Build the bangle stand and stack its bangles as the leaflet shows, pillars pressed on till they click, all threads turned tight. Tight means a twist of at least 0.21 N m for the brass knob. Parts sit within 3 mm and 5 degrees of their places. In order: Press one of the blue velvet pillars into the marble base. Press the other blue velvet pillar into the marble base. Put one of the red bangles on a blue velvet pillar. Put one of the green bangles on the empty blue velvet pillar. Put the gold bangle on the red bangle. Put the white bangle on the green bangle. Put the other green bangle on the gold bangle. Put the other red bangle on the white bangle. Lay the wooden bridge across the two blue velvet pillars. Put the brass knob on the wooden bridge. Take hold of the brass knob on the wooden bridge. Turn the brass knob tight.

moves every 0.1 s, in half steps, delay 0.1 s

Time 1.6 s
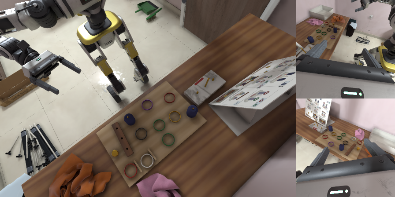C565 R417611322582540459471466410110e306590374 L513606415439539431427506568110e523634498

hold
B501500504
B504500514
B509500528
B513500541
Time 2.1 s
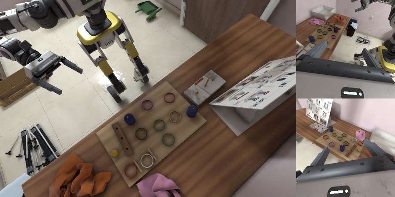C565 R421611321583540461474466410110e308590371 L515606417441539430425506566110e522634500

R504500500 L502502501 B516501553
L501500503 B519501562
B521501569
B522502572
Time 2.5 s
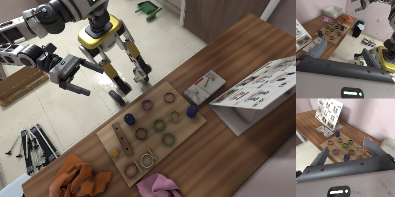C565 R447611319588540475489466407110e325590351 L524606429453539421415506553110e517634511

R500500500 B523502574
B522502572
B520501568
B518501561
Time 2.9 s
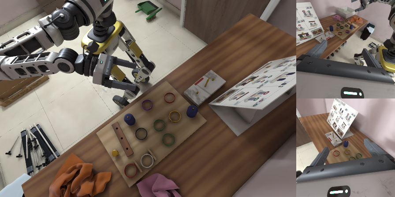C565 R482611324591541495510466406110e355590328 L532606448472539412406506533110e508634526

B516501552
B512501540
R498500499 B508500527
L498500499 B504500513
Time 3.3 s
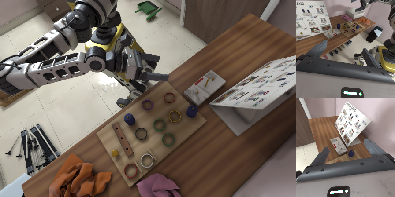C565 R503611331591541508524466409110e380590315 L535606461485539409402505519110e498634536

R496500499 L499500497
hold
hold
hold
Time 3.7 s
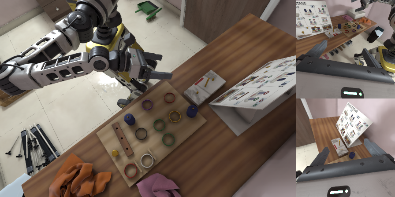C565 R504611331591541509525466409110e383590314 L535606461486539409402506518110e497634537

R507512494503506503460
R515526489506512507460
R524542483508518512466
R528554479511522517500
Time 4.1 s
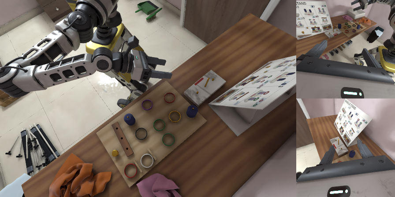C565 R506613330590542507521468408070e385591313 L535606461486539409402506518110e497634537

R531560476512526518500
R534564474514528518500
R534564474514528520500
R532564474514528520500
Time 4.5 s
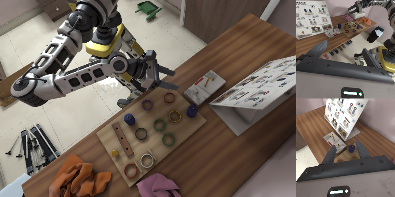C565 R512626325584554495507479402061e397597307 L535606461486539409402506518110e497634537

R532564474514528518500
R531564476514528518500
R530564477514528520500
R532564478512528520500
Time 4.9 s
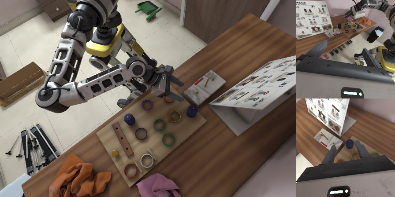C565 R520642319572568484487491401061e411606303 L535606461486539409402506517110e497634537

R530564477512528520500
R528564479514528518500
R525562480512526518500
R522556483511524517500e550522509
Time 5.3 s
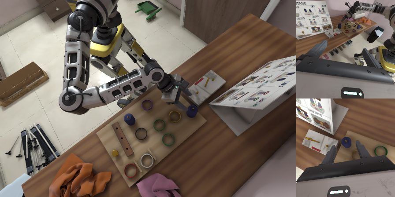C565 R526656314557579478467498406061e425614303 L535606461486539409402506517110e497634537

R515542489508518512500e538514508
R509526493506512507500e524506505
R503514497503506503500e512504503
R503504499
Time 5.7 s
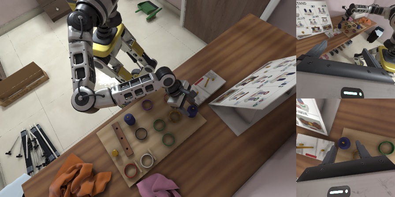C565 R529664311548585477456500410061e433618305 L535606461486539409402506518110e497634537

hold
hold
hold
R507518505
R515538506
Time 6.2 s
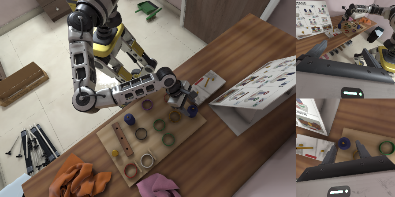C565 R530665311548585477456500410061e434618305 L535606461486539409402506518110e497634537

R519554501
R521560495
R517554496
R512540496
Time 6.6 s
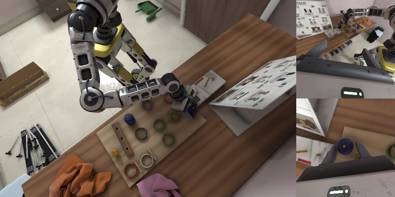C565 R534677311547585477456500410061e437623307 L535606461486539409402506518110e497634537

R506518496
R503506499
hold
hold
R500498500500500500460
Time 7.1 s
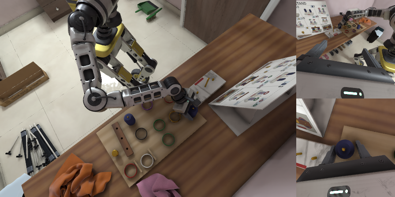C565 R535680311548585477456500410061e439625308 L535606461486539409402506518110e497634537

R500498500500500500460
R500500500500500500460
R500500500500500500490
R500496500500500500490
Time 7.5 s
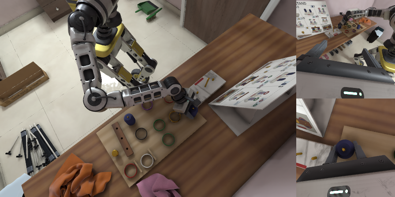C565 R535680311548585477456500410046e439625308 L535606461486539409402506518110e497634537

R502480505500500500490
R507460509
R514438518
R521420530499502502500
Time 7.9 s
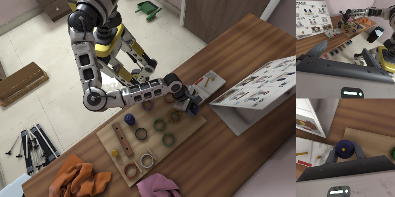C565 R536674312548585477456500410046e440624308 L535606461486539409402506518110e497634537

R529416541499506502500
R537420553500508500500
R544430562500510500500
R548440568500512500500
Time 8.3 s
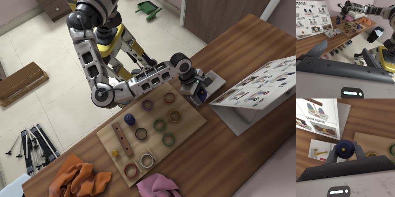C565 R543657322546585475452500412046e449620310 L535606461486539409402506518110e497634537

R551446572500514500500e584478544
R553450574498514499500
R556458578498514499500
R554474577500514500500
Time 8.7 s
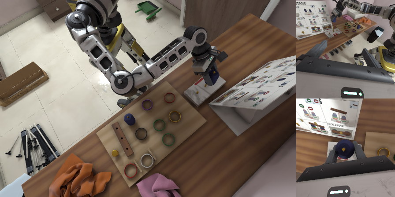C565 R555645338543585470443500418046e467616319 L535606461486539409402506518110e497634537

R547516566500510500500
R538558551501508498500
R524584533501504498500
R514586520
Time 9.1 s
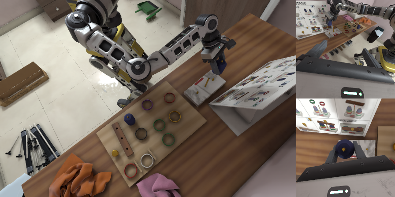C565 R565651350541585466437500422046e480616332 L535606461486539409402506518110e497634537

R506568511
R504544506
R501522503
hold
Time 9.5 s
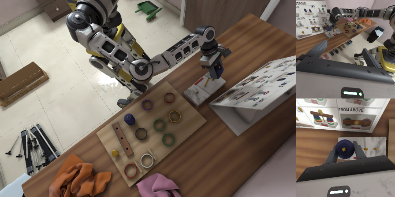C565 R566664353541585467437500422046e481623335 L535606461486539409402506518110e497634537

R500500500
R500500500
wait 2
R500516500
R500534500
R500538500
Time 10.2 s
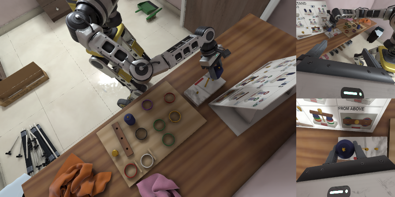C565 R566666353541585467437500422046e481624336 L535606461486539409402506518110e497634537

R500530500
R500526500
R500524500
R500522500
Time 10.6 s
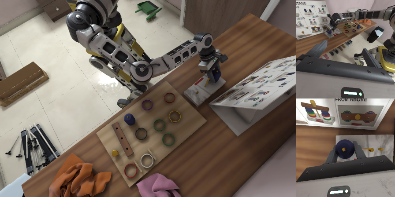C565 R566673353541585467437500422046e480627337 L535606461486539409402506518110e497634537

R500520500
R500518500
R498526499
R498528499
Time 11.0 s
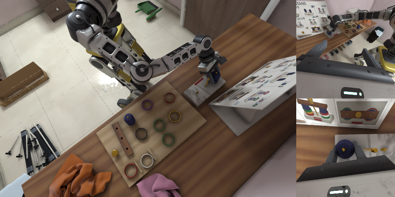C565 R566676353542584466437500422046e480628337 L534605462486539409402506518110e497634537

R498528499
R498524499
R498516499
R498508499
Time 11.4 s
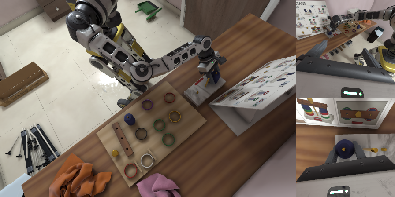C565 R566676353542584466437500422046e480628337 L534606462486539409402506518110e497634537

R498498499
hold
R500496500
hold
hold
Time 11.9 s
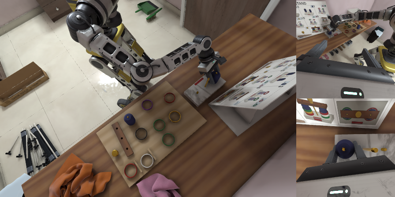C565 R566676353542584466437500422046e480628337 L535606461486539409402506518110e497634537

R498496499501500503515
hold
hold
hold
R500492500
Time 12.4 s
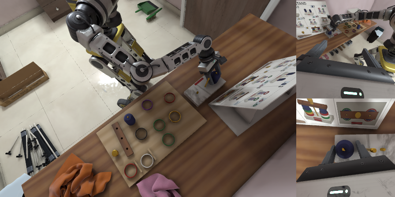C565 R566675352541585467437500422061e480628337 L535606461486539409402506518110e497634537

R500470500
R500442500
R500416500
R493402497
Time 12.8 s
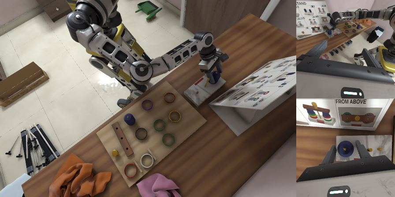C565 R566669352541585467437500422061e480625336 L535606461486539409402506518110e497634537

R483394493
R467400485
R446414474501498503500
R426438465503498503500
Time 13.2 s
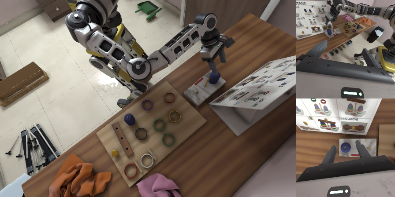C565 R562647351541585467437500422061e480616331 L535606461486539409402506518110e497634537

R411466459503498503500
R403492458
R399512456502498505500
R400524454
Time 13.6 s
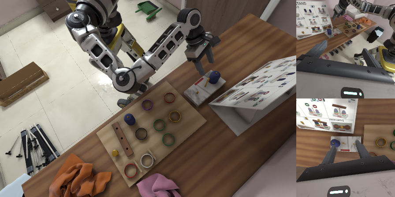C565 R544638343541586469439500421061e468614318 L535606461486539409402506518110e497634537

R400530454502498505500
R401532457502498505500
R401534457504498506500
R402532455
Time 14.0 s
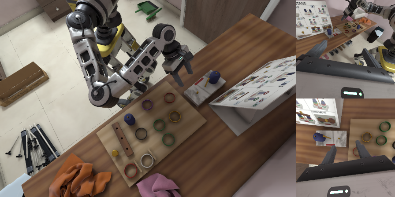C565 R522643334539587471440500420061e446616308 L535606461486539409402506518110e497634537

R402530455503498503500
R401530457502498505500
R401530457502498505500
R401530457503498503500
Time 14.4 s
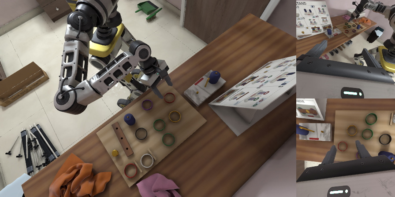C565 R500650325537589473441500419061e419610303 L535606461486539409402506518110e497634537

R401530457503498503500
R401528457502498505500
R402528455502498505500e399416555
R403526456e413424563
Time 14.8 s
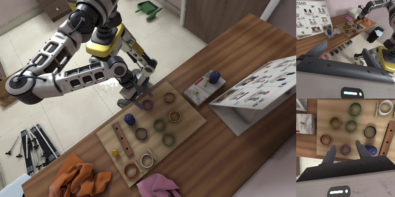C565 R479656316535590475442500418061e392592309 L535606461486539409402506518110e497634537

R409524458501498503500e431436561
R423522466503498503500
R446516474
R469508486
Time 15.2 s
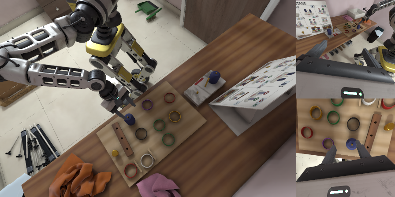C565 R461661308534591477444500417061e377578322 L535606461486539409402506518110e497634537

R487504495
hold
hold
hold
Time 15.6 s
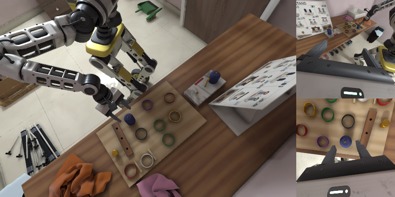C565 R455663306533592478444500417061e375576325 L535606461486539409402506518110e497634537

hold
R503512499
R506528496
R510544495498500499500
R513552494
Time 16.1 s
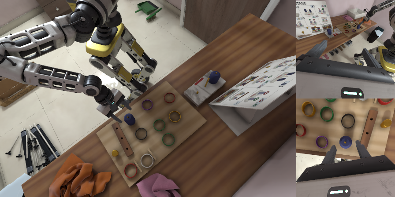C565 R456666305533592478444500417061e376578323 L535606461486539409402506518110e497634537

R514554492
R512550492
R509540495
R505528498
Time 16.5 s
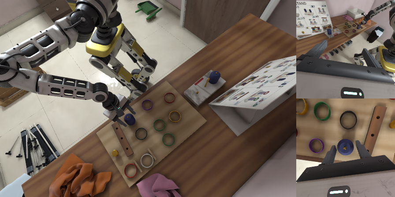C565 R459677304533591477444500417061e382584316 L535606461486539409402506518110e497634537

R503514499
hold
hold
R500500500500500500460
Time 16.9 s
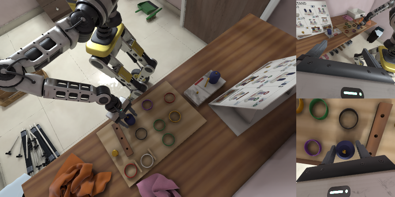C565 R459681303533591477444500417061e384587315 L535606461486539409402506518110e497634537

R500500500500500500460
R500500500500500500460
R500500500500500500490
R500496500500500500490
R506482502500500500490
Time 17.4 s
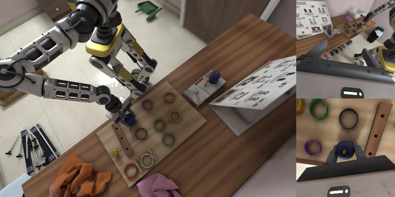C565 R459681303533591477444500417046e384587315 L535606461486539409402506518110e497634537

R517468507
R541460516500498500500
R565460526500496500500
R584468533500494500500
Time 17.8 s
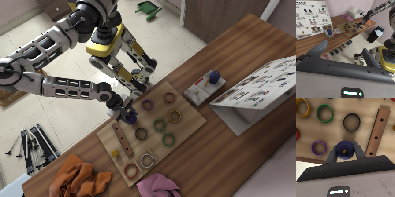C565 R464675305534591477444500417046e384587314 L535606461486539409402506518110e497634537

R592478538500494500500
R595484537500494500500
R595484537500494500500
R596482540501494498500
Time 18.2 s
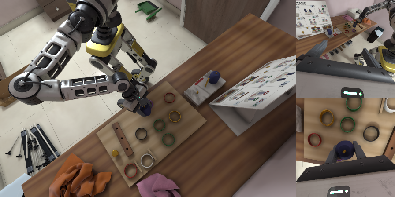C565 R483670312534592479448500415046e397598306 L535606461486539409402506518110e497634537

R594482539499494497500
R595484537498494499500
R595484537500494500500
R594484539500494500500e603532510
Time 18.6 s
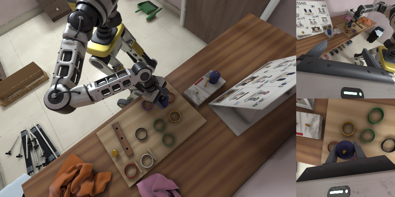C565 R504666320535591480452500412046e418611303 L535606461486539409402506518110e497634537

R594486539498494499500e601522516
R595490537499492497500
R594496539501492498500
R589504537500494500500
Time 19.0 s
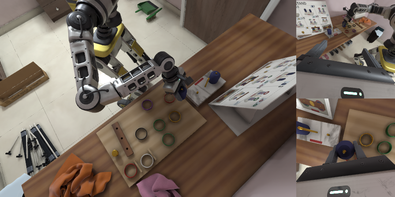C565 R525663328536591482456499410046e440617306 L535606461486539409402506517110e497634537

R579508533500496500500
R560510523501496498500
R539508515
R519504507
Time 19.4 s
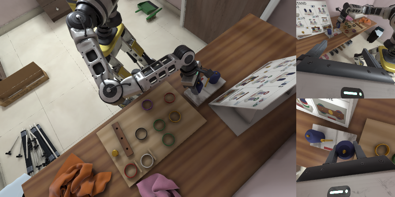C565 R542664335537592483460500409046e457620313 L535606461486539409402506517110e497634537

R506502502
hold
hold
hold
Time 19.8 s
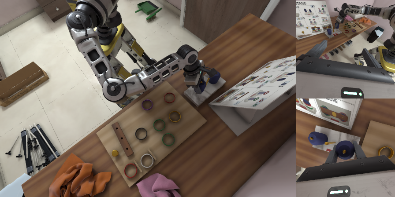C565 R544665336537591484460500408046e459620314 L535606461486539409402506518110e497634537

R500516500
R500534500
R500538500
R500530500500498500500
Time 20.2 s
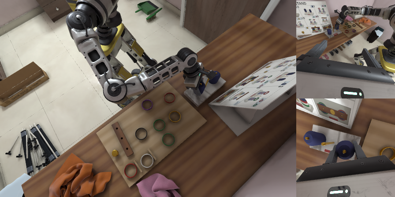C565 R544670336537591484460500408046e458622315 L535606461486539409402506518110e497634537

R500524500
R500522500
R500524500
R500522500
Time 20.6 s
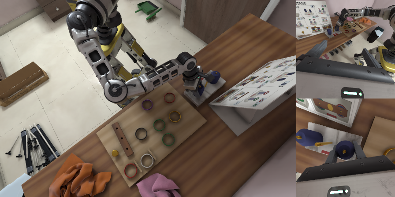C565 R544675336537591484461500408046e458624315 L535606461486539409402506518110e497634537

R500520500
R498526499
R498528499
R499528497
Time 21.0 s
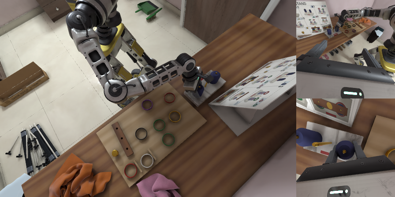C565 R544676336538591484461500408046e458625316 L534606462486539409402506518110e497634537

R499524497
R499516497
R499508497
R498500499
R498498499
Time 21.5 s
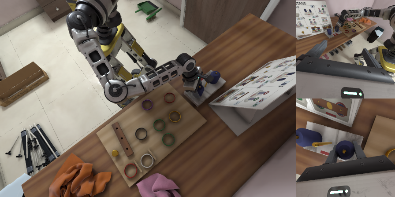C565 R544676336538591484461500408046e458625315 L535606462486539409402506518110e497634537

hold
hold
R499498497499500502515
hold
hold
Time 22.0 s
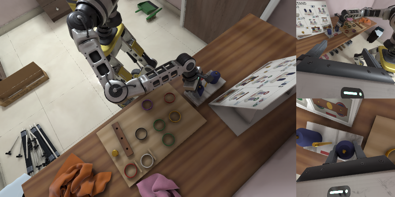C565 R544676336538591483461500408052e458625315 L535606461486539409402506518110e497634537

hold
R501490503
R501474503
R497452501
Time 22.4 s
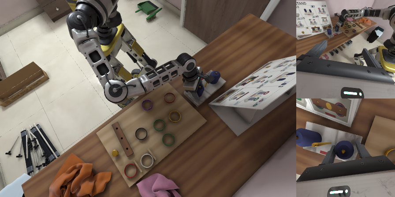C565 R544676335537591483460499408061e458625315 L535606461486539409402506518110e497634537

R490434498
R471430497500502500500
R444442495499504497500
R422468495498504495500e438478465
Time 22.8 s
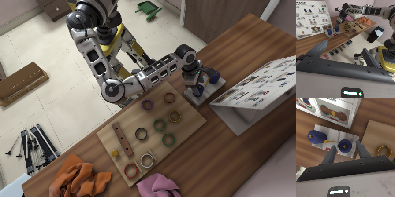C565 R543665336538591483461499408061e456620313 L535606461486539409402506518110e497634537

R410498495498504495500
R408522494498504495500
R412538494500504496500
R420546495499504497500
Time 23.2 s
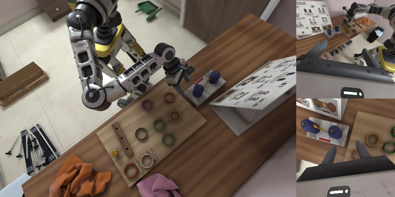C565 R523660335541589480457499410061e440617306 L535606461486539409402506518110e497634537

R431550496497504497500
R448546497499504497500
R465534497499502497500
R481520499
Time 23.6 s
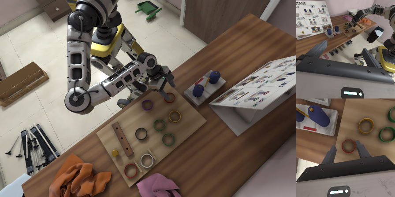C565 R508670334543588478455499411061e426617304 L535606461486539409402506518110e497634537

R491508501
R498502499
hold
hold
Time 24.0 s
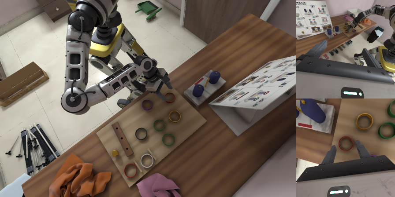C565 R506673334543587477454499411061e424617304 L535606461486539409402506518110e497634537

R500500500
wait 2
R503510499501502498509
R507520498
R511530500
R512534496
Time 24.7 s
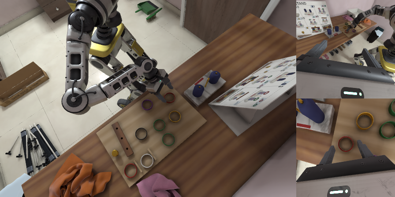C565 R506675334544587477454500411070e424618304 L535606461486539409402506518110e497634537

R510534495501500498500
R510528495
R505516498
hold
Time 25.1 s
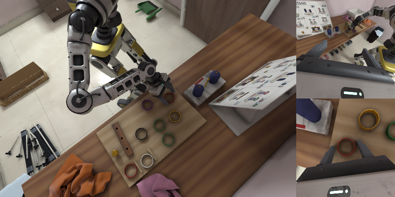C565 R509682333545587477454501411070e426621305 L535606461486539409402506518110e497634537

R500500500
hold
R500500500500500500460
R500500500500500500460
R500500500500500500460
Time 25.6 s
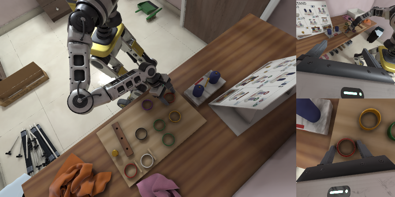C565 R509683333545587477454501411058e426622305 L535606461486539409402506518110e497634537

R500500500500500500490
R500496500500500500490
R506480502500500500490
R513460505
R526438510500502500500
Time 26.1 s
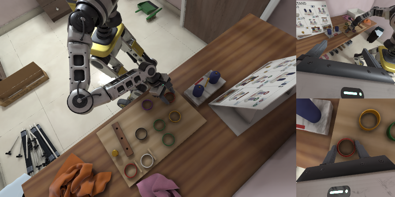C565 R509681333545587477454501411057e426621305 L535606461486539409402506518110e497634537

R541422516500508500500e554490504
R560422523499516502500e585498514
R575432527499522502500e606504526
R584440533500526500500e614500538
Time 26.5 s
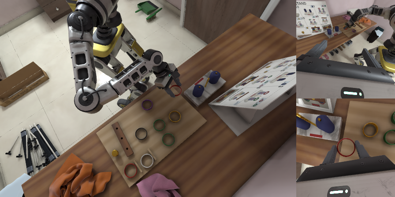C565 R516668335544587475450501413057e437620306 L535606461486539409402506518110e497634537

R586446534498530499500
R586448532498530499500
R588452532501530498500
R591468536501532498500
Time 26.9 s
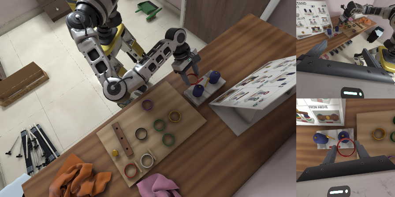C565 R534655342537587467433500425057e462619316 L535606461486539409402506517110e497634537

R592490538498532499500e592468583
R588516534498532499500e578474586
R577532528499528497500
R555538519501520498500
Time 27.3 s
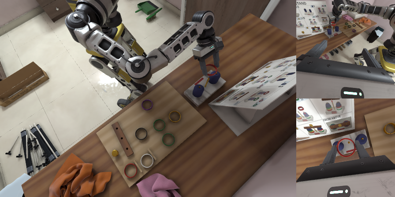C565 R556651350526587458416499446057e482614334 L535606461486539409402506517110e497634537

R534530511501512498500
R517518505501506498500
hold
R500502500
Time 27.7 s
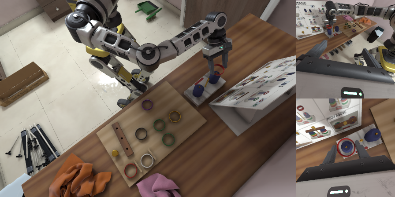C565 R565657353522587455410500456057e489614345 L535606461486539409402506518110e497634537

hold
hold
hold
R501518498
R501538498
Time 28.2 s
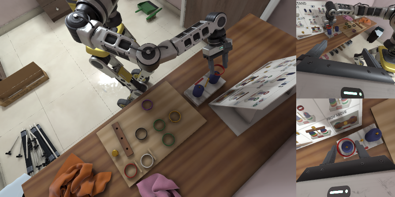C565 R565657353522587455410500456057e489614345 L535606461486539409402506518110e497634537

R500552500
R500556500
R500558500
R500556500
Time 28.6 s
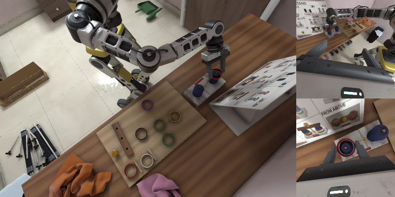C565 R565665353522587455410500456057e488619346 L535606461486539409402506518110e497634537

R499550502
R500538500
R500522500
hold
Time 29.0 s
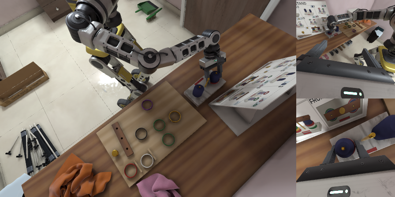C565 R565678353522587455410500456057e487624347 L535606461486539409402506518110e497634537

hold
R500502500500500500513
hold
hold
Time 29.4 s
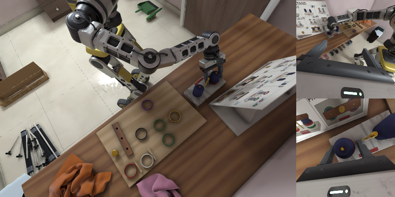C565 R565679353522587455410500456070e487624348 L535606461486539409402506518110e497634537

hold
R500496500
R500478500
R498456499
R498430499
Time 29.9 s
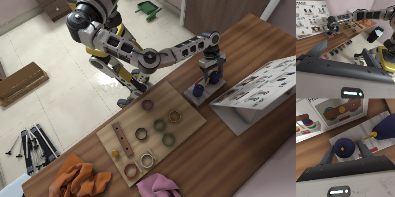C565 R565677353522587455410500456070e487623347 L535606461486539409402506518110e497634537

R499410497
R492398493
R481398484500498500500
R462410470500496500500
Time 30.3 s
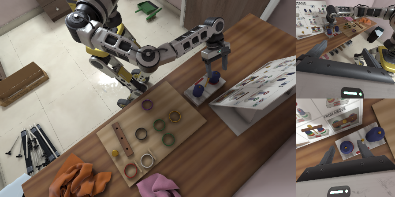C565 R564659352523587455410501456070e488615343 L535606461486539409402506518110e497634537

R444430457499494502500e459468428
R428464442501492503500e443476415
R420496436501492503500e428496414
R418520436502492501500e418510419
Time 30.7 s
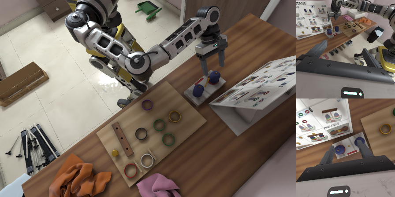C565 R553644344525587456413500451070e479608329 L535606461486539409402506518110e497634537

R420536436501492503500
R420544436501492503500
R421544439502492501500
R421544439502492501500
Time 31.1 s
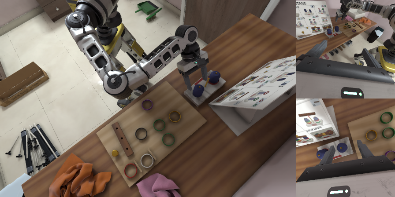C565 R535650330527587459416500446070e460611313 L535606461486539409402506518110e497634537

R421544439501492503500
R421544439501492503500
R423542440501492503500
R423542440500492500500
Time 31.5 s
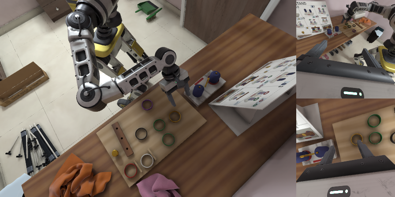C565 R517659317529588461419500441070e438613305 L535606461486539409402506518110e497634537

R425544440500492500500
R426544443502492501500
R432540448501492503500
R449532461
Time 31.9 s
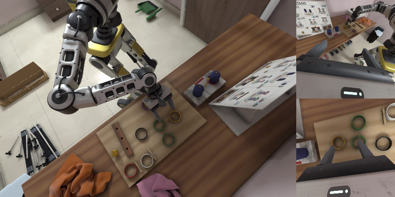C565 R501669304531588464423500436070e416609303 L535606461486539409402506518110e497634537

R469520475500496500500
R485510488
R493504495
hold
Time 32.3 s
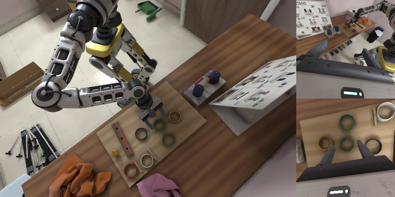C565 R493673299532588465426500433070e407605304 L535606461486539409402506518110e497634537

hold
hold
R503520497
R507540492
R508544490502500501500
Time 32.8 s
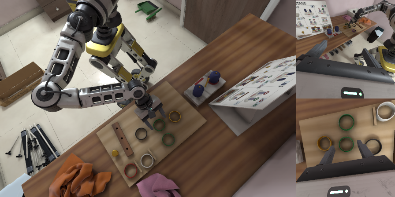C565 R493675298532588465425500433070e408606304 L535606461486539409402506518110e497634537

R507536492
R506522496
hold
hold
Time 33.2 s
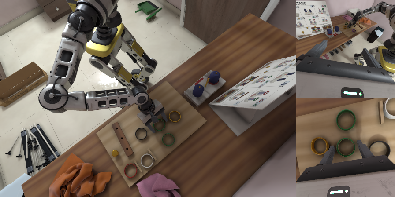C565 R494683296531589465425500433070e411609303 L535606461486539409402506518110e497634537

hold
R500498500500500500460
R500500500500500500460
R500500500500500500460
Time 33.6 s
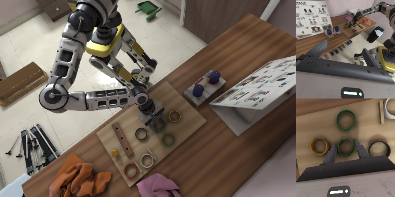C565 R494683296531588465425500433057e411609303 L535606461486539409402506518110e497634537

R500500500500500500490
R501490503500500500490
R509476506500500500490
R521460517500496500500
R540450531499490502500
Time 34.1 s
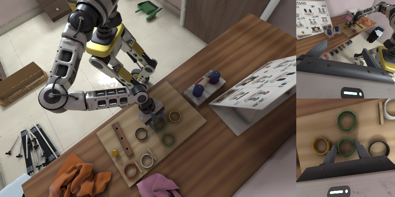C565 R495680297531588465425500433057e411608303 L535606461486539409402506518110e497634537

R555450545499486502500
R566456556500482500500
R571462560500480500500
R574462559500480500500
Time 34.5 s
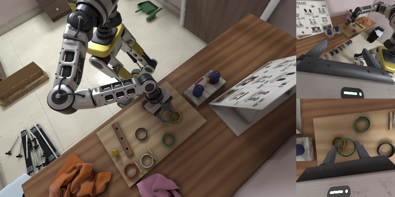C565 R506670306534589468432500426057e419611303 L535606461486539409402506518110e497634537

R575462560501480498500e572506507
R575462561501478498500
R573464561500478500500
R573466561500480500500
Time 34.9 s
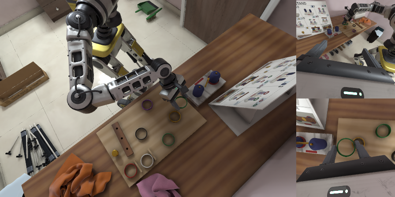C565 R522662319539589475445500417057e435613304 L535606461486539409402506518110e497634537

R571470560501482498500
R568480557499484497500
R557492546498488499500
R539504532500492500500
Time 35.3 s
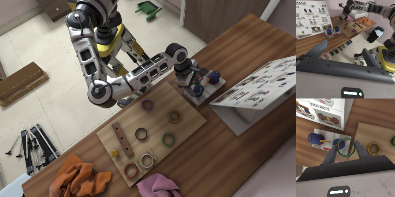C565 R538656331542588480457500410057e451614309 L535606461486539409402506518110e497634537

R521508517
hold
R501502503
hold
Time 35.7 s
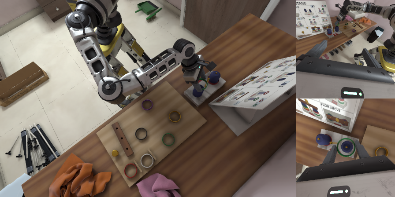C565 R544657336543588481460500408057e457615312 L535606461486539409402506518110e497634537

hold
hold
R500520500
R500540500
R500552500
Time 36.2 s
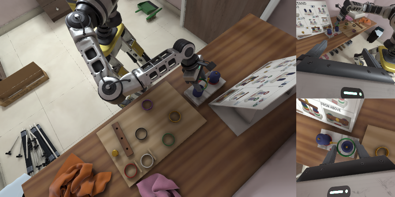C565 R544658336543588481460500408057e457616312 L535606461486539409402506518110e497634537

R500554500
R500558500
R500558500
R498552499
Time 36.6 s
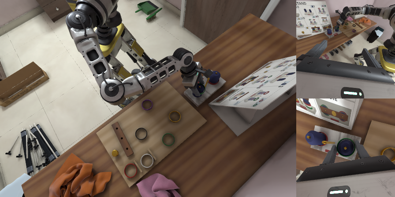C565 R544670336543588482460500408057e456621313 L535606461486539409402506518110e497634537

R498540499e501508503
R500522500500500500500e502500501
Re502500501
hold
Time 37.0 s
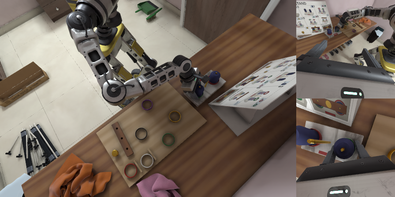C565 R544679336543588481460500408057e456623314 L535606461486539409402506518110e497634537

hold
R500502500499500502513
hold
R500500500500500500500
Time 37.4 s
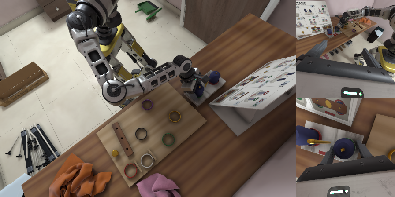C565 R544679336542589481460500408070e456623314 L535606461486539409402506518110e497634537

hold
R500490500
R500472500
R499446497
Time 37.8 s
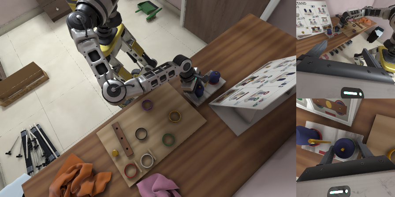C565 R544677336542589481460500408070e456623314 L535606461486539409402506518110e497634537

R495422496
R481416482500504500500
R460426465500508500500
R441456447498512499500
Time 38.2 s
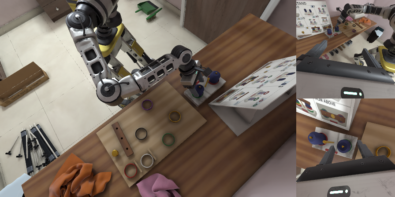C565 R541661333542588480458500409070e455617311 L535606461486539409402506518110e497634537

R429492436499516497500
R423524433499516497500
R427540435499516497500
R433548440498516499500
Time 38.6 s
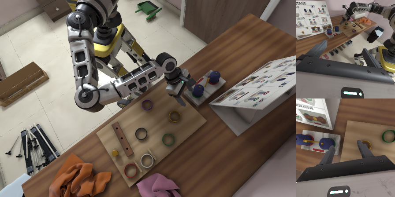C565 R525661320542587475449500414070e439614305 L535606461486539409402506518110e497634537

R439554446498514499500
R452548458498512499500
R466536472500508500500
R482522485500504500500
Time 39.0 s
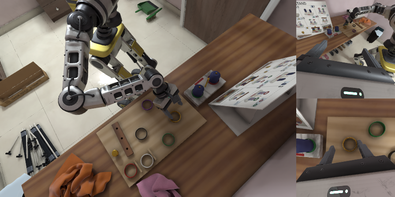C565 R513671310540587470440499420070e424614303 L535606461486539409402506518110e497634537

R494510493500502500500
hold
R500500500
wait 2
R503520497
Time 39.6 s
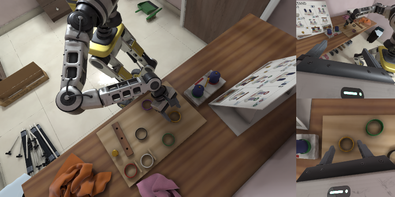C565 R511673308539587470439500421070e422613303 L535606461486539409402506518110e497634537

R509538495501500498500
R511544494e512510503
R509536493
R506520496
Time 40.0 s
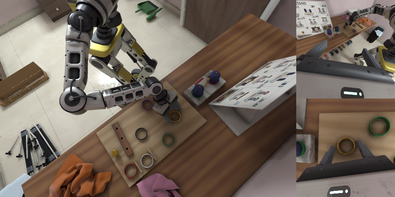C565 R513681307540587470439500421070e424615304 L535606461486539409402506518110e497634537

R501508498
hold
hold
R500500500500500500460
R500500500500500500460
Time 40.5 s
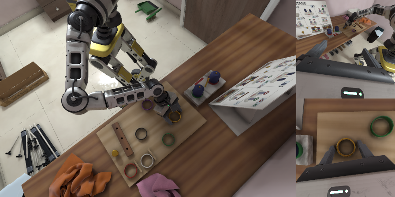C565 R514683307540587470439500421070e425616304 L535606461486539409402506518110e497634537

R500500500500500500460
R500500500500500500490
R501490503500500500490
R506472507500500500490
R515450512500502500500
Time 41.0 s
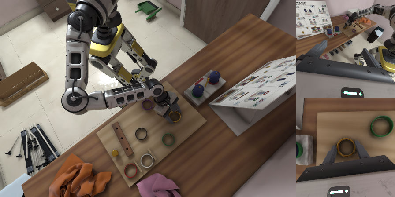C565 R514682307540587470439500421057e425616304 L535606461486539409402506518110e497634537

R525430523500504500500
R539424537500508500500
R554432549500512500500
R564444557500514500500
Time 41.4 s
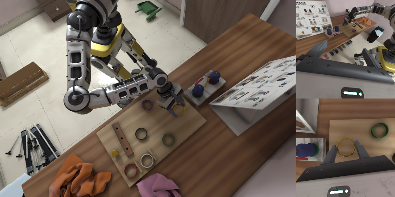C565 R519668312539587469437501423057e430615304 L535606461486539409402506518110e497634537

R568452561498518499500e604502530
R568456563498518499500e604492536
R569456566500518500500e604492547
R569456566500518500500
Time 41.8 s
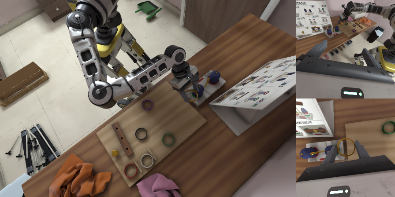C565 R534657325535586464428500431057e452615309 L535606461486539409402506517110e497634537

R569460566500518500500
R571472566500520500500
R573490567500520500500
R569510566499520497500
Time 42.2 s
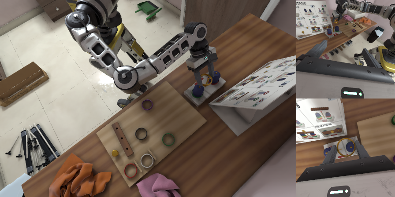C565 R549649339529587459418500442057e473613323 L535606461486539409402506517110e497634537

R563530559499518497500
R549538545501514498500
R531534529501510498500
R518522515
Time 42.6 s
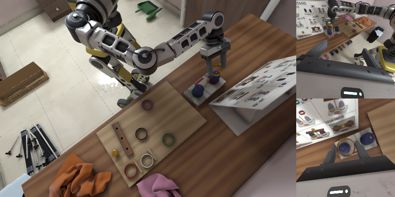C565 R563654351523587456411500454057e487613341 L535606461486539409402506517110e497634537

R508510507500502500500
hold
hold
hold
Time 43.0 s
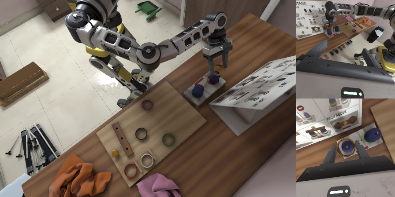C565 R565657353522586455410500457057e489614345 L535606461486539409402506518110e497634537

hold
R501516498
R501532498500498500500
R500544500
R498548499
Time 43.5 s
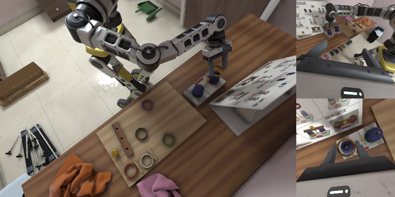C565 R565660353522587455410500456057e489615345 L535606461486539409402506518110e497634537

R500552500
R500550500
R500542500
R500534500
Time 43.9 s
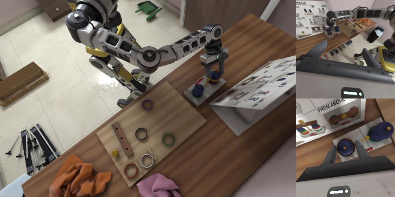C565 R565671353522587455410500456057e488620346 L535606461486539409402506518110e497634537

R500518500
R500506500
hold
hold
R500502500500500500513
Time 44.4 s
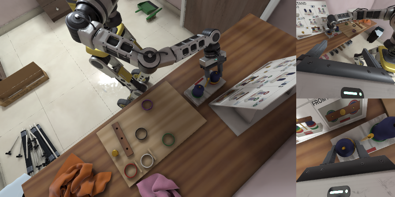C565 R565675353522586455410500456057e488622347 L535606461486539409402506518110e497634537

hold
hold
hold
R500488500
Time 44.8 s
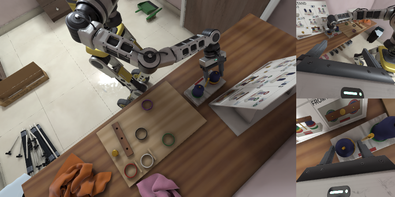C565 R565676353522586455410500456070e488622347 L535606461486539409402506518110e497634537

R500468500
R500442500
R498418499
R496402494500502500500
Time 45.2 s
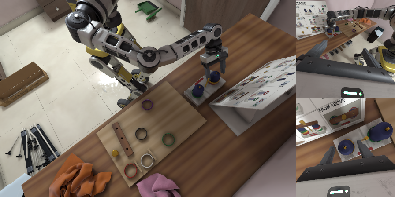C565 R565667353523586455410500456070e488619346 L535606461486539409402506518110e497634537

R490396487500504500500
R476402473499508502500
R463414458499510502500e481454456
R449436439500516500500e468458440
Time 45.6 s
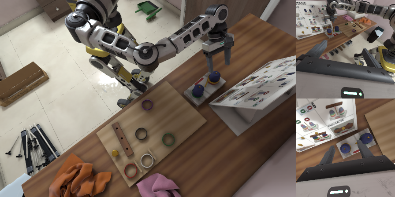C565 R561645349520586454409500459070e488610341 L535606461486539409402506518110e497634537

R437462426500520500500e458458432
R431488419499522502500e449462428
R430508417499522502500e441482432
R430522417499522502500e440506440
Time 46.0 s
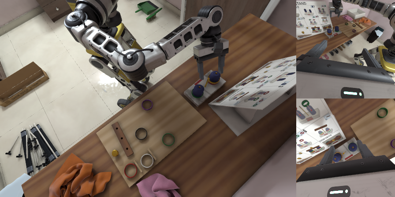C565 R547638333514586451404500473070e478600327 L535606461486539409402506518110e497634537

R429528418500522500500e439516446
R429530418500520500500e434512448
R429530418499520502500
R431530419499522502500
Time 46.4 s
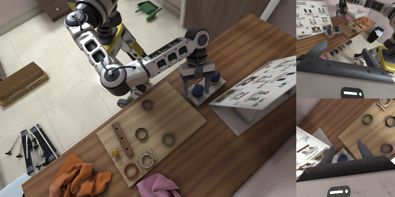C565 R533643318507586450401500486070e464602315 L535606461486539409402506518110e497634537

R431528419498522499500
R430528421498522499500
R430530421499520502500
R430530421499520502500
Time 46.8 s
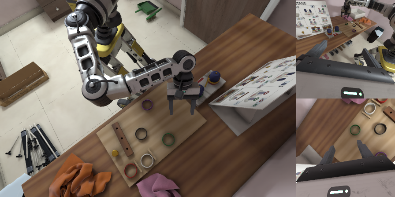C565 R516650298498586448400500504070e449605307 L535606461486539409402506518110e497634537

R431528419500522500500
R430528421498522499500
R430530421497520501500
R431536424500520500500
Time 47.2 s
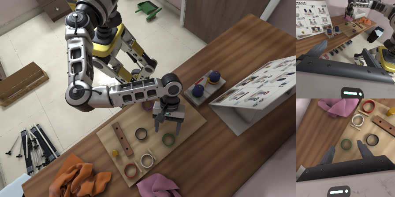C565 R500657281489585449402500520070e436606303 L535606461486539409402506518110e497634537

R435544425500522500500
R437548430500522500500
R443552437498520499500
R455548450498516499500
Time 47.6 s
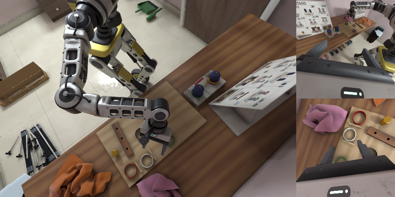C565 R486667266481585451407500536070e426608302 L535606461486539409402506518110e497634537

R469536464499510502500
R482520480500506500500
R494508493
hold
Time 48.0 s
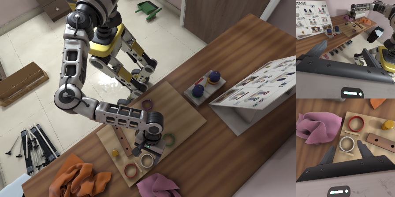C565 R479673259478585452409500542070e424609303 L535606461486539409402506518110e497634537

hold
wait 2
R498518495499500502500
R495536490
R494542487
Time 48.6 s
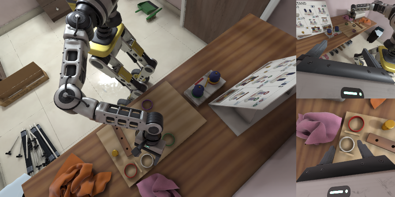C565 R479675259477585452409500542070e424610303 L535606461486539409402506518110e497634537

R494536489
R496522494
hold
hold
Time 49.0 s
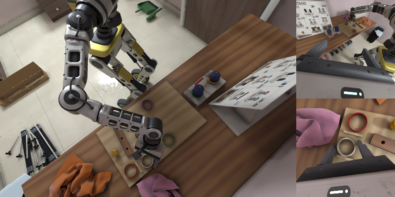C565 R478682256477585452409499542070e426612303 L535606461486539409402506518110e497634537

hold
R500500500500500500460
R500500500500500500460
R500500500500500500460
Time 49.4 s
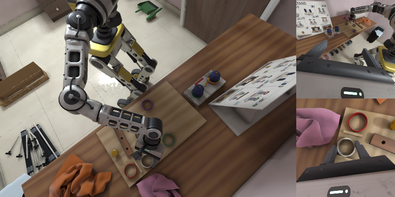C565 R478682256477585452409499542057e426612303 L535606461486539409402506518110e497634537

R500500500500500500490
R500490500500500500490
R500472500500500500490
R509452510500494500500
R523438528500486500500
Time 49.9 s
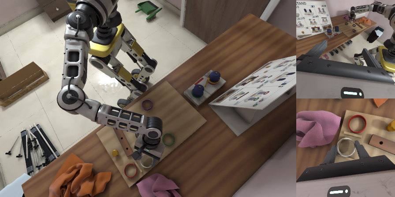C565 R478680256477585452409499542057e425611303 L535606461486539409402506518110e497634537

R538442545500478500500
R551462561500470500500
R558476570500466500500
R561480573500464500500
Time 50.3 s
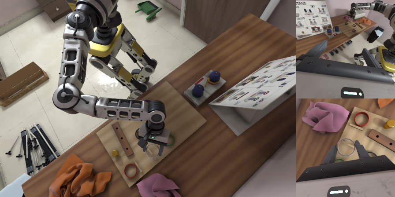C565 R488668267487585448403500524057e424608302 L535606461486539409402506518110e497634537

R561480573500464500500e523494501
R561482575500464500500
R561480575500464500500
R559480575500464500500
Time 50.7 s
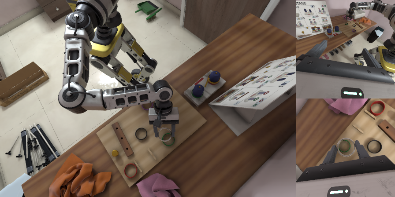C565 R501663283501584446400500497057e429608303 L535606461486539409402506518110e497634537

R560480573500464500500
R561480575500464500500
R563480576500464500500
R561482575502464501500
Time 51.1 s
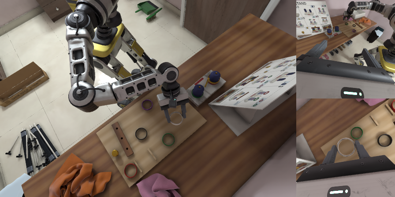C565 R515659300516584449405499470057e437608304 L535606461486539409402506518110e497634537

R558482576502464501500e546496514
R558484576501464498500e544490513
R560488577501464498500e545494516
R560494577500464500500
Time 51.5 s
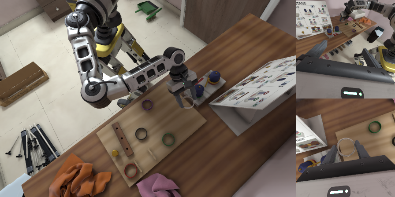C565 R528655316529584455416500445057e447608306 L535606461486539409402506518110e497634537

R557500574500466500500
R552508570500468500500
R544508558500472500500
R531508540500480500500
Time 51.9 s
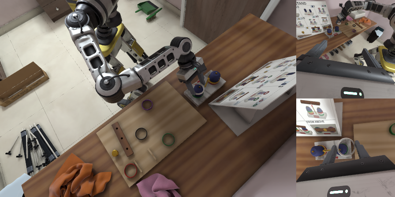C565 R540656332539585464432499426057e458609311 L535606461486539409402506518110e497634537

R517506522501490498500
R507504509501496498500
R501500503
hold
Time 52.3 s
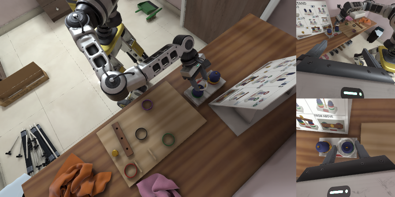C565 R544657336542584467438500422057e461610313 L535606461486539409402506518110e497634537

hold
hold
R500516500
R500532500499500502500
R500544500
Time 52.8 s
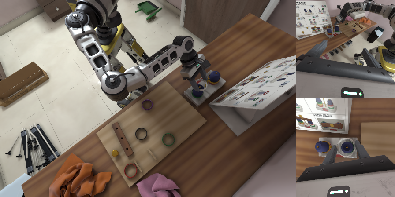C565 R544659336542585467438500422057e461610313 L535606461486539409402506518110e497634537

R500548500
R500550500
R497550501
R499542502
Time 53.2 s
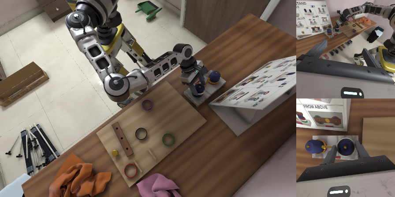C565 R544669336541585466438499422057e461615314 L535606461486539409402506518110e497634537

R500532500
R500518500
R500506500
hold
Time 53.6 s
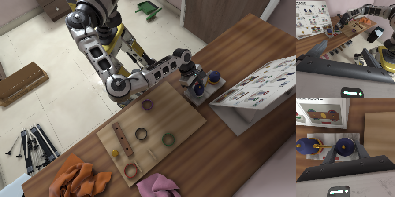C565 R543675336541585466438499422057e461618315 L535606461486539409402506518110e497634537

hold
R500502500500500500513
hold
hold
hold
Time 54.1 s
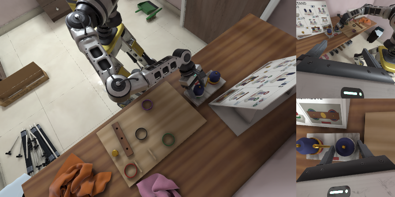C565 R543675336541585466438499422070e461618315 L535606461486539409402506518110e497634537

R500488500
R500470500e501482496
R497446497e497468490
R495422491
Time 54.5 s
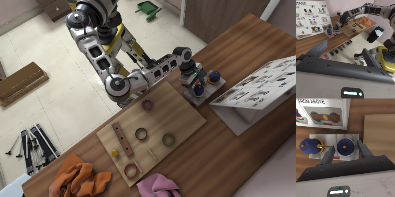C565 R543671336541585466438499422070e461616315 L535606461486539409402506518110e497634537

R484420474502500501500
R464436449502502501500
R448470430501502503500
R443504422
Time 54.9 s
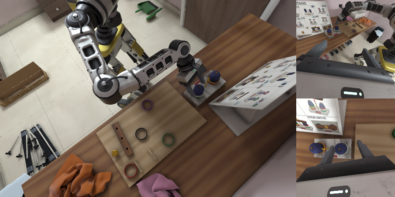C565 R538656328541585467437500422070e455609310 L535606461486539409402506518110e497634537

R443526420502502501500
R441534419502502501500
R441536419
R441538419
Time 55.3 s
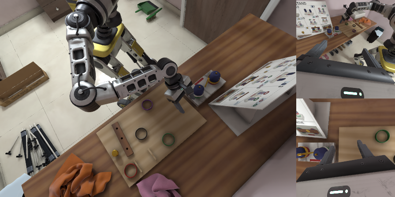C565 R525661311540586467437500423070e438609304 L535606461486539409402506518110e497634537

R441536419501502503500
R441534419
R443530422502502501500
R446528425
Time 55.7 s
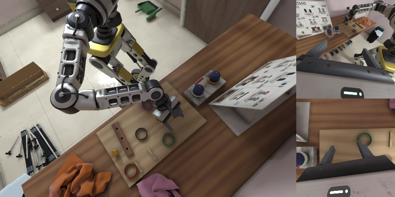C565 R513668296539586468436500423070e422608302 L535606461486539409402506518110e497634537

R454522437
R468514455
R482508476
R493502491
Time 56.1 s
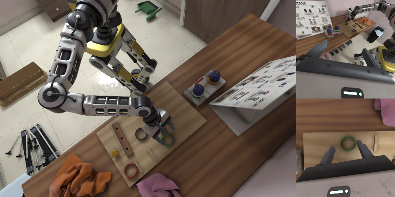C565 R503673282539586468436500423070e413606303 L535606461486539409402506518110e497634537

hold
R500500500
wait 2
R505520498
R509538493501500503500
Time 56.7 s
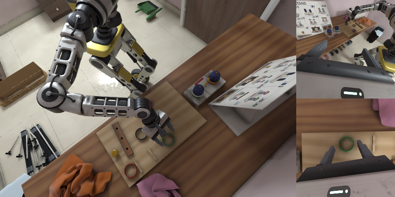C565 R502673281538587468436500423070e412606303 L535606461486539409402506518110e497634537

R512544492
R509538493e520508499
R506522496e513500499
hold
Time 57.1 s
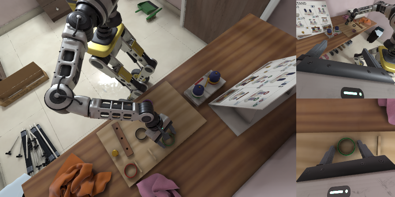C565 R504682280537587468436500423070e416609303 L535606461486539409402506518110e497634537

hold
hold
hold
R500500500500500500460
R500500500500500500460
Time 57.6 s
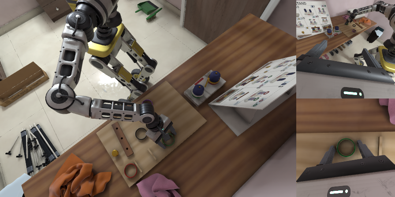C565 R504683279538587468436500423070e417608303 L535606461486539409402506518110e497634537

R500500500500500500460
R500500500500500500490
R500498500500500500490
R504482506500500500490
R511466515
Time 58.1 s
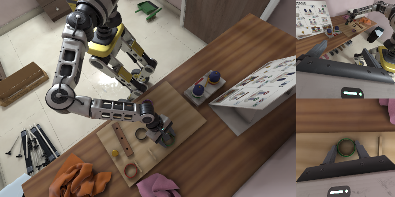C565 R504683279537587468436500423057e417608303 L535606461486539409402506518110e497634537

R526454532500492500500
R540448550500484500500
R554450566500480500500
R559458575500476500500
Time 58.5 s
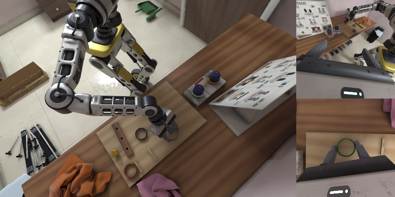C565 R510673286539587470440500420057e418607302 L535606461486539409402506518110e497634537

R563462576500474500500
R562464578500474500500
R562462578501474498500
R560462577501474498500e559492508
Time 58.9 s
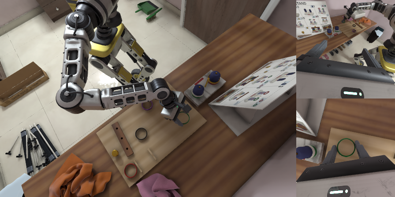C565 R523664302544587478456500410057e428608303 L535606461486539409402506518110e497634537

R561462575500474500500
R561462575500474500500
R560462577500474500500
R560462577500474500500
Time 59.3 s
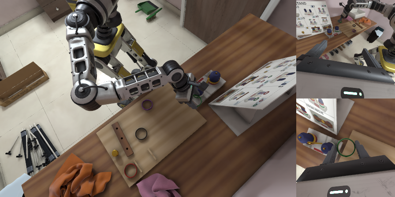C565 R537656319548587487475500403057e442606305 L535606461486539409402506518110e497634537

R561464580501474498500
R561472580501474498500
R563488581500472500500
R561506580500472500500
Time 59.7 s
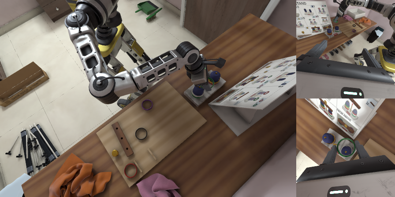C565 R549649333550587496492500400057e456605310 L535606461486539409402506518110e497634537

R555526573500474500500
R547538561501476498500
R534534544501482498500e532508528
R520526527500490500500e521504519
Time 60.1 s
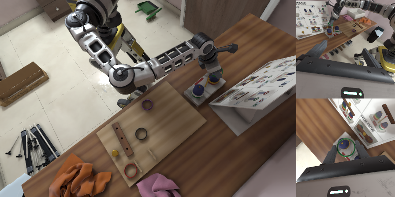C565 R563653351549587507514500401057e470608319 L535606461486539409402506518110e497634537

R508512512500496500500
R502506505
hold
hold
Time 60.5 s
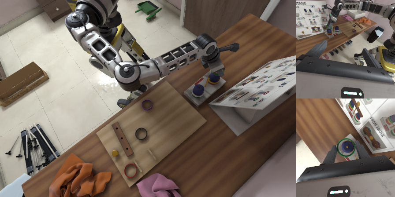C565 R566657355549587509519500402057e472609322 L535606461486539409402506518110e497634537

hold
R501518498
R501538498
R501552498500498500500
R500554500
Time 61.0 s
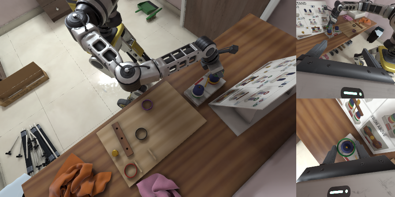C565 R566661355549587509519500402057e472611322 L535606461486539409402506518110e497634537

R500550500
R500542500
R500524500
hold
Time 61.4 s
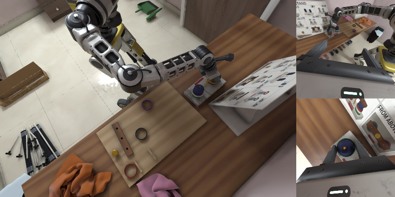C565 R566671354548587510519500402057e472616323 L535606461486539409402506518110e497634537

hold
R500500500500500500514
hold
hold
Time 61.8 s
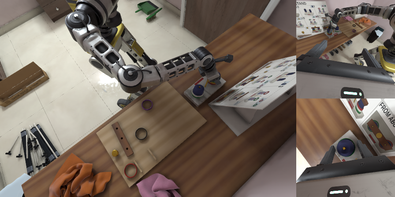C565 R566672354549587510520500402069e472616323 L535606461486539409402506518110e497634537

hold
R500496500
R500480500
R499458497500502500500
R491432490500506500500
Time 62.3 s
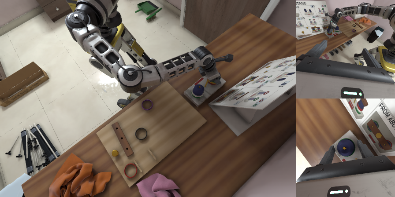C565 R566671354548587510520500402071e472615323 L535606461486539409402506518110e497634537

R482418480500512500500
R466432461500524500500
R453458445499532502500
R446482436499536502500
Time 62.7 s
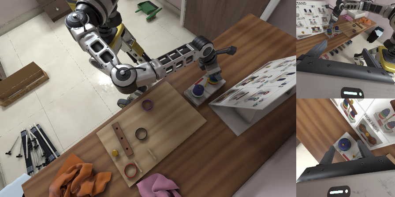C565 R562656350550587505509500400071e468608318 L535606461486539409402506518110e497634537

R446498436500538500500
R444506435500538500500
R443508437500538500500
R443506437500538500500
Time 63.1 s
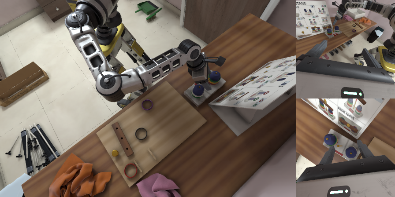C565 R549654336549587491482500402071e457607311 L535606461486539409402506518110e497634537

R443506437499536502500e454494480
R446506436499536502500e455492483
R443506437500538500500e455496484
R443508437500538500500e455496484
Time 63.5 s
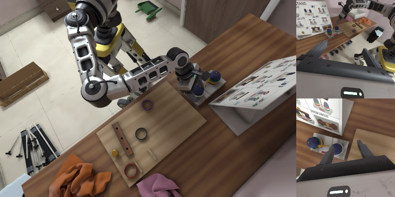C565 R537655322544587477455500411071e447606306 L535606461486539409402506518110e497634537

R443506437500538500500
R442504439499538502500
R440504438500536500500
R440506438500536500500
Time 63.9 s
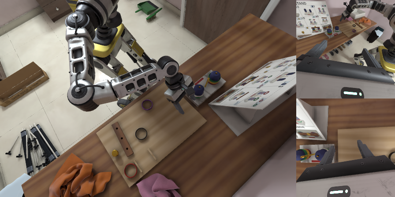C565 R524656309536587466431500427071e437606303 L535606461486539409402506518110e497634537

R441506436500538500500
R442506439499538502500
R442506439499538502500
R440506438500538500500
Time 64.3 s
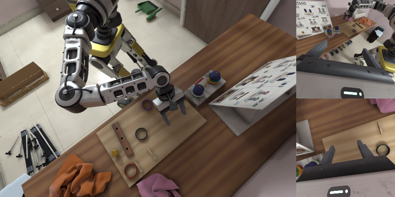C565 R512657297527587458416500446071e427605302 L535606461486539409402506518110e497634537

R440506438500538500500
R440506440500536500500
R441504442500536500500
R440504440500538500500
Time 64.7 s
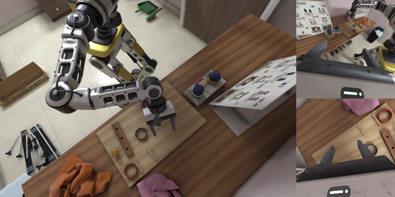C565 R498659283512587452403500475071e419605302 L535606461486539409402506518110e497634537

R440506440499538502500
R439508442499538502500
R443508443500536500500
R443514443500536500500
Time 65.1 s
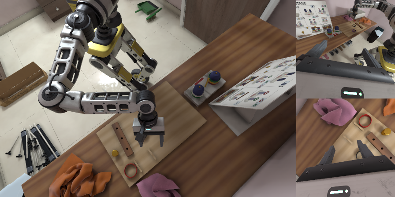C565 R484660270498587451400499504071e414604303 L535606461486539409402506518110e497634537

R444520446500538500500
R447528449500538500500
R448532452500536500500e505498498
R453538456499536502500
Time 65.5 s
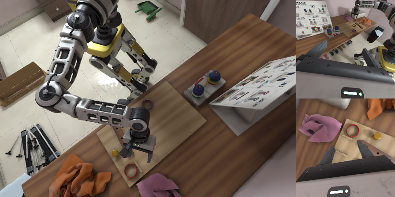C565 R472664258484587453405500531071e412605303 L535606461486539409402506518110e497634537

R459538462498532499500
R470532473498524499500
R479520481500516500500
R490510492500508500500
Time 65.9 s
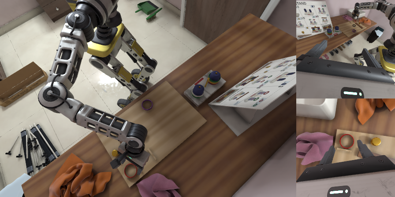C565 R463672250474587458415500553071e414605303 L535606461486539409402506518110e497634537

hold
R500500500
hold
hold
R498520495
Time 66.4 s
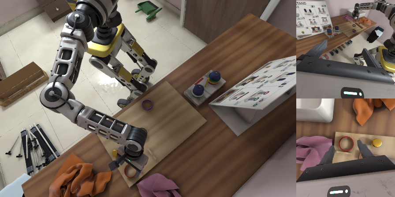C565 R461673249472587459417500556071e415606303 L535606461486539409402506518110e497634537

R494538489
R492544486
R492538488500498500500
R496522494
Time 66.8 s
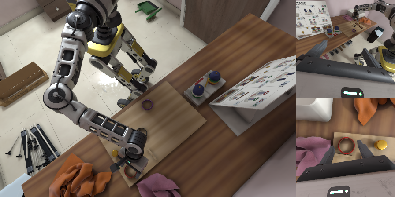C565 R460680247472587459417500556071e416608303 L535606461486539409402506518110e497634537

hold
hold
hold
R500500500500500500460
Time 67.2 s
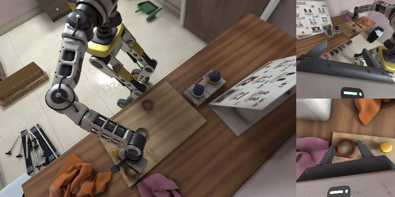C565 R460683246472587459416500555071e417608303 L535606461486539409402506518110e497634537

R500500500500500500460
R500500500500500500460
R500500500500500500490
R500496500500500500490
R500480500500500500490
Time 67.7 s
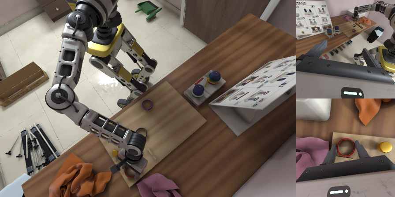C565 R460683246472587459416500555057e417608303 L535606461486539409402506518110e497634537

R503462503
R519446518500492500500
R535440537500482500500
R552452555500472500500
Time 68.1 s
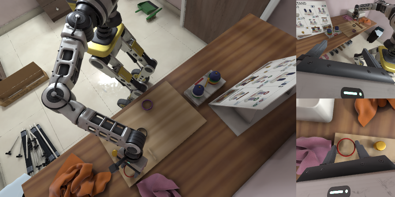C565 R461675248474587458415500553057e415606303 L535606461486539409402506518110e497634537

R564472568499466502500
R570482575499464502500
R571484575500464500500
R570484575501464498500
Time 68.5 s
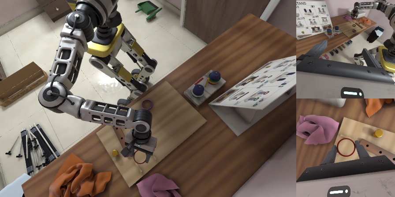C565 R475667262484586452405500531057e414605303 L535606461486539409402506518110e497634537

R571482577500464500500
R571482577500464500500e533496498
R571484575500464500500
R571482575502464501500
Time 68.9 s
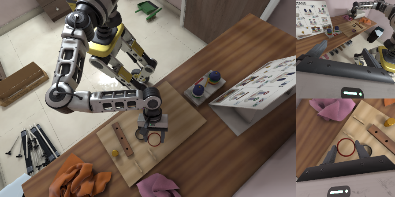C565 R490664278498586450400500504057e420605302 L535606461486539409402506518110e497634537

R571482577502464501500
R571482577500464500500
R571484577500464500500
R570484579500464500500
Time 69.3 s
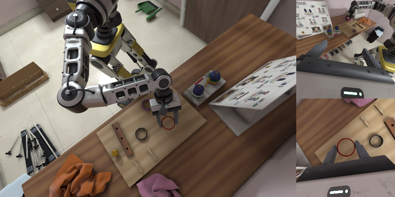C565 R506660294511586451403499477057e431606303 L535606461486539409402506518110e497634537

R568482578501464498500
R568482578501464498500e556496516
R570486579500464500500e558490516
R570492579500464500500
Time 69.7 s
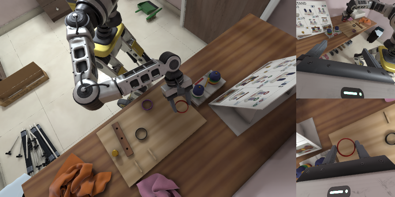C565 R521656311524586456412500452057e443607305 L535606461486539409402506518110e497634537

R568496578500464500500
R566500573501466498500
R557508568501470498500
R542512551500476500500
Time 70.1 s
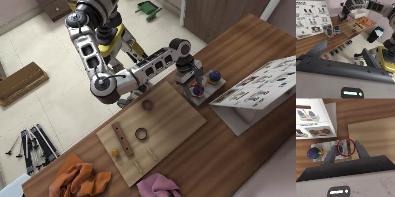C565 R537655328535586464428500430057e456606310 L535606461486539409402506518110e497634537

R528510532500484500500
R513506516
R505502504
hold
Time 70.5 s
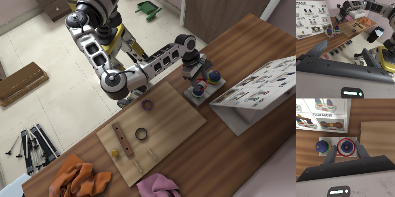C565 R544657336539586468437500422057e462608313 L535606461486539409402506518110e497634537

hold
hold
R500518500502498501500
R500538500
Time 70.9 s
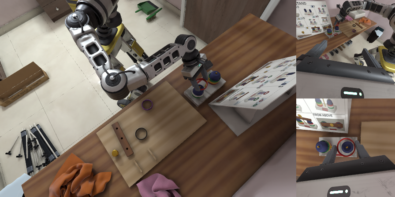C565 R544657336539586469437500422057e462608314 L535606461486539409402506518110e497634537

R498552499
R499554502
R500550500500498500500
R500542500
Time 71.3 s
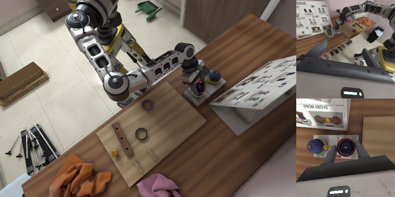C565 R544668336539587469438500422057e462612314 L535606461486539409402506518110e497634537

R500522500
R500506500
R500500500
hold
R500500500500500500513
hold
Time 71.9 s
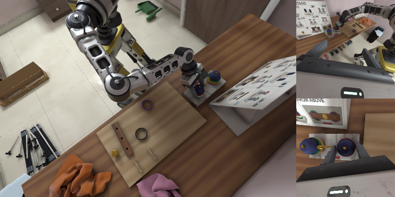C565 R544672336539587470439500421057e462615314 L535606461486539409402506518110e497634537

hold
hold
R500496500
R500480500
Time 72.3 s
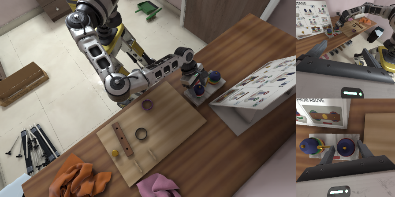C565 R544672336539587470439500421070e462615314 L535606461486539409402506518110e497634537

R497460497500502500500
R483440489501502503500e488466487
R463434479504504506500
R437454463506508507500
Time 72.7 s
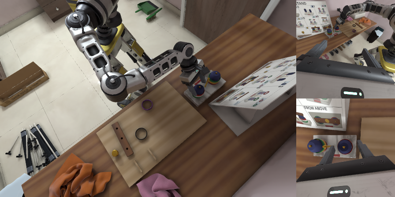C565 R541662334538587470438500422070e460611313 L535606461486539409402506518110e497634537

R418482451510508508500
R410500445512510509500
R408506445511510511500
R407506446511510511500
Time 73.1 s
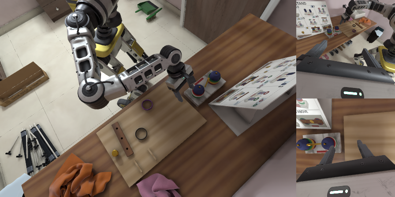C565 R523659324531591474433502426070e445607306 L535606461486539409402506518110e497634537

R407506446511510511500
R407506446509510510500
R407506446509510510500
R408506445511510511500
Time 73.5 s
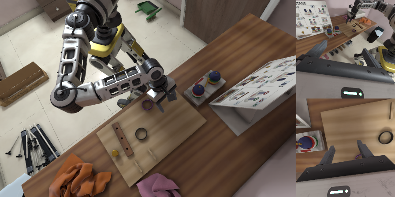C565 R503660313523595479427502431070e424605302 L535606461486539409402506518110e497634537

R408506445511510511500
R407506446511510511500
R407506446511510511500
R408508445511510511500
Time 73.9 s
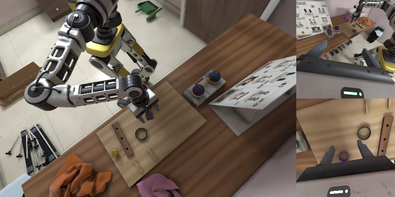C565 R482661301514598486422502437070e405602304 L535606461486539409402506518110e497634537

R410512445509510510500
R411522448511510511500
R414532451511512511500e454494519
R421542456509510510500
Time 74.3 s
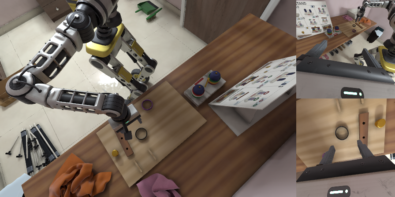C565 R462665290506600493417501444070e391598309 L535606461486539409402506518110e497634537

R434546461507508509500
R451540472508506507500
R469528481505504504500
R484514492
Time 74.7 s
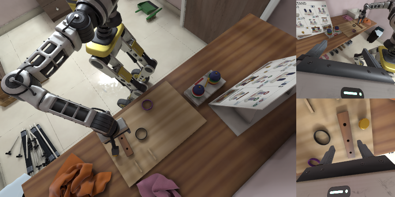C565 R450674283500600500414500448070e386597312 L535606461486539409402506518110e497634537

R494504498499502502500
hold
hold
hold
R500520500501500498478
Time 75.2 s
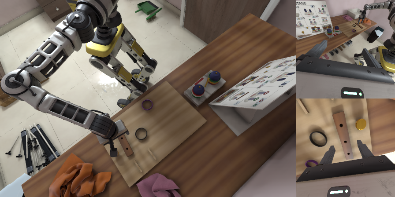C565 R448675282499600499414499449070e386597312 L535606461486539409402506518110e497634537

R500538500
R500542500
R500536500
R500522500
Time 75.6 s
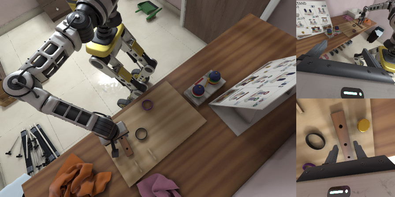C565 R448681282500600500414500449048e388598311 L535606461486539409402506518110e497634537

hold
hold
hold
R500500500500500500460
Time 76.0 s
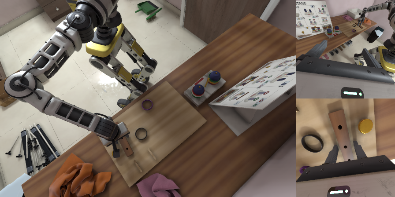C565 R448684282500600500414500449048e389598310 L535606461486539409402506518110e497634537

R500500500500500500460
R500500500500500500466
hold
R504488501
R509470506
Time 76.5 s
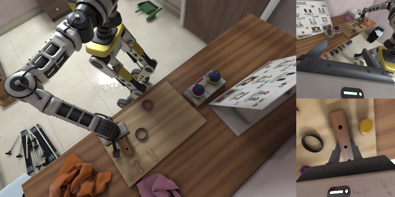C565 R448684282500600500414500449033e389598310 L535606461486539409402506518110e497634537

R524452516500494500500
R545440528500486500500
R563446537500476500500
R572464546500466500500
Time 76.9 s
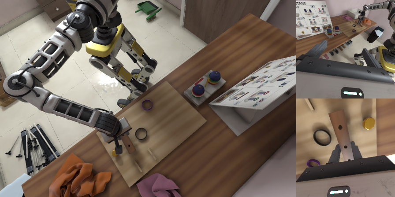C565 R454674286501600500416500445033e389598310 L535606461486539409402506518110e497634537

R578478548500462500500
R580482548500462500500
R580482548500462500500
R577482550500462500500
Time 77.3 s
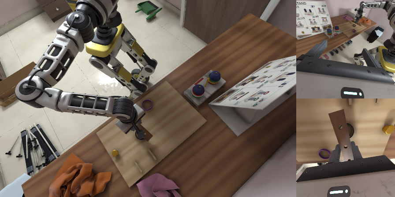C565 R470668295500600499434500425033e400601306 L535606461486539409402506518110e497634537

R577480550502462501500
R580480548502462501500e580506488
R580482548500462500500
R578482548499462497500
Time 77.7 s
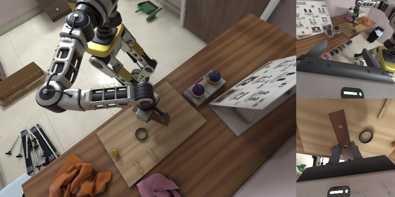C565 R487664306500600500458500409033e416603302 L535606461486539409402506518110e497634537

R577482550501462498500
R577482550500464500500
R579482550500462500500
R580482548500462500500
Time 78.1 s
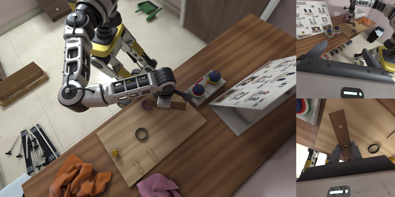C565 R502661315500600500482500402033e434604303 L535606461486539409402506518110e497634537

R578482548500462500500
R578480548499462497500
R579482550499462497500
R577484550500462500500
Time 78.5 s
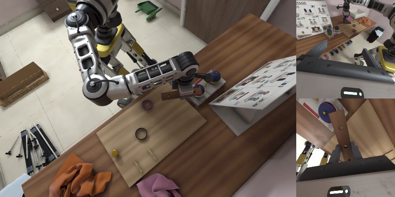C565 R522656326500600500515500401033e452604308 L535606461486539409402506517110e497634537

R578488548500462500500
R578494548501462498500
R576500547501464498500
R572506546498466499500
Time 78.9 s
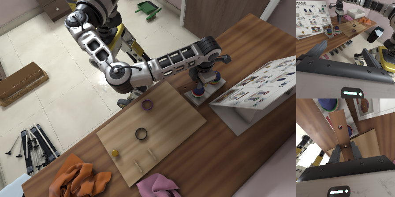C565 R539654337500600500543500410033e470603319 L535606461486539409402506517110e497634537

R560510539498470499500
R543508528499480497500
R525506514501488498500
hold
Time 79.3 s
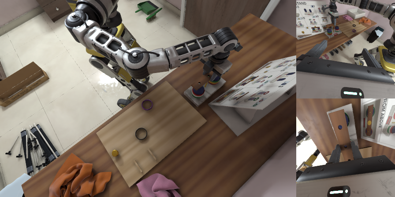C565 R552655345500600500561500421033e482603331 L535606461486539409402506517110e497634537

hold
R501500498
hold
hold
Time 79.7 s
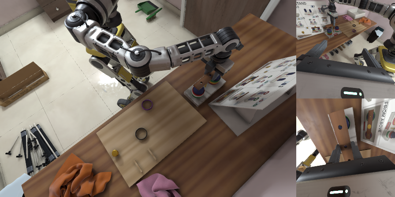C565 R554656345500600500563500422033e483603332 L535606461486539409402506518110e497634537

hold
R500510500
R498522499
R498524499499500502500
R498520499
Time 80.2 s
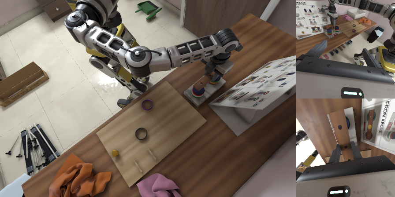C565 R554658345500600500563500422033e482604332 L535606461486539409402506518110e497634537

R500518500
R500518500
R502518501
R499516502
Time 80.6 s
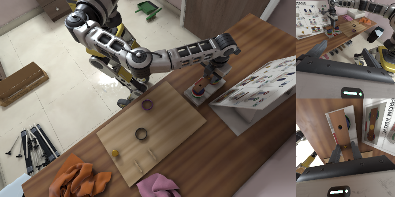C565 R553662345500600500563500422033e483606333 L535606461486539409402506518110e497634537

R499510502
hold
hold
R500502500500500500515
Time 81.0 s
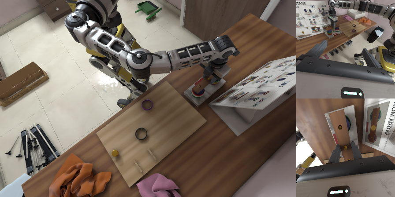C565 R553664346500600500563500422033e483607333 L535606461486539409402506518110e497634537

hold
hold
hold
R501496498
R495480496
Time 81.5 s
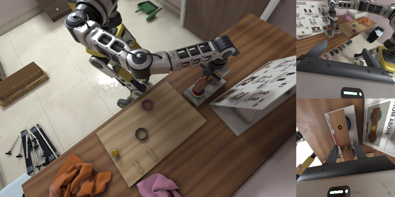C565 R553664346500600500563500422048e483607333 L535606461486539409402506518110e497634537

R488464491500502500500
R468454477500508500500
R447456460500514500500
R429476446500520500500
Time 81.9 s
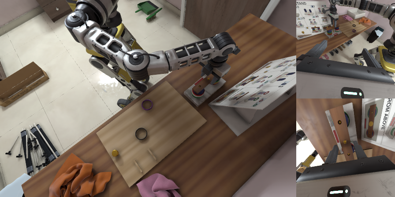C565 R550658343500600500561500421048e479604328 L535606461486539409402506518110e497634537

R420500441499526502500e427494433
R417512437499528502500
R417514437502528501500
R415514437502528501500
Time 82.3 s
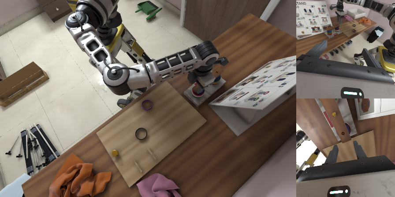C565 R534656331500600499546499411048e463603314 L535606461486539409402506518110e497634537

R415514437499530502500
R417514437499530502500
R417514437500528500500
R415514437500528500500
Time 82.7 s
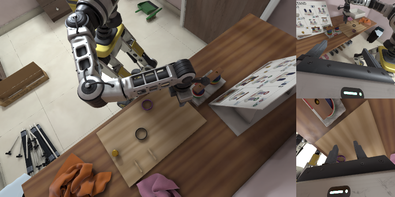C565 R515659318500600500525500403048e444604305 L535606461486539409402506518110e497634537

R415514437501528503500
R417514437501528503500
R417514437500528500500
R416514439500528500500
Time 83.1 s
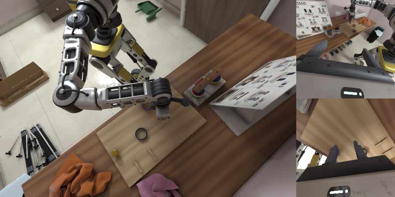C565 R499661306500600500507500400048e425604302 L535606461486539409402506518110e497634537

R417514437500528500500
R417514437500528500500
R415514437499528502500
R415514437499528502500
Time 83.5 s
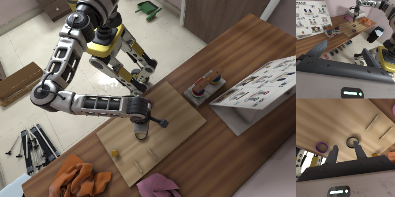C565 R478665291500600500483500402048e407603304 L535606461486539409402506518110e497634537

R417514437500528500500
R416516439500528500500
R418518440500528500500
R422518442500526500500
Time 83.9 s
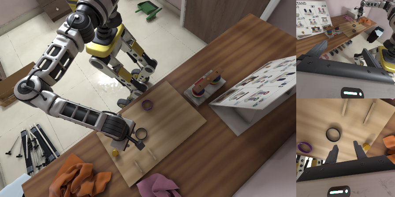C565 R459668278500600500462500407048e395600307 L535606461486539409402506518110e497634537

R429518446500524500500
R447514460499518502500
R467510474499512502500
R484506487500506500500
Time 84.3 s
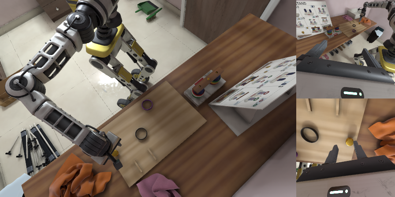C565 R444672267500600500446500416048e390598310 L535606461486539409402506518110e497634537

hold
hold
hold
hold
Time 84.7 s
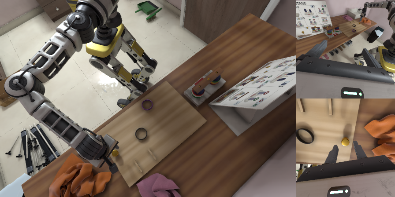C565 R442672265500600500444500417048e389598310 L535606461486539409402506518110e497634537

R500518500498500499495
R500536500498498499500
R500542500
R500536500
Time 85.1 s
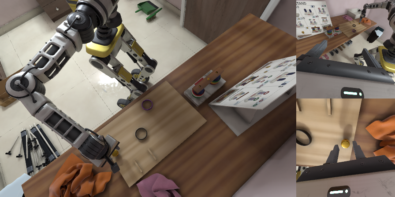C565 R442677265500600500445500416043e390598310 L535606461486539409402506518110e497634537

R500522500
hold
hold
hold
R500500500500500500460
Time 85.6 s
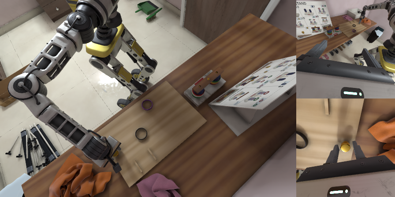C565 R442681265500600500445500416043e391599309 L535606461486539409402506518110e497634537

R500500500500500500460
R500500500500500500460
hold
R503490503
R508474507
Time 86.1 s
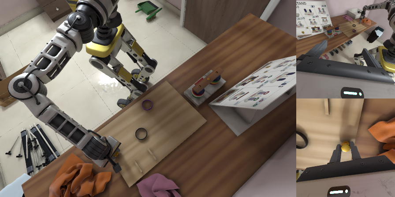C565 R442681265500600500445500416028e391599309 L535606461486539409402506518110e497634537

R525460518500494500500
R549454534500484500500
R566460550500476500500
R578470558500472500500
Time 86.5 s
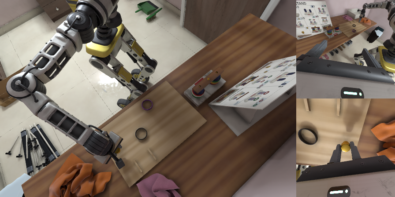C565 R448674269500600499450500414028e391598309 L535606461486539409402506518110e497634537

R582478560500470500500
R584480561500468500500
R583478563502468501500
R583478563502468501500e558510484
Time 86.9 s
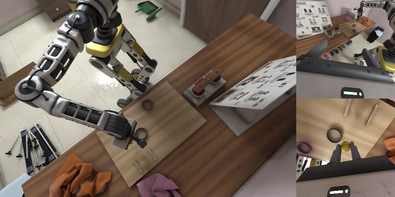C565 R465668282500600499470499405028e398601306 L535606461486539409402506518110e497634537

R583478563500468500500e564504484
R583480563500468500500e567504488
R582480560500468500500e575506491
R582480560501468498500
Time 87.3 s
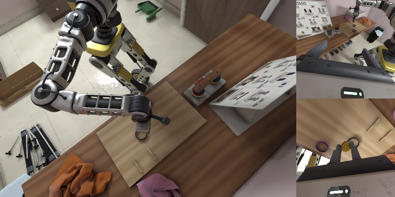C565 R484664295500600499494499400028e412602303 L535606461486539409402506518110e497634537

R583478563501470498500
R583478563500470500500
R584478561500468500500
R583478563500468500500
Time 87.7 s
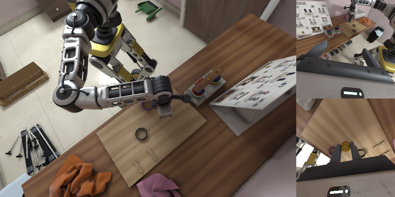C565 R502659308500600500518500402028e430604302 L535606461486539409402506518110e497634537

R583478563500468500500
R581478562501468498500
R581480562501468498500
R582480560498470499500e586484542
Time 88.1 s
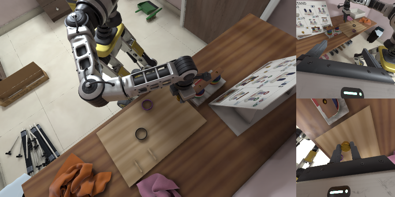C565 R520654321500600500541500409028e450604307 L535606461486539409402506517110e497634537

R584482561498470499500
R585488563501468498500
R581498562501468498500
R576506558501470498500
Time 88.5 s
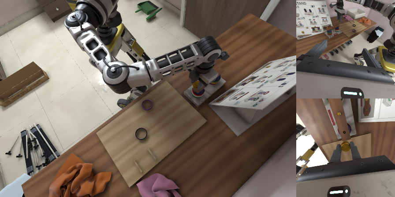C565 R539651335500600500561500421028e469601318 L535606461486539409402506517110e497634537

R563510546498476499500
R543510532498484499500
R525506518501490498500
hold
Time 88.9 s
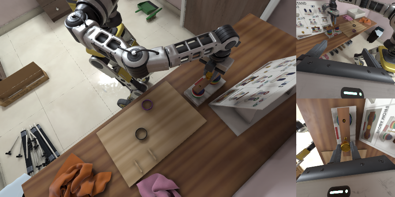C565 R552653345500600499575500433028e482601331 L535606461486539409402506517110e497634537

R502500501
hold
hold
hold
R500508500499506502500
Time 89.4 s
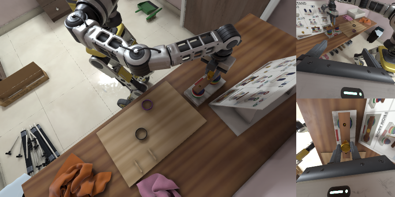C565 R554653346501600500576499435028e482601332 L535606461486539409402506518110e497634537

R500514500499510502500
R500518500499512502500
R498520499500512500500
R500520500
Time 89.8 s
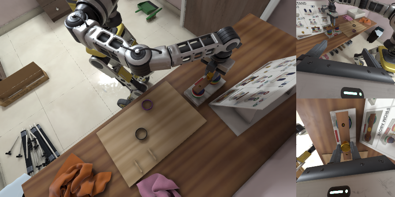C565 R554655345500600500572500430028e483602332 L535606461486539409402506518110e497634537

R500516500
R500508500
hold
hold
R501506498500542500500
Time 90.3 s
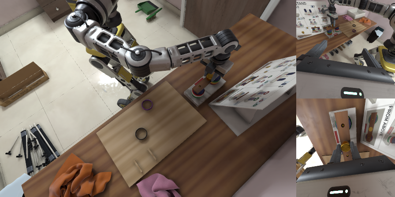C565 R553658346500600500570500428028e483604332 L535606461486539409402506518110e497634537

R501506498500584500500
R500506500499600502500
R500506500499600502500
R500506500500602500500
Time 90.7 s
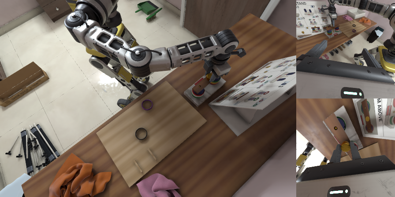C565 R554658345500600500528500404028e483604333 L535606461486539409402506518110e497634537

R500506500500602500500
R500506500499602502500
R500506500499602502500
R500506500500600500500
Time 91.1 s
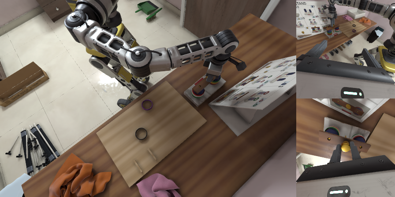C565 R554658345500600500455500411028e483604333 L535606461486539409402506518110e497634537

R499506502500600500500
R499506502500602500500
R501506503500602500500
R501506503499602502500
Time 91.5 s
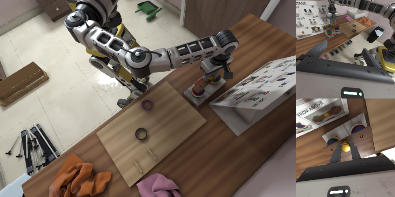C565 R553658345500600500406500466028e483605332 L535606461486539409402506518110e497634537

R501506503500602500500
R501506503500600500500
R502506501502600501500
R502506501502602501500
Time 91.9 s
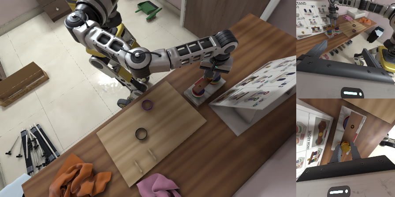C565 R553658345500600500405500531028e482605332 L535606461486539409402506518110e497634537

R502506501500596500500
R502506501500560500500
hold
R504506501500504500500
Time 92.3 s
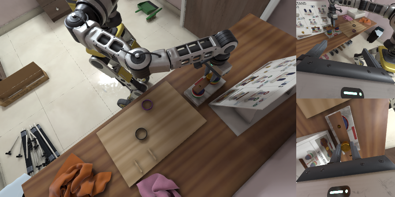C565 R553658345500600500448500586028e482606332 L535606461486539409402506518110e497634537

hold
hold
R502500501
hold
hold
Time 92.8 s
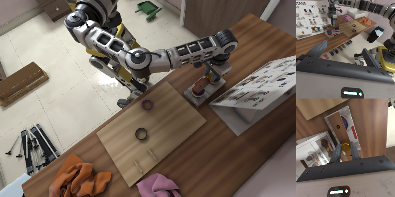C565 R553658345500600500450500587028e482606332 L535606461486539409402506518110e497634537

hold
R500500500
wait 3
R500500500500500500510
hold
hold
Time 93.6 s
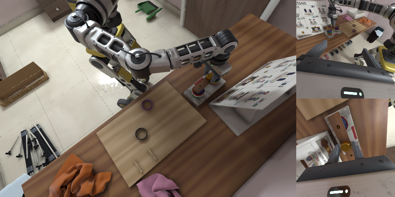C565 R553658345500600500450500587038e482606332 L535606461486539409402506518110e497634537

R502502501502472501500
R502506501502428501500
R502506501500400500500
R500504500500390500500
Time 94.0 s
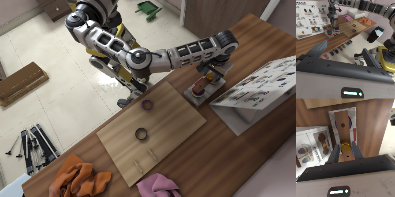C565 R553659345500600501423499564038e483606332 L535606461486539409402506518110e497634537

R500500500500390500500
R500500500500390500500
R500500500501390498500
R500500500501390498500
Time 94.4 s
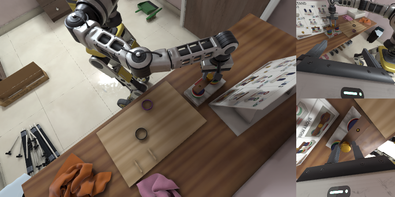C565 R553659345499600500401499487038e483605333 L535606461486539409402506518110e497634537

R500498500500390500500
R500498500500390500500
R500500500500390500500
R500500500500390500500
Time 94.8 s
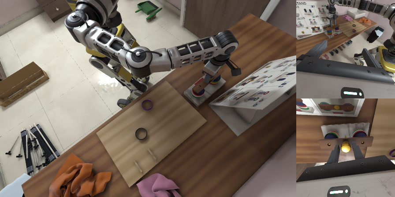C565 R553659345499600500442500419038e483605333 L535606461486539409402506518110e497634537

R500500500500390500500
R500500500500390500500
R500500500500392500500
R500500500500392500500
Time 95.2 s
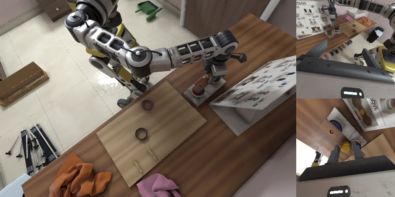C565 R553659345499600500520500402038e483604333 L535606461486539409402506518110e497634537

R500502500500390500500
R500500500500390500500
R500500500500390500500
R501500498500390500500
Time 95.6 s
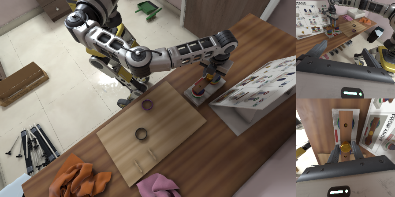C565 R553659345500600499580500439038e483604332 L535606461486539409402506518110e497634537

R501500498500390500500
R500500500500390500500
R500500500500390500500
R500500500500390500500
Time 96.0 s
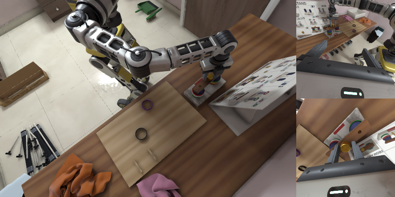C565 R553659345501600499596500527038e482604332 L535606461486539409402506518110e497634537

R500500500502392501500
R500500500500392500500
R500500500500390500500
R500500500500390500500
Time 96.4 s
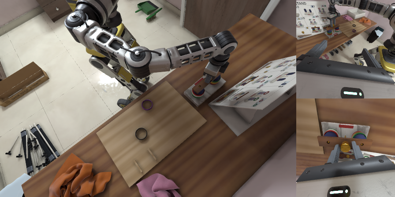C565 R554659345501600500546499589038e482604332 L535606461486539409402506518110e497634537

R499500502500418500500
R500500500500462500500
hold
hold
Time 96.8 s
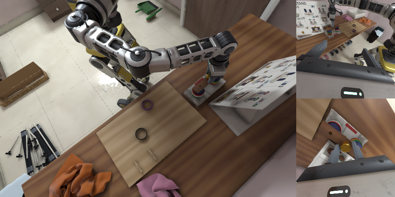C565 R553659345501600501500499600038e482604332 L535606461486539409402506518110e497634537

R500500500500502500462
hold
hold
R500500500
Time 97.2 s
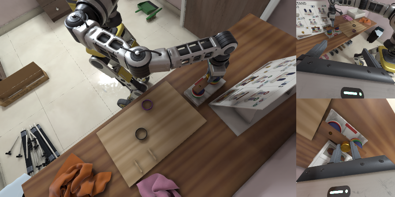C565 R553659345501600501500499600028e482604332 L535606461486539409402506518110e497634537

hold
R500500500500528500500
R500500500499572502500
R500500500499600502500
R500500500499608502500
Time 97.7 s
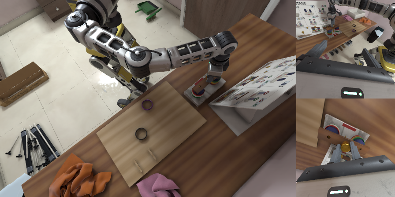C565 R553659345500600501525499597028e482604332 L535606461486539409402506518110e497634537

R500500500500610500500
R500500500499610502500
R500500500501610503500
R500500500502610501500
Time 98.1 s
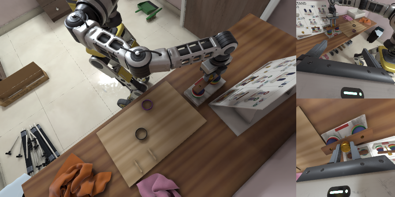C565 R553659345500600501592500539028e482604332 L535606461486539409402506518110e497634537

R500500500501610503500
R499500502501610503500
R501500503501610503500
R502500501501610503500
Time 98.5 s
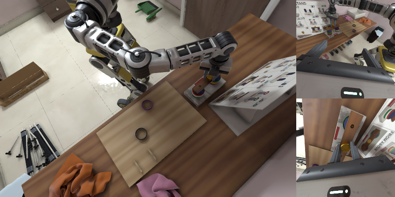C565 R553659345501600501591500459028e482604332 L535606461486539409402506518110e497634537

R502500501501610503500
R502500501502610501500
R501500503502610501500
R502500501504610501500
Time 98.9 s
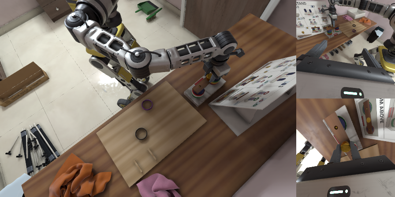C565 R553659345501600500532500405028e482605332 L535606461486539409402506518110e497634537

R502500501504610501500
R502500501503610499500
R502500501503610499500
R502500501503610499500
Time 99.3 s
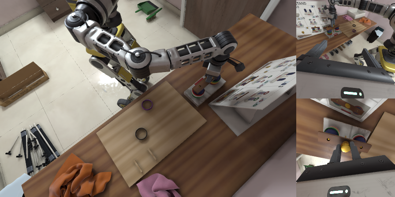C565 R553659345500600500452500412028e482605332 L535606461486539409402506518110e497634537

R502500501503610499500
R502500501503610499500
R503500499503610499500
R503500499501610498500
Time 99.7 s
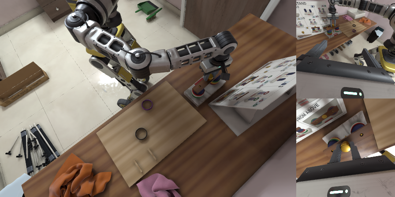C565 R553659346500600501403501475028e482606332 L535606461486539409402506518110e497634537

R503500499500610500500
R501500498500610500500
R501500498500610500500
R500500500500610500500
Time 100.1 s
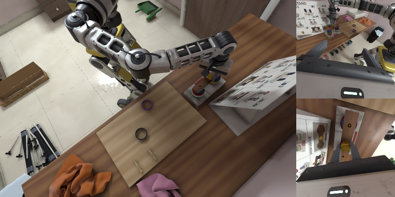C565 R553659346501600500416500554028e482606332 L535606461486539409402506518110e497634537

R500500500500582500500
R500500500502538501500
hold
hold
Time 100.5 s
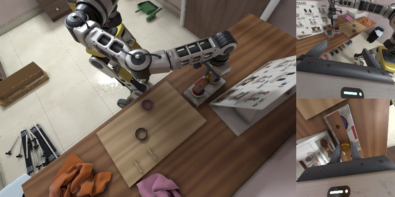C565 R553659345501600500451500587028e482607332 L535606461486539409402506518110e497634537

R500500500500500500510
hold
hold
hold
R500500500502488501500
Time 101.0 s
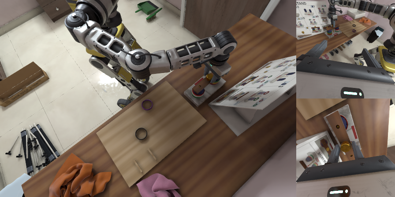C565 R554659345501600500451501587038e482607332 L535606461486539409402506518110e497634537

R500500500500448500500
R500500500498410499500
R500500500498394499500
R500500500499390502500
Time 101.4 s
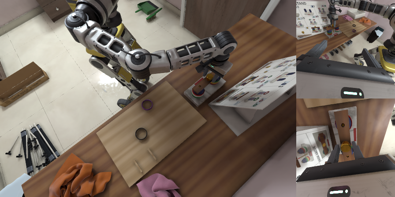C565 R554659345501600500423501564038e482606332 L535606461486539409402506518110e497634537

R500500500499390502500
R500500500498390499500
R500500500498390499500
R500500500500390500500
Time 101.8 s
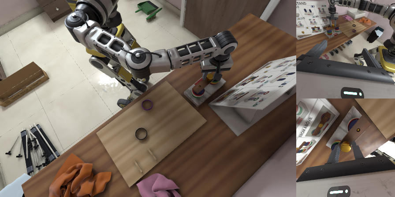C565 R554659345501600500401501487038e482606332 L535606461486539409402506518110e497634537

R500500500500390500500
R501500498498390499500
R500500500498390499500
R500500500500390500500
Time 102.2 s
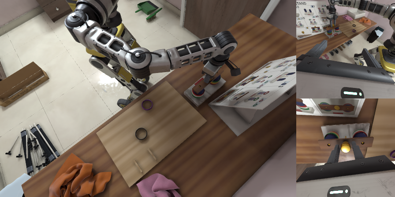C565 R553659345501600500434500425038e482605332 L535606461486539409402506518110e497634537

R500500500500390500500
R500500500500390500500
R500500500500390500500
R500500500498390499500
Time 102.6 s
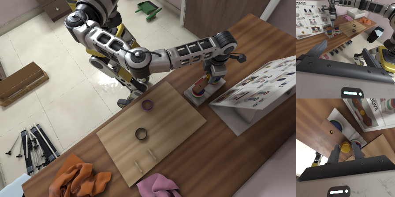C565 R553659345501600500521500402038e482605332 L535606461486539409402506518110e497634537

R500500500498390499500
R500500500500390500500
R500500500500390500500
R500500500500390500500
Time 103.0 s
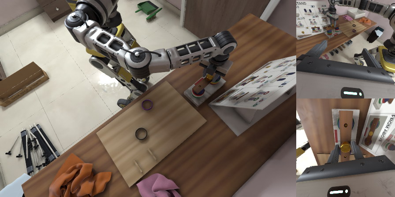C565 R553659345501600500586499449038e482604332 L535606461486539409402506518110e497634537

R500500500498390499500
R500500500498390499500
R500500500500390500500
R500500500500392500500
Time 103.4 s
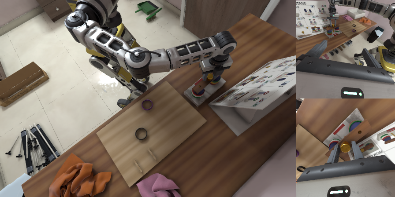C565 R553659345501600500596499528038e482604331 L535606461486539409402506518110e497634537

R499500502498390499500
R500500500498390499500
R500500500498390499500
R500500500499400502500
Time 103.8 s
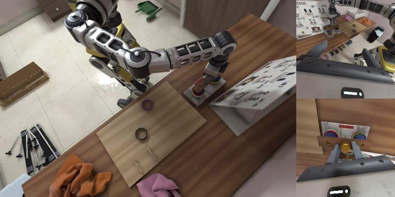C565 R553659346501600500553499584038e482604331 L535606461486539409402506518110e497634537

R500500500499440502500
R502500501500480500500
hold
hold
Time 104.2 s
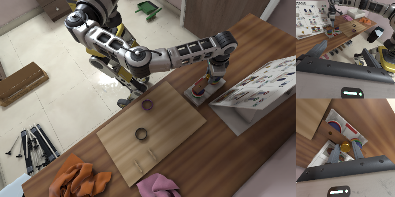C565 R553659346500600501499499600038e482604332 L535606461486539409402506518110e497634537

R500500500500500500462
hold
hold
hold
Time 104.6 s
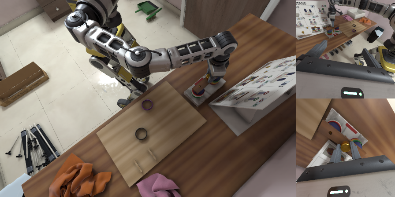C565 R554659345501600501499499600028e482604332 L535606461486539409402506518110e497634537

R500500500500512500500
R500500500500550500500
R500500500500590500500
R500500500500606500500
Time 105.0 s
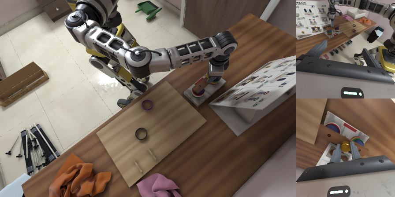C565 R554659345501600500524499597028e482604332 L535606461486539409402506518110e497634537

R500500500502610501500
R499500502502610501500
R499500502502610501500
R499500502502610501500
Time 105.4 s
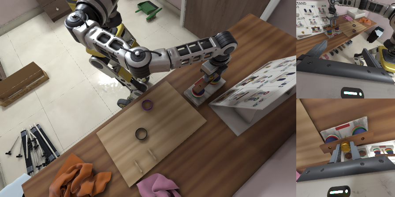C565 R553659345501600500587499549028e482604332 L535606461486539409402506518110e497634537

R499500502502610501500
R501500503502610501500
R501500503502610501500
R501500503502610501500
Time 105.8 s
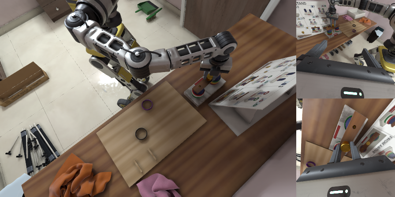C565 R553659345501600500595499469028e482604332 L535606461486539409402506518110e497634537

R501500503502610501500
R501500503502610501500
R502500501504610500500
R504500501504610500500
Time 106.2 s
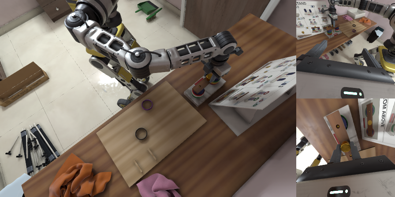C565 R553659345500600500542500409028e482605332 L535606461486539409402506518110e497634537

R504500501504610501500
R504500501502610501500
R502500501503610499500
R503500499503610499500
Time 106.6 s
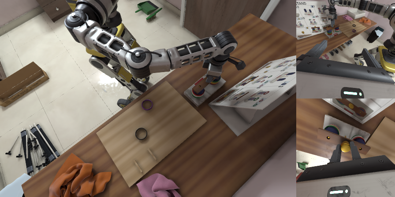C565 R553660346500600500462500407028e482605332 L535606461486539409402506518110e497634537

R503500499503610499500
R503500499503610499500
R503500499503610499500
R503500499501610498500
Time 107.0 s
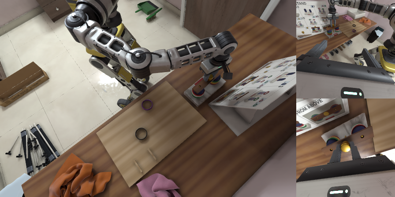C565 R553660346500600500411500455028e482606332 L535606461486539409402506518110e497634537

R503500499501610498500
R501500498501610498500
R501500498501610498500
R501500498500610500500
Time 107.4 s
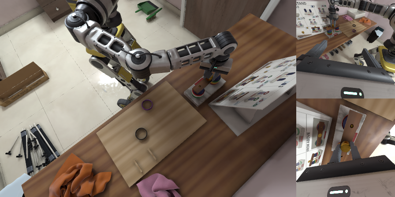C565 R553660346500600501410500545028e482606332 L535606461486539409402506518110e497634537

R501500498500600500500
R501500498500560500500e498496499
R500500500500520500500
hold
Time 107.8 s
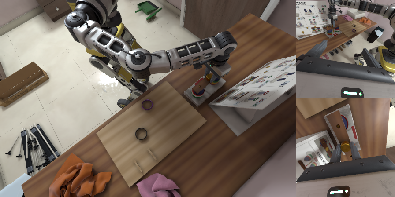C565 R554660346501600501449500586028e482607332 L535606461486539409402506518110e497634537

hold
R500500500500500500510
hold
hold
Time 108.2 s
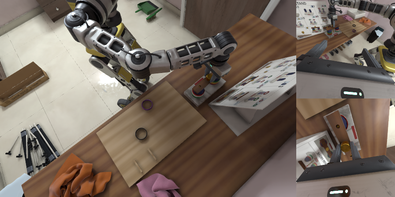C565 R554660346501600501449500586038e482606332 L535606461486539409402506518110e497634537

hold
R500500500500490500500
R500500500500450500500
R500500500500410500500
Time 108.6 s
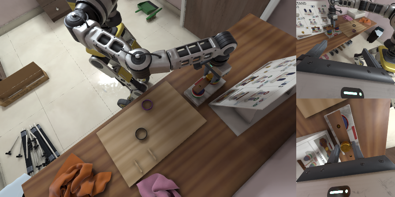C565 R554660346501600501443500582038e482606332 L535606461486539409402506518110e497634537

R500500500498394499500
R500500500498390499500
R500498500500390500500
R500500500500390500500
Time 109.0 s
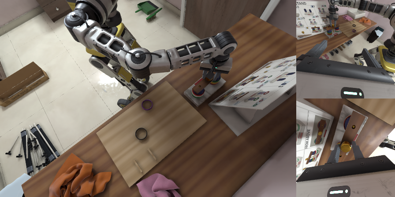C565 R554660345501600500401501517038e482606332 L535606461486539409402506518110e497634537

R500500500498390499500
R500500500499390497500
R500500500501392498500
R500500500500392500500
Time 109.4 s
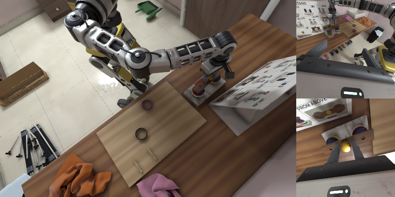C565 R554659346501600500415501448038e482605332 L535606461486539409402506518110e497634537

R500500500498390499500
R500500500498390499500
R500500500498390499500
R500500500500390500500
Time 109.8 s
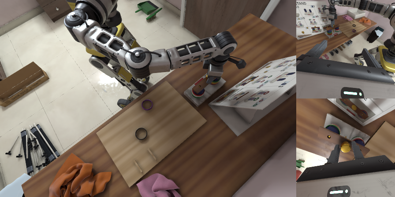C565 R554660345501600500490500401038e482605332 L535606461486539409402506518110e497634537

R500500500500390500500
R500500500498390499500
R500500500498390499500
R501500498500392500500
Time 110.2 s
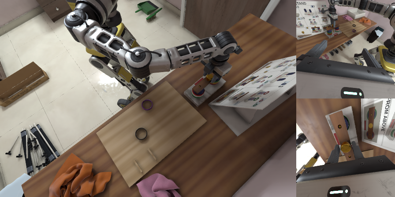C565 R554660346501600500566500425038e482604332 L535606461486539409402506518110e497634537

R500500500500392500500
R500500500500390500500
R500500500498390499500
R500500500498390499500
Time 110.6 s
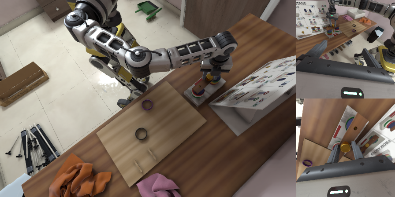C565 R554660345501600500600499497038e482604332 L535606461486539409402506518110e497634537

R500500500500390500500
R500500500500390500500
R500500500500390500500
R500500500500392500500
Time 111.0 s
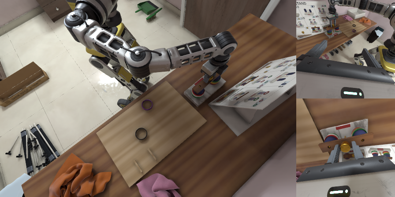C565 R554660345501600500570499571038e482604332 L535606461486539409402506518110e497634537

R500500500498392499500
R500500500498400499500
R500500500500440500500
R500500500500480500500
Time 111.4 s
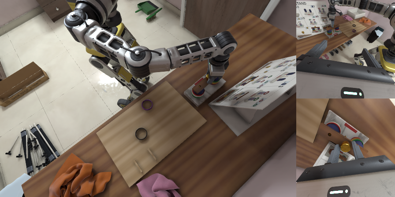C565 R554660345501600500503500600038e482603332 L535606461486539409402506518110e497634537

hold
hold
R500500500500500500462
hold
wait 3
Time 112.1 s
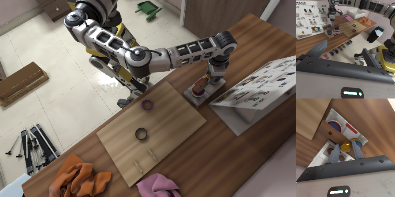C565 R554660345501600500500500600038e482603332 L535606461486539409402506518110e497634537

hold
R500500500500510500500
R500500500500550500500
R500500500502590501500
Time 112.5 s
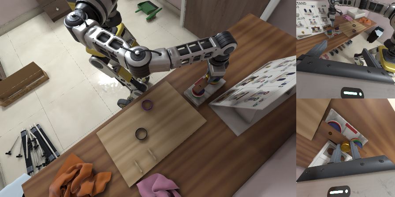C565 R554660345501600500502500600028e482603332 L535606461486539409402506518110e497634537

R500500500502608501500
R500500500502610501500
R500500500503610499500
R500500500501610498500
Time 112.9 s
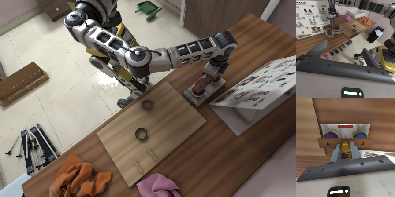C565 R553660345501600500569500572028e482604332 L535606461486539409402506518110e497634537

R500500500501610498500
R502500501503610499500
R502500501503610499500
R502500501501610498500
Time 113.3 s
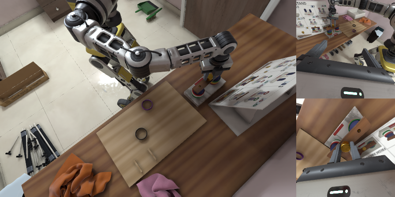C565 R553660345500600500600500498028e482604332 L535606461486539409402506518110e497634537

R502500501500610500500
R502500501500610500500
R502500501500610500500
R502500501500610500500
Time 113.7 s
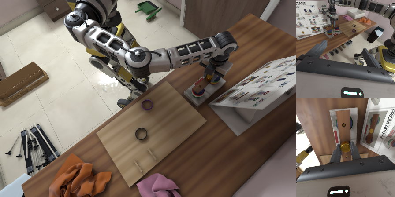C565 R553660345500600500567500426028e482604332 L535606461486539409402506518110e497634537

R502500501501610498500
R502500501501610498500
R502500501502610501500
R502500501502610501500
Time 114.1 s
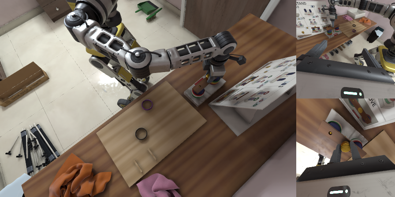C565 R553660345500600500491500400028e482605332 L535606461486539409402506518110e497634537

R503500499503610499500
R503500499501610498500
R503500499501610498500
R503500499501610498500
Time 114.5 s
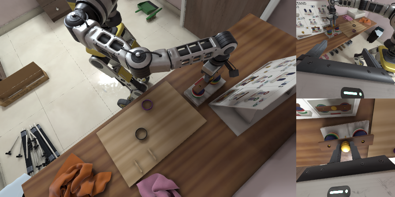C565 R553660346500600500428500431028e483605332 L535606461486539409402506518110e497634537

R503500499501610498500
R503500499501610498500
R501500498501610498500
R501500498501610498500
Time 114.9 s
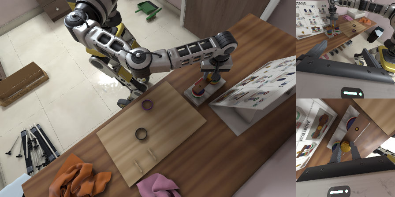C565 R553660346500600500400500506028e483606332 L535606461486539409402506518110e497634537

R501500498501610498500
R501500498501600498500
R500500500500560500500
R500500500500520500500
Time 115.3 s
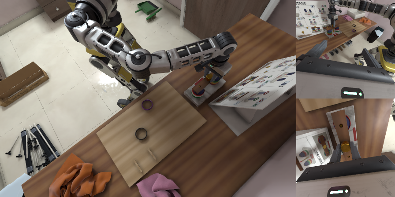C565 R553660346501600501443500582028e482607332 L535606461486539409402506518110e497634537

hold
hold
R500500500500500500510
hold
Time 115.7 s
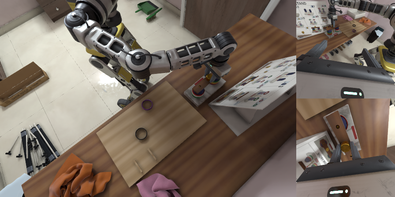C565 R553660345501600501450500587028e482607332 L535606461486539409402506518110e497634537

hold
hold
R500500500500490500500
R500500500500450500500
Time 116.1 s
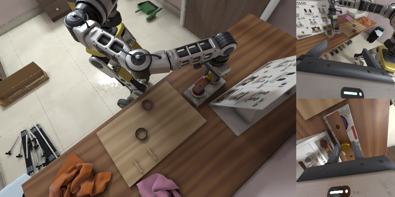C565 R553660345501600501449500586038e482607332 L535606461486539409402506518110e497634537

R500500500500412500500
R500500500498396499500
R500500500499394497500
R500500500500392500500
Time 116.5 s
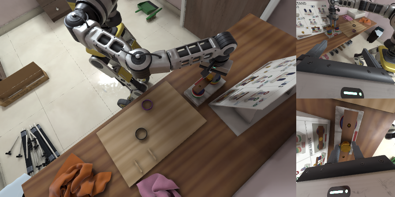C565 R553660346501600500408500539038e482606332 L535606461486539409402506518110e497634537

R500500500500392500500
R500500500498392499500
R500500500499394497500
R500500500501394498500
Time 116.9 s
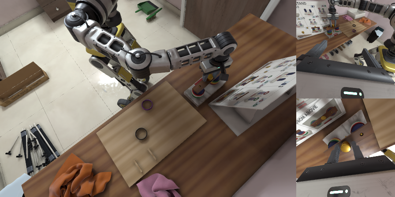C565 R553660345501600500408501461038e482606332 L535606461486539409402506518110e497634537

R500500500500392500500
R501500498498392499500
R500500500498394499500
R500500500500394500500
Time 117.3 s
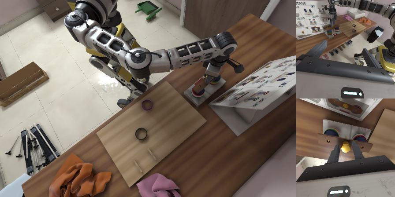C565 R553660345501600501464501407038e482605332 L535606461486539409402506518110e497634537

R500500500500392500500
R500500500501392498500
R500500500499392497500
R500500500498394499500
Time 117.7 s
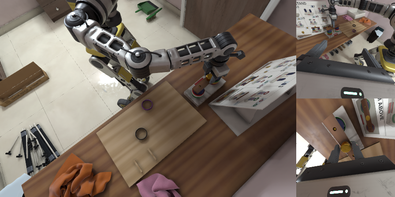C565 R553660345501600501543501410038e482605332 L535606461486539409402506518110e497634537

R500500500498394499500
R500500500500392500500
R500500500500392500500
R500498500500392500500
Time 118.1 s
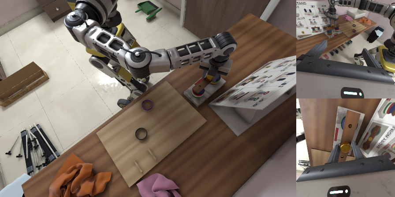C565 R553660345501600501591500458038e482604332 L535606461486539409402506518110e497634537

R500498500498394499500
R500500500498394499500
R500502500500392500500
R500500500500392500500
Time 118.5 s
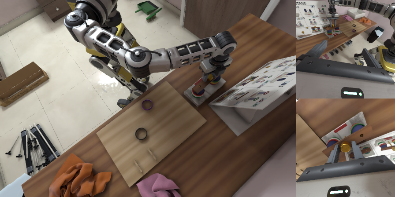C565 R553660345501600500589499546038e482604332 L535606461486539409402506518110e497634537

R500500500500404500500
R500500500500442500500
R500500500500480500500
hold
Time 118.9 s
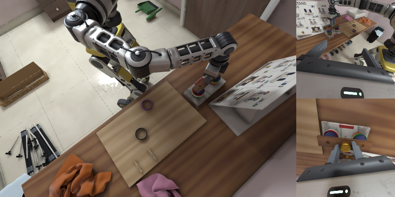C565 R553660345500600501551499586038e482604332 L535606461486539409402506518110e497634537

hold
R500500500500500500462
hold
hold
hold
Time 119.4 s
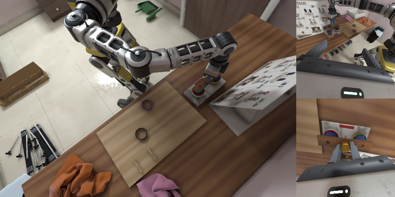C565 R553660345501600501551499586028e482604332 L535606461486539409402506518110e497634537

R500500500500510500500
R500500500500550500500
R500500500500588500500
R500500500500604500500
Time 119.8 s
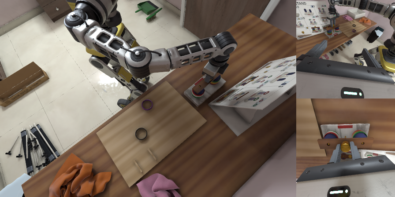C565 R553660345501600500570499571028e482604332 L535606461486539409402506518110e497634537

R500500500502608501500
R500500500502608501500
R502500501502606501500
R502500501502606501500
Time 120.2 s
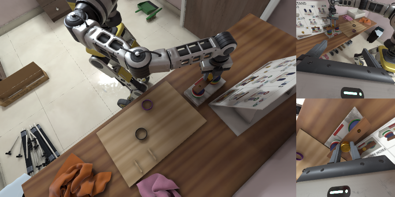C565 R553660345501600500600499499028e482604332 L535606461486539409402506518110e497634537

R502500501502608501500
R502500501502608501500
R502500501502608501500
R502500501502608501500
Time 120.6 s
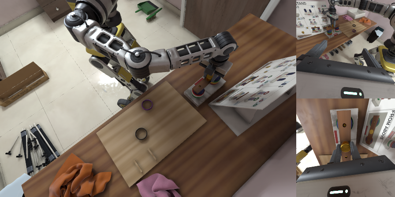C565 R553660345501600500569499427028e482605332 L535606461486539409402506518110e497634537

R502500501502608501500
R502500501504608501500
R502500501504606501500
R502502501502606501500
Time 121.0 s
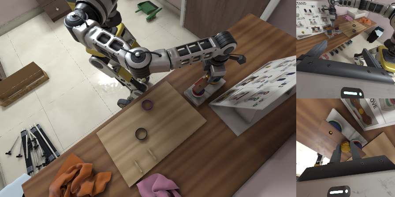C565 R553660345500600500495500400028e482605332 L535606461486539409402506518110e497634537

R502500501503608499500
R502500501503608499500
R502500501503608499500
R502500501503608499500
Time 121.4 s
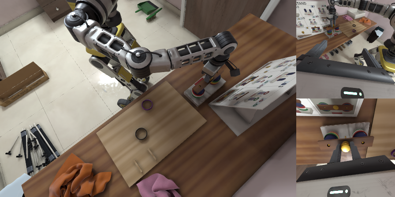C565 R553660345500600500432500427028e483605332 L535606461486539409402506518110e497634537

R502500501503608499500
R502500501503608499500
R502500501501606498500
R500500500501606498500
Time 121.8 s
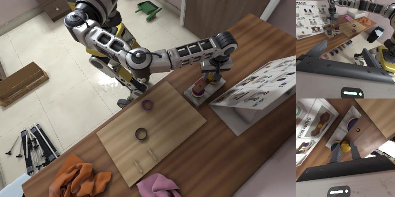C565 R553660346500600501400500509028e483606333 L535606461486539409402506518110e497634537

R500500500501608498500
R500500500501608498500
R500500500500598500500
R500500500500560500500
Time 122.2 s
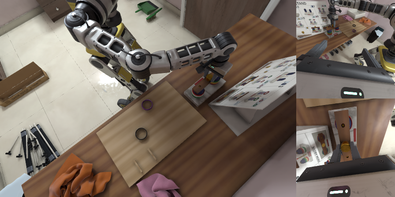C565 R553660345500600501429500570028e482607332 L535606461486539409402506518110e497634537

hold
R500500500500508500500
hold
hold
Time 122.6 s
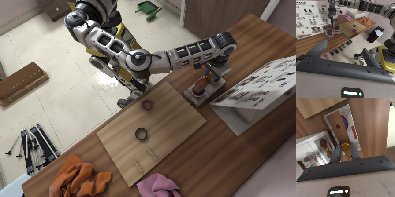C565 R554660346501600501449500586028e482607332 L535606461486539409402506518110e497634537

R500500500500504500532
hold
hold
hold
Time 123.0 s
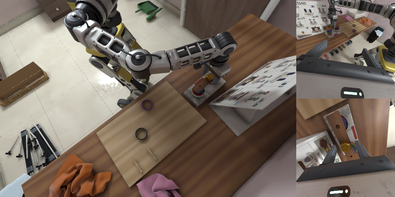C565 R554660346501600501450500586060e482607332 L535606461486539409402506518110e497634537

R500496500
R500480500
R497460501499498497500e494472489
R486446503497494490500e476468467
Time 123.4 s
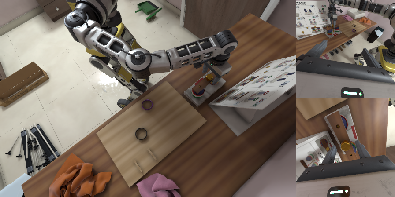C565 R553657346501600501450500587060e482606332 L535606461486539409402506518110e497634537

R473442504494488483500e460476450
R464454505492484477500e449488444 Le498500499
R458470507489482474500e442500445
R455476510489480472500e445526453
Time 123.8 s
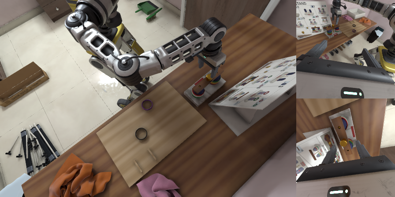C565 R547646347515599496443512581060e475601323 L535605461486539409402506518110e497634537

R456478513489478472500e450548463
R460476510491480475500e453548471
R463478507492484477500e456528474
R472484506494488483500e465512480
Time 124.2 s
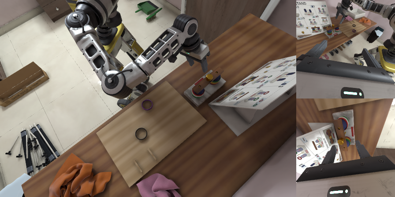C565 R538641349536593491436531570060e463609314 L535606461486539409402506518110e497634537

R483490506495492490500e480510490
R492496503e494504498
hold
R500500500500500500500
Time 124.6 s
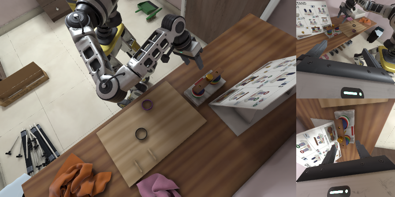C565 R535639350543590491435538566060e458611312 L535606461486539409402506518110e497634537

hold
hold
hold
hold
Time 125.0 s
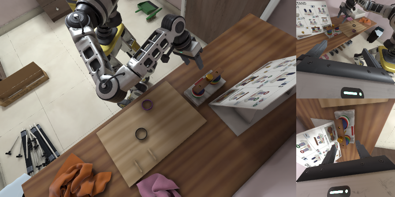C565 R535639350543590491435538566060e458611311 L535606461486539409402506518110e497634537

hold
hold
hold
hold
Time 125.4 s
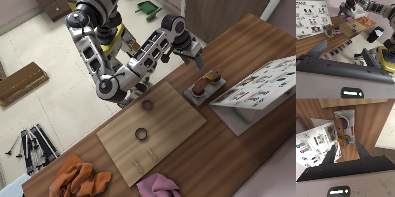C565 R535639350543590491435538566060e458611311 L535606461486539409402506518110e497634537

done
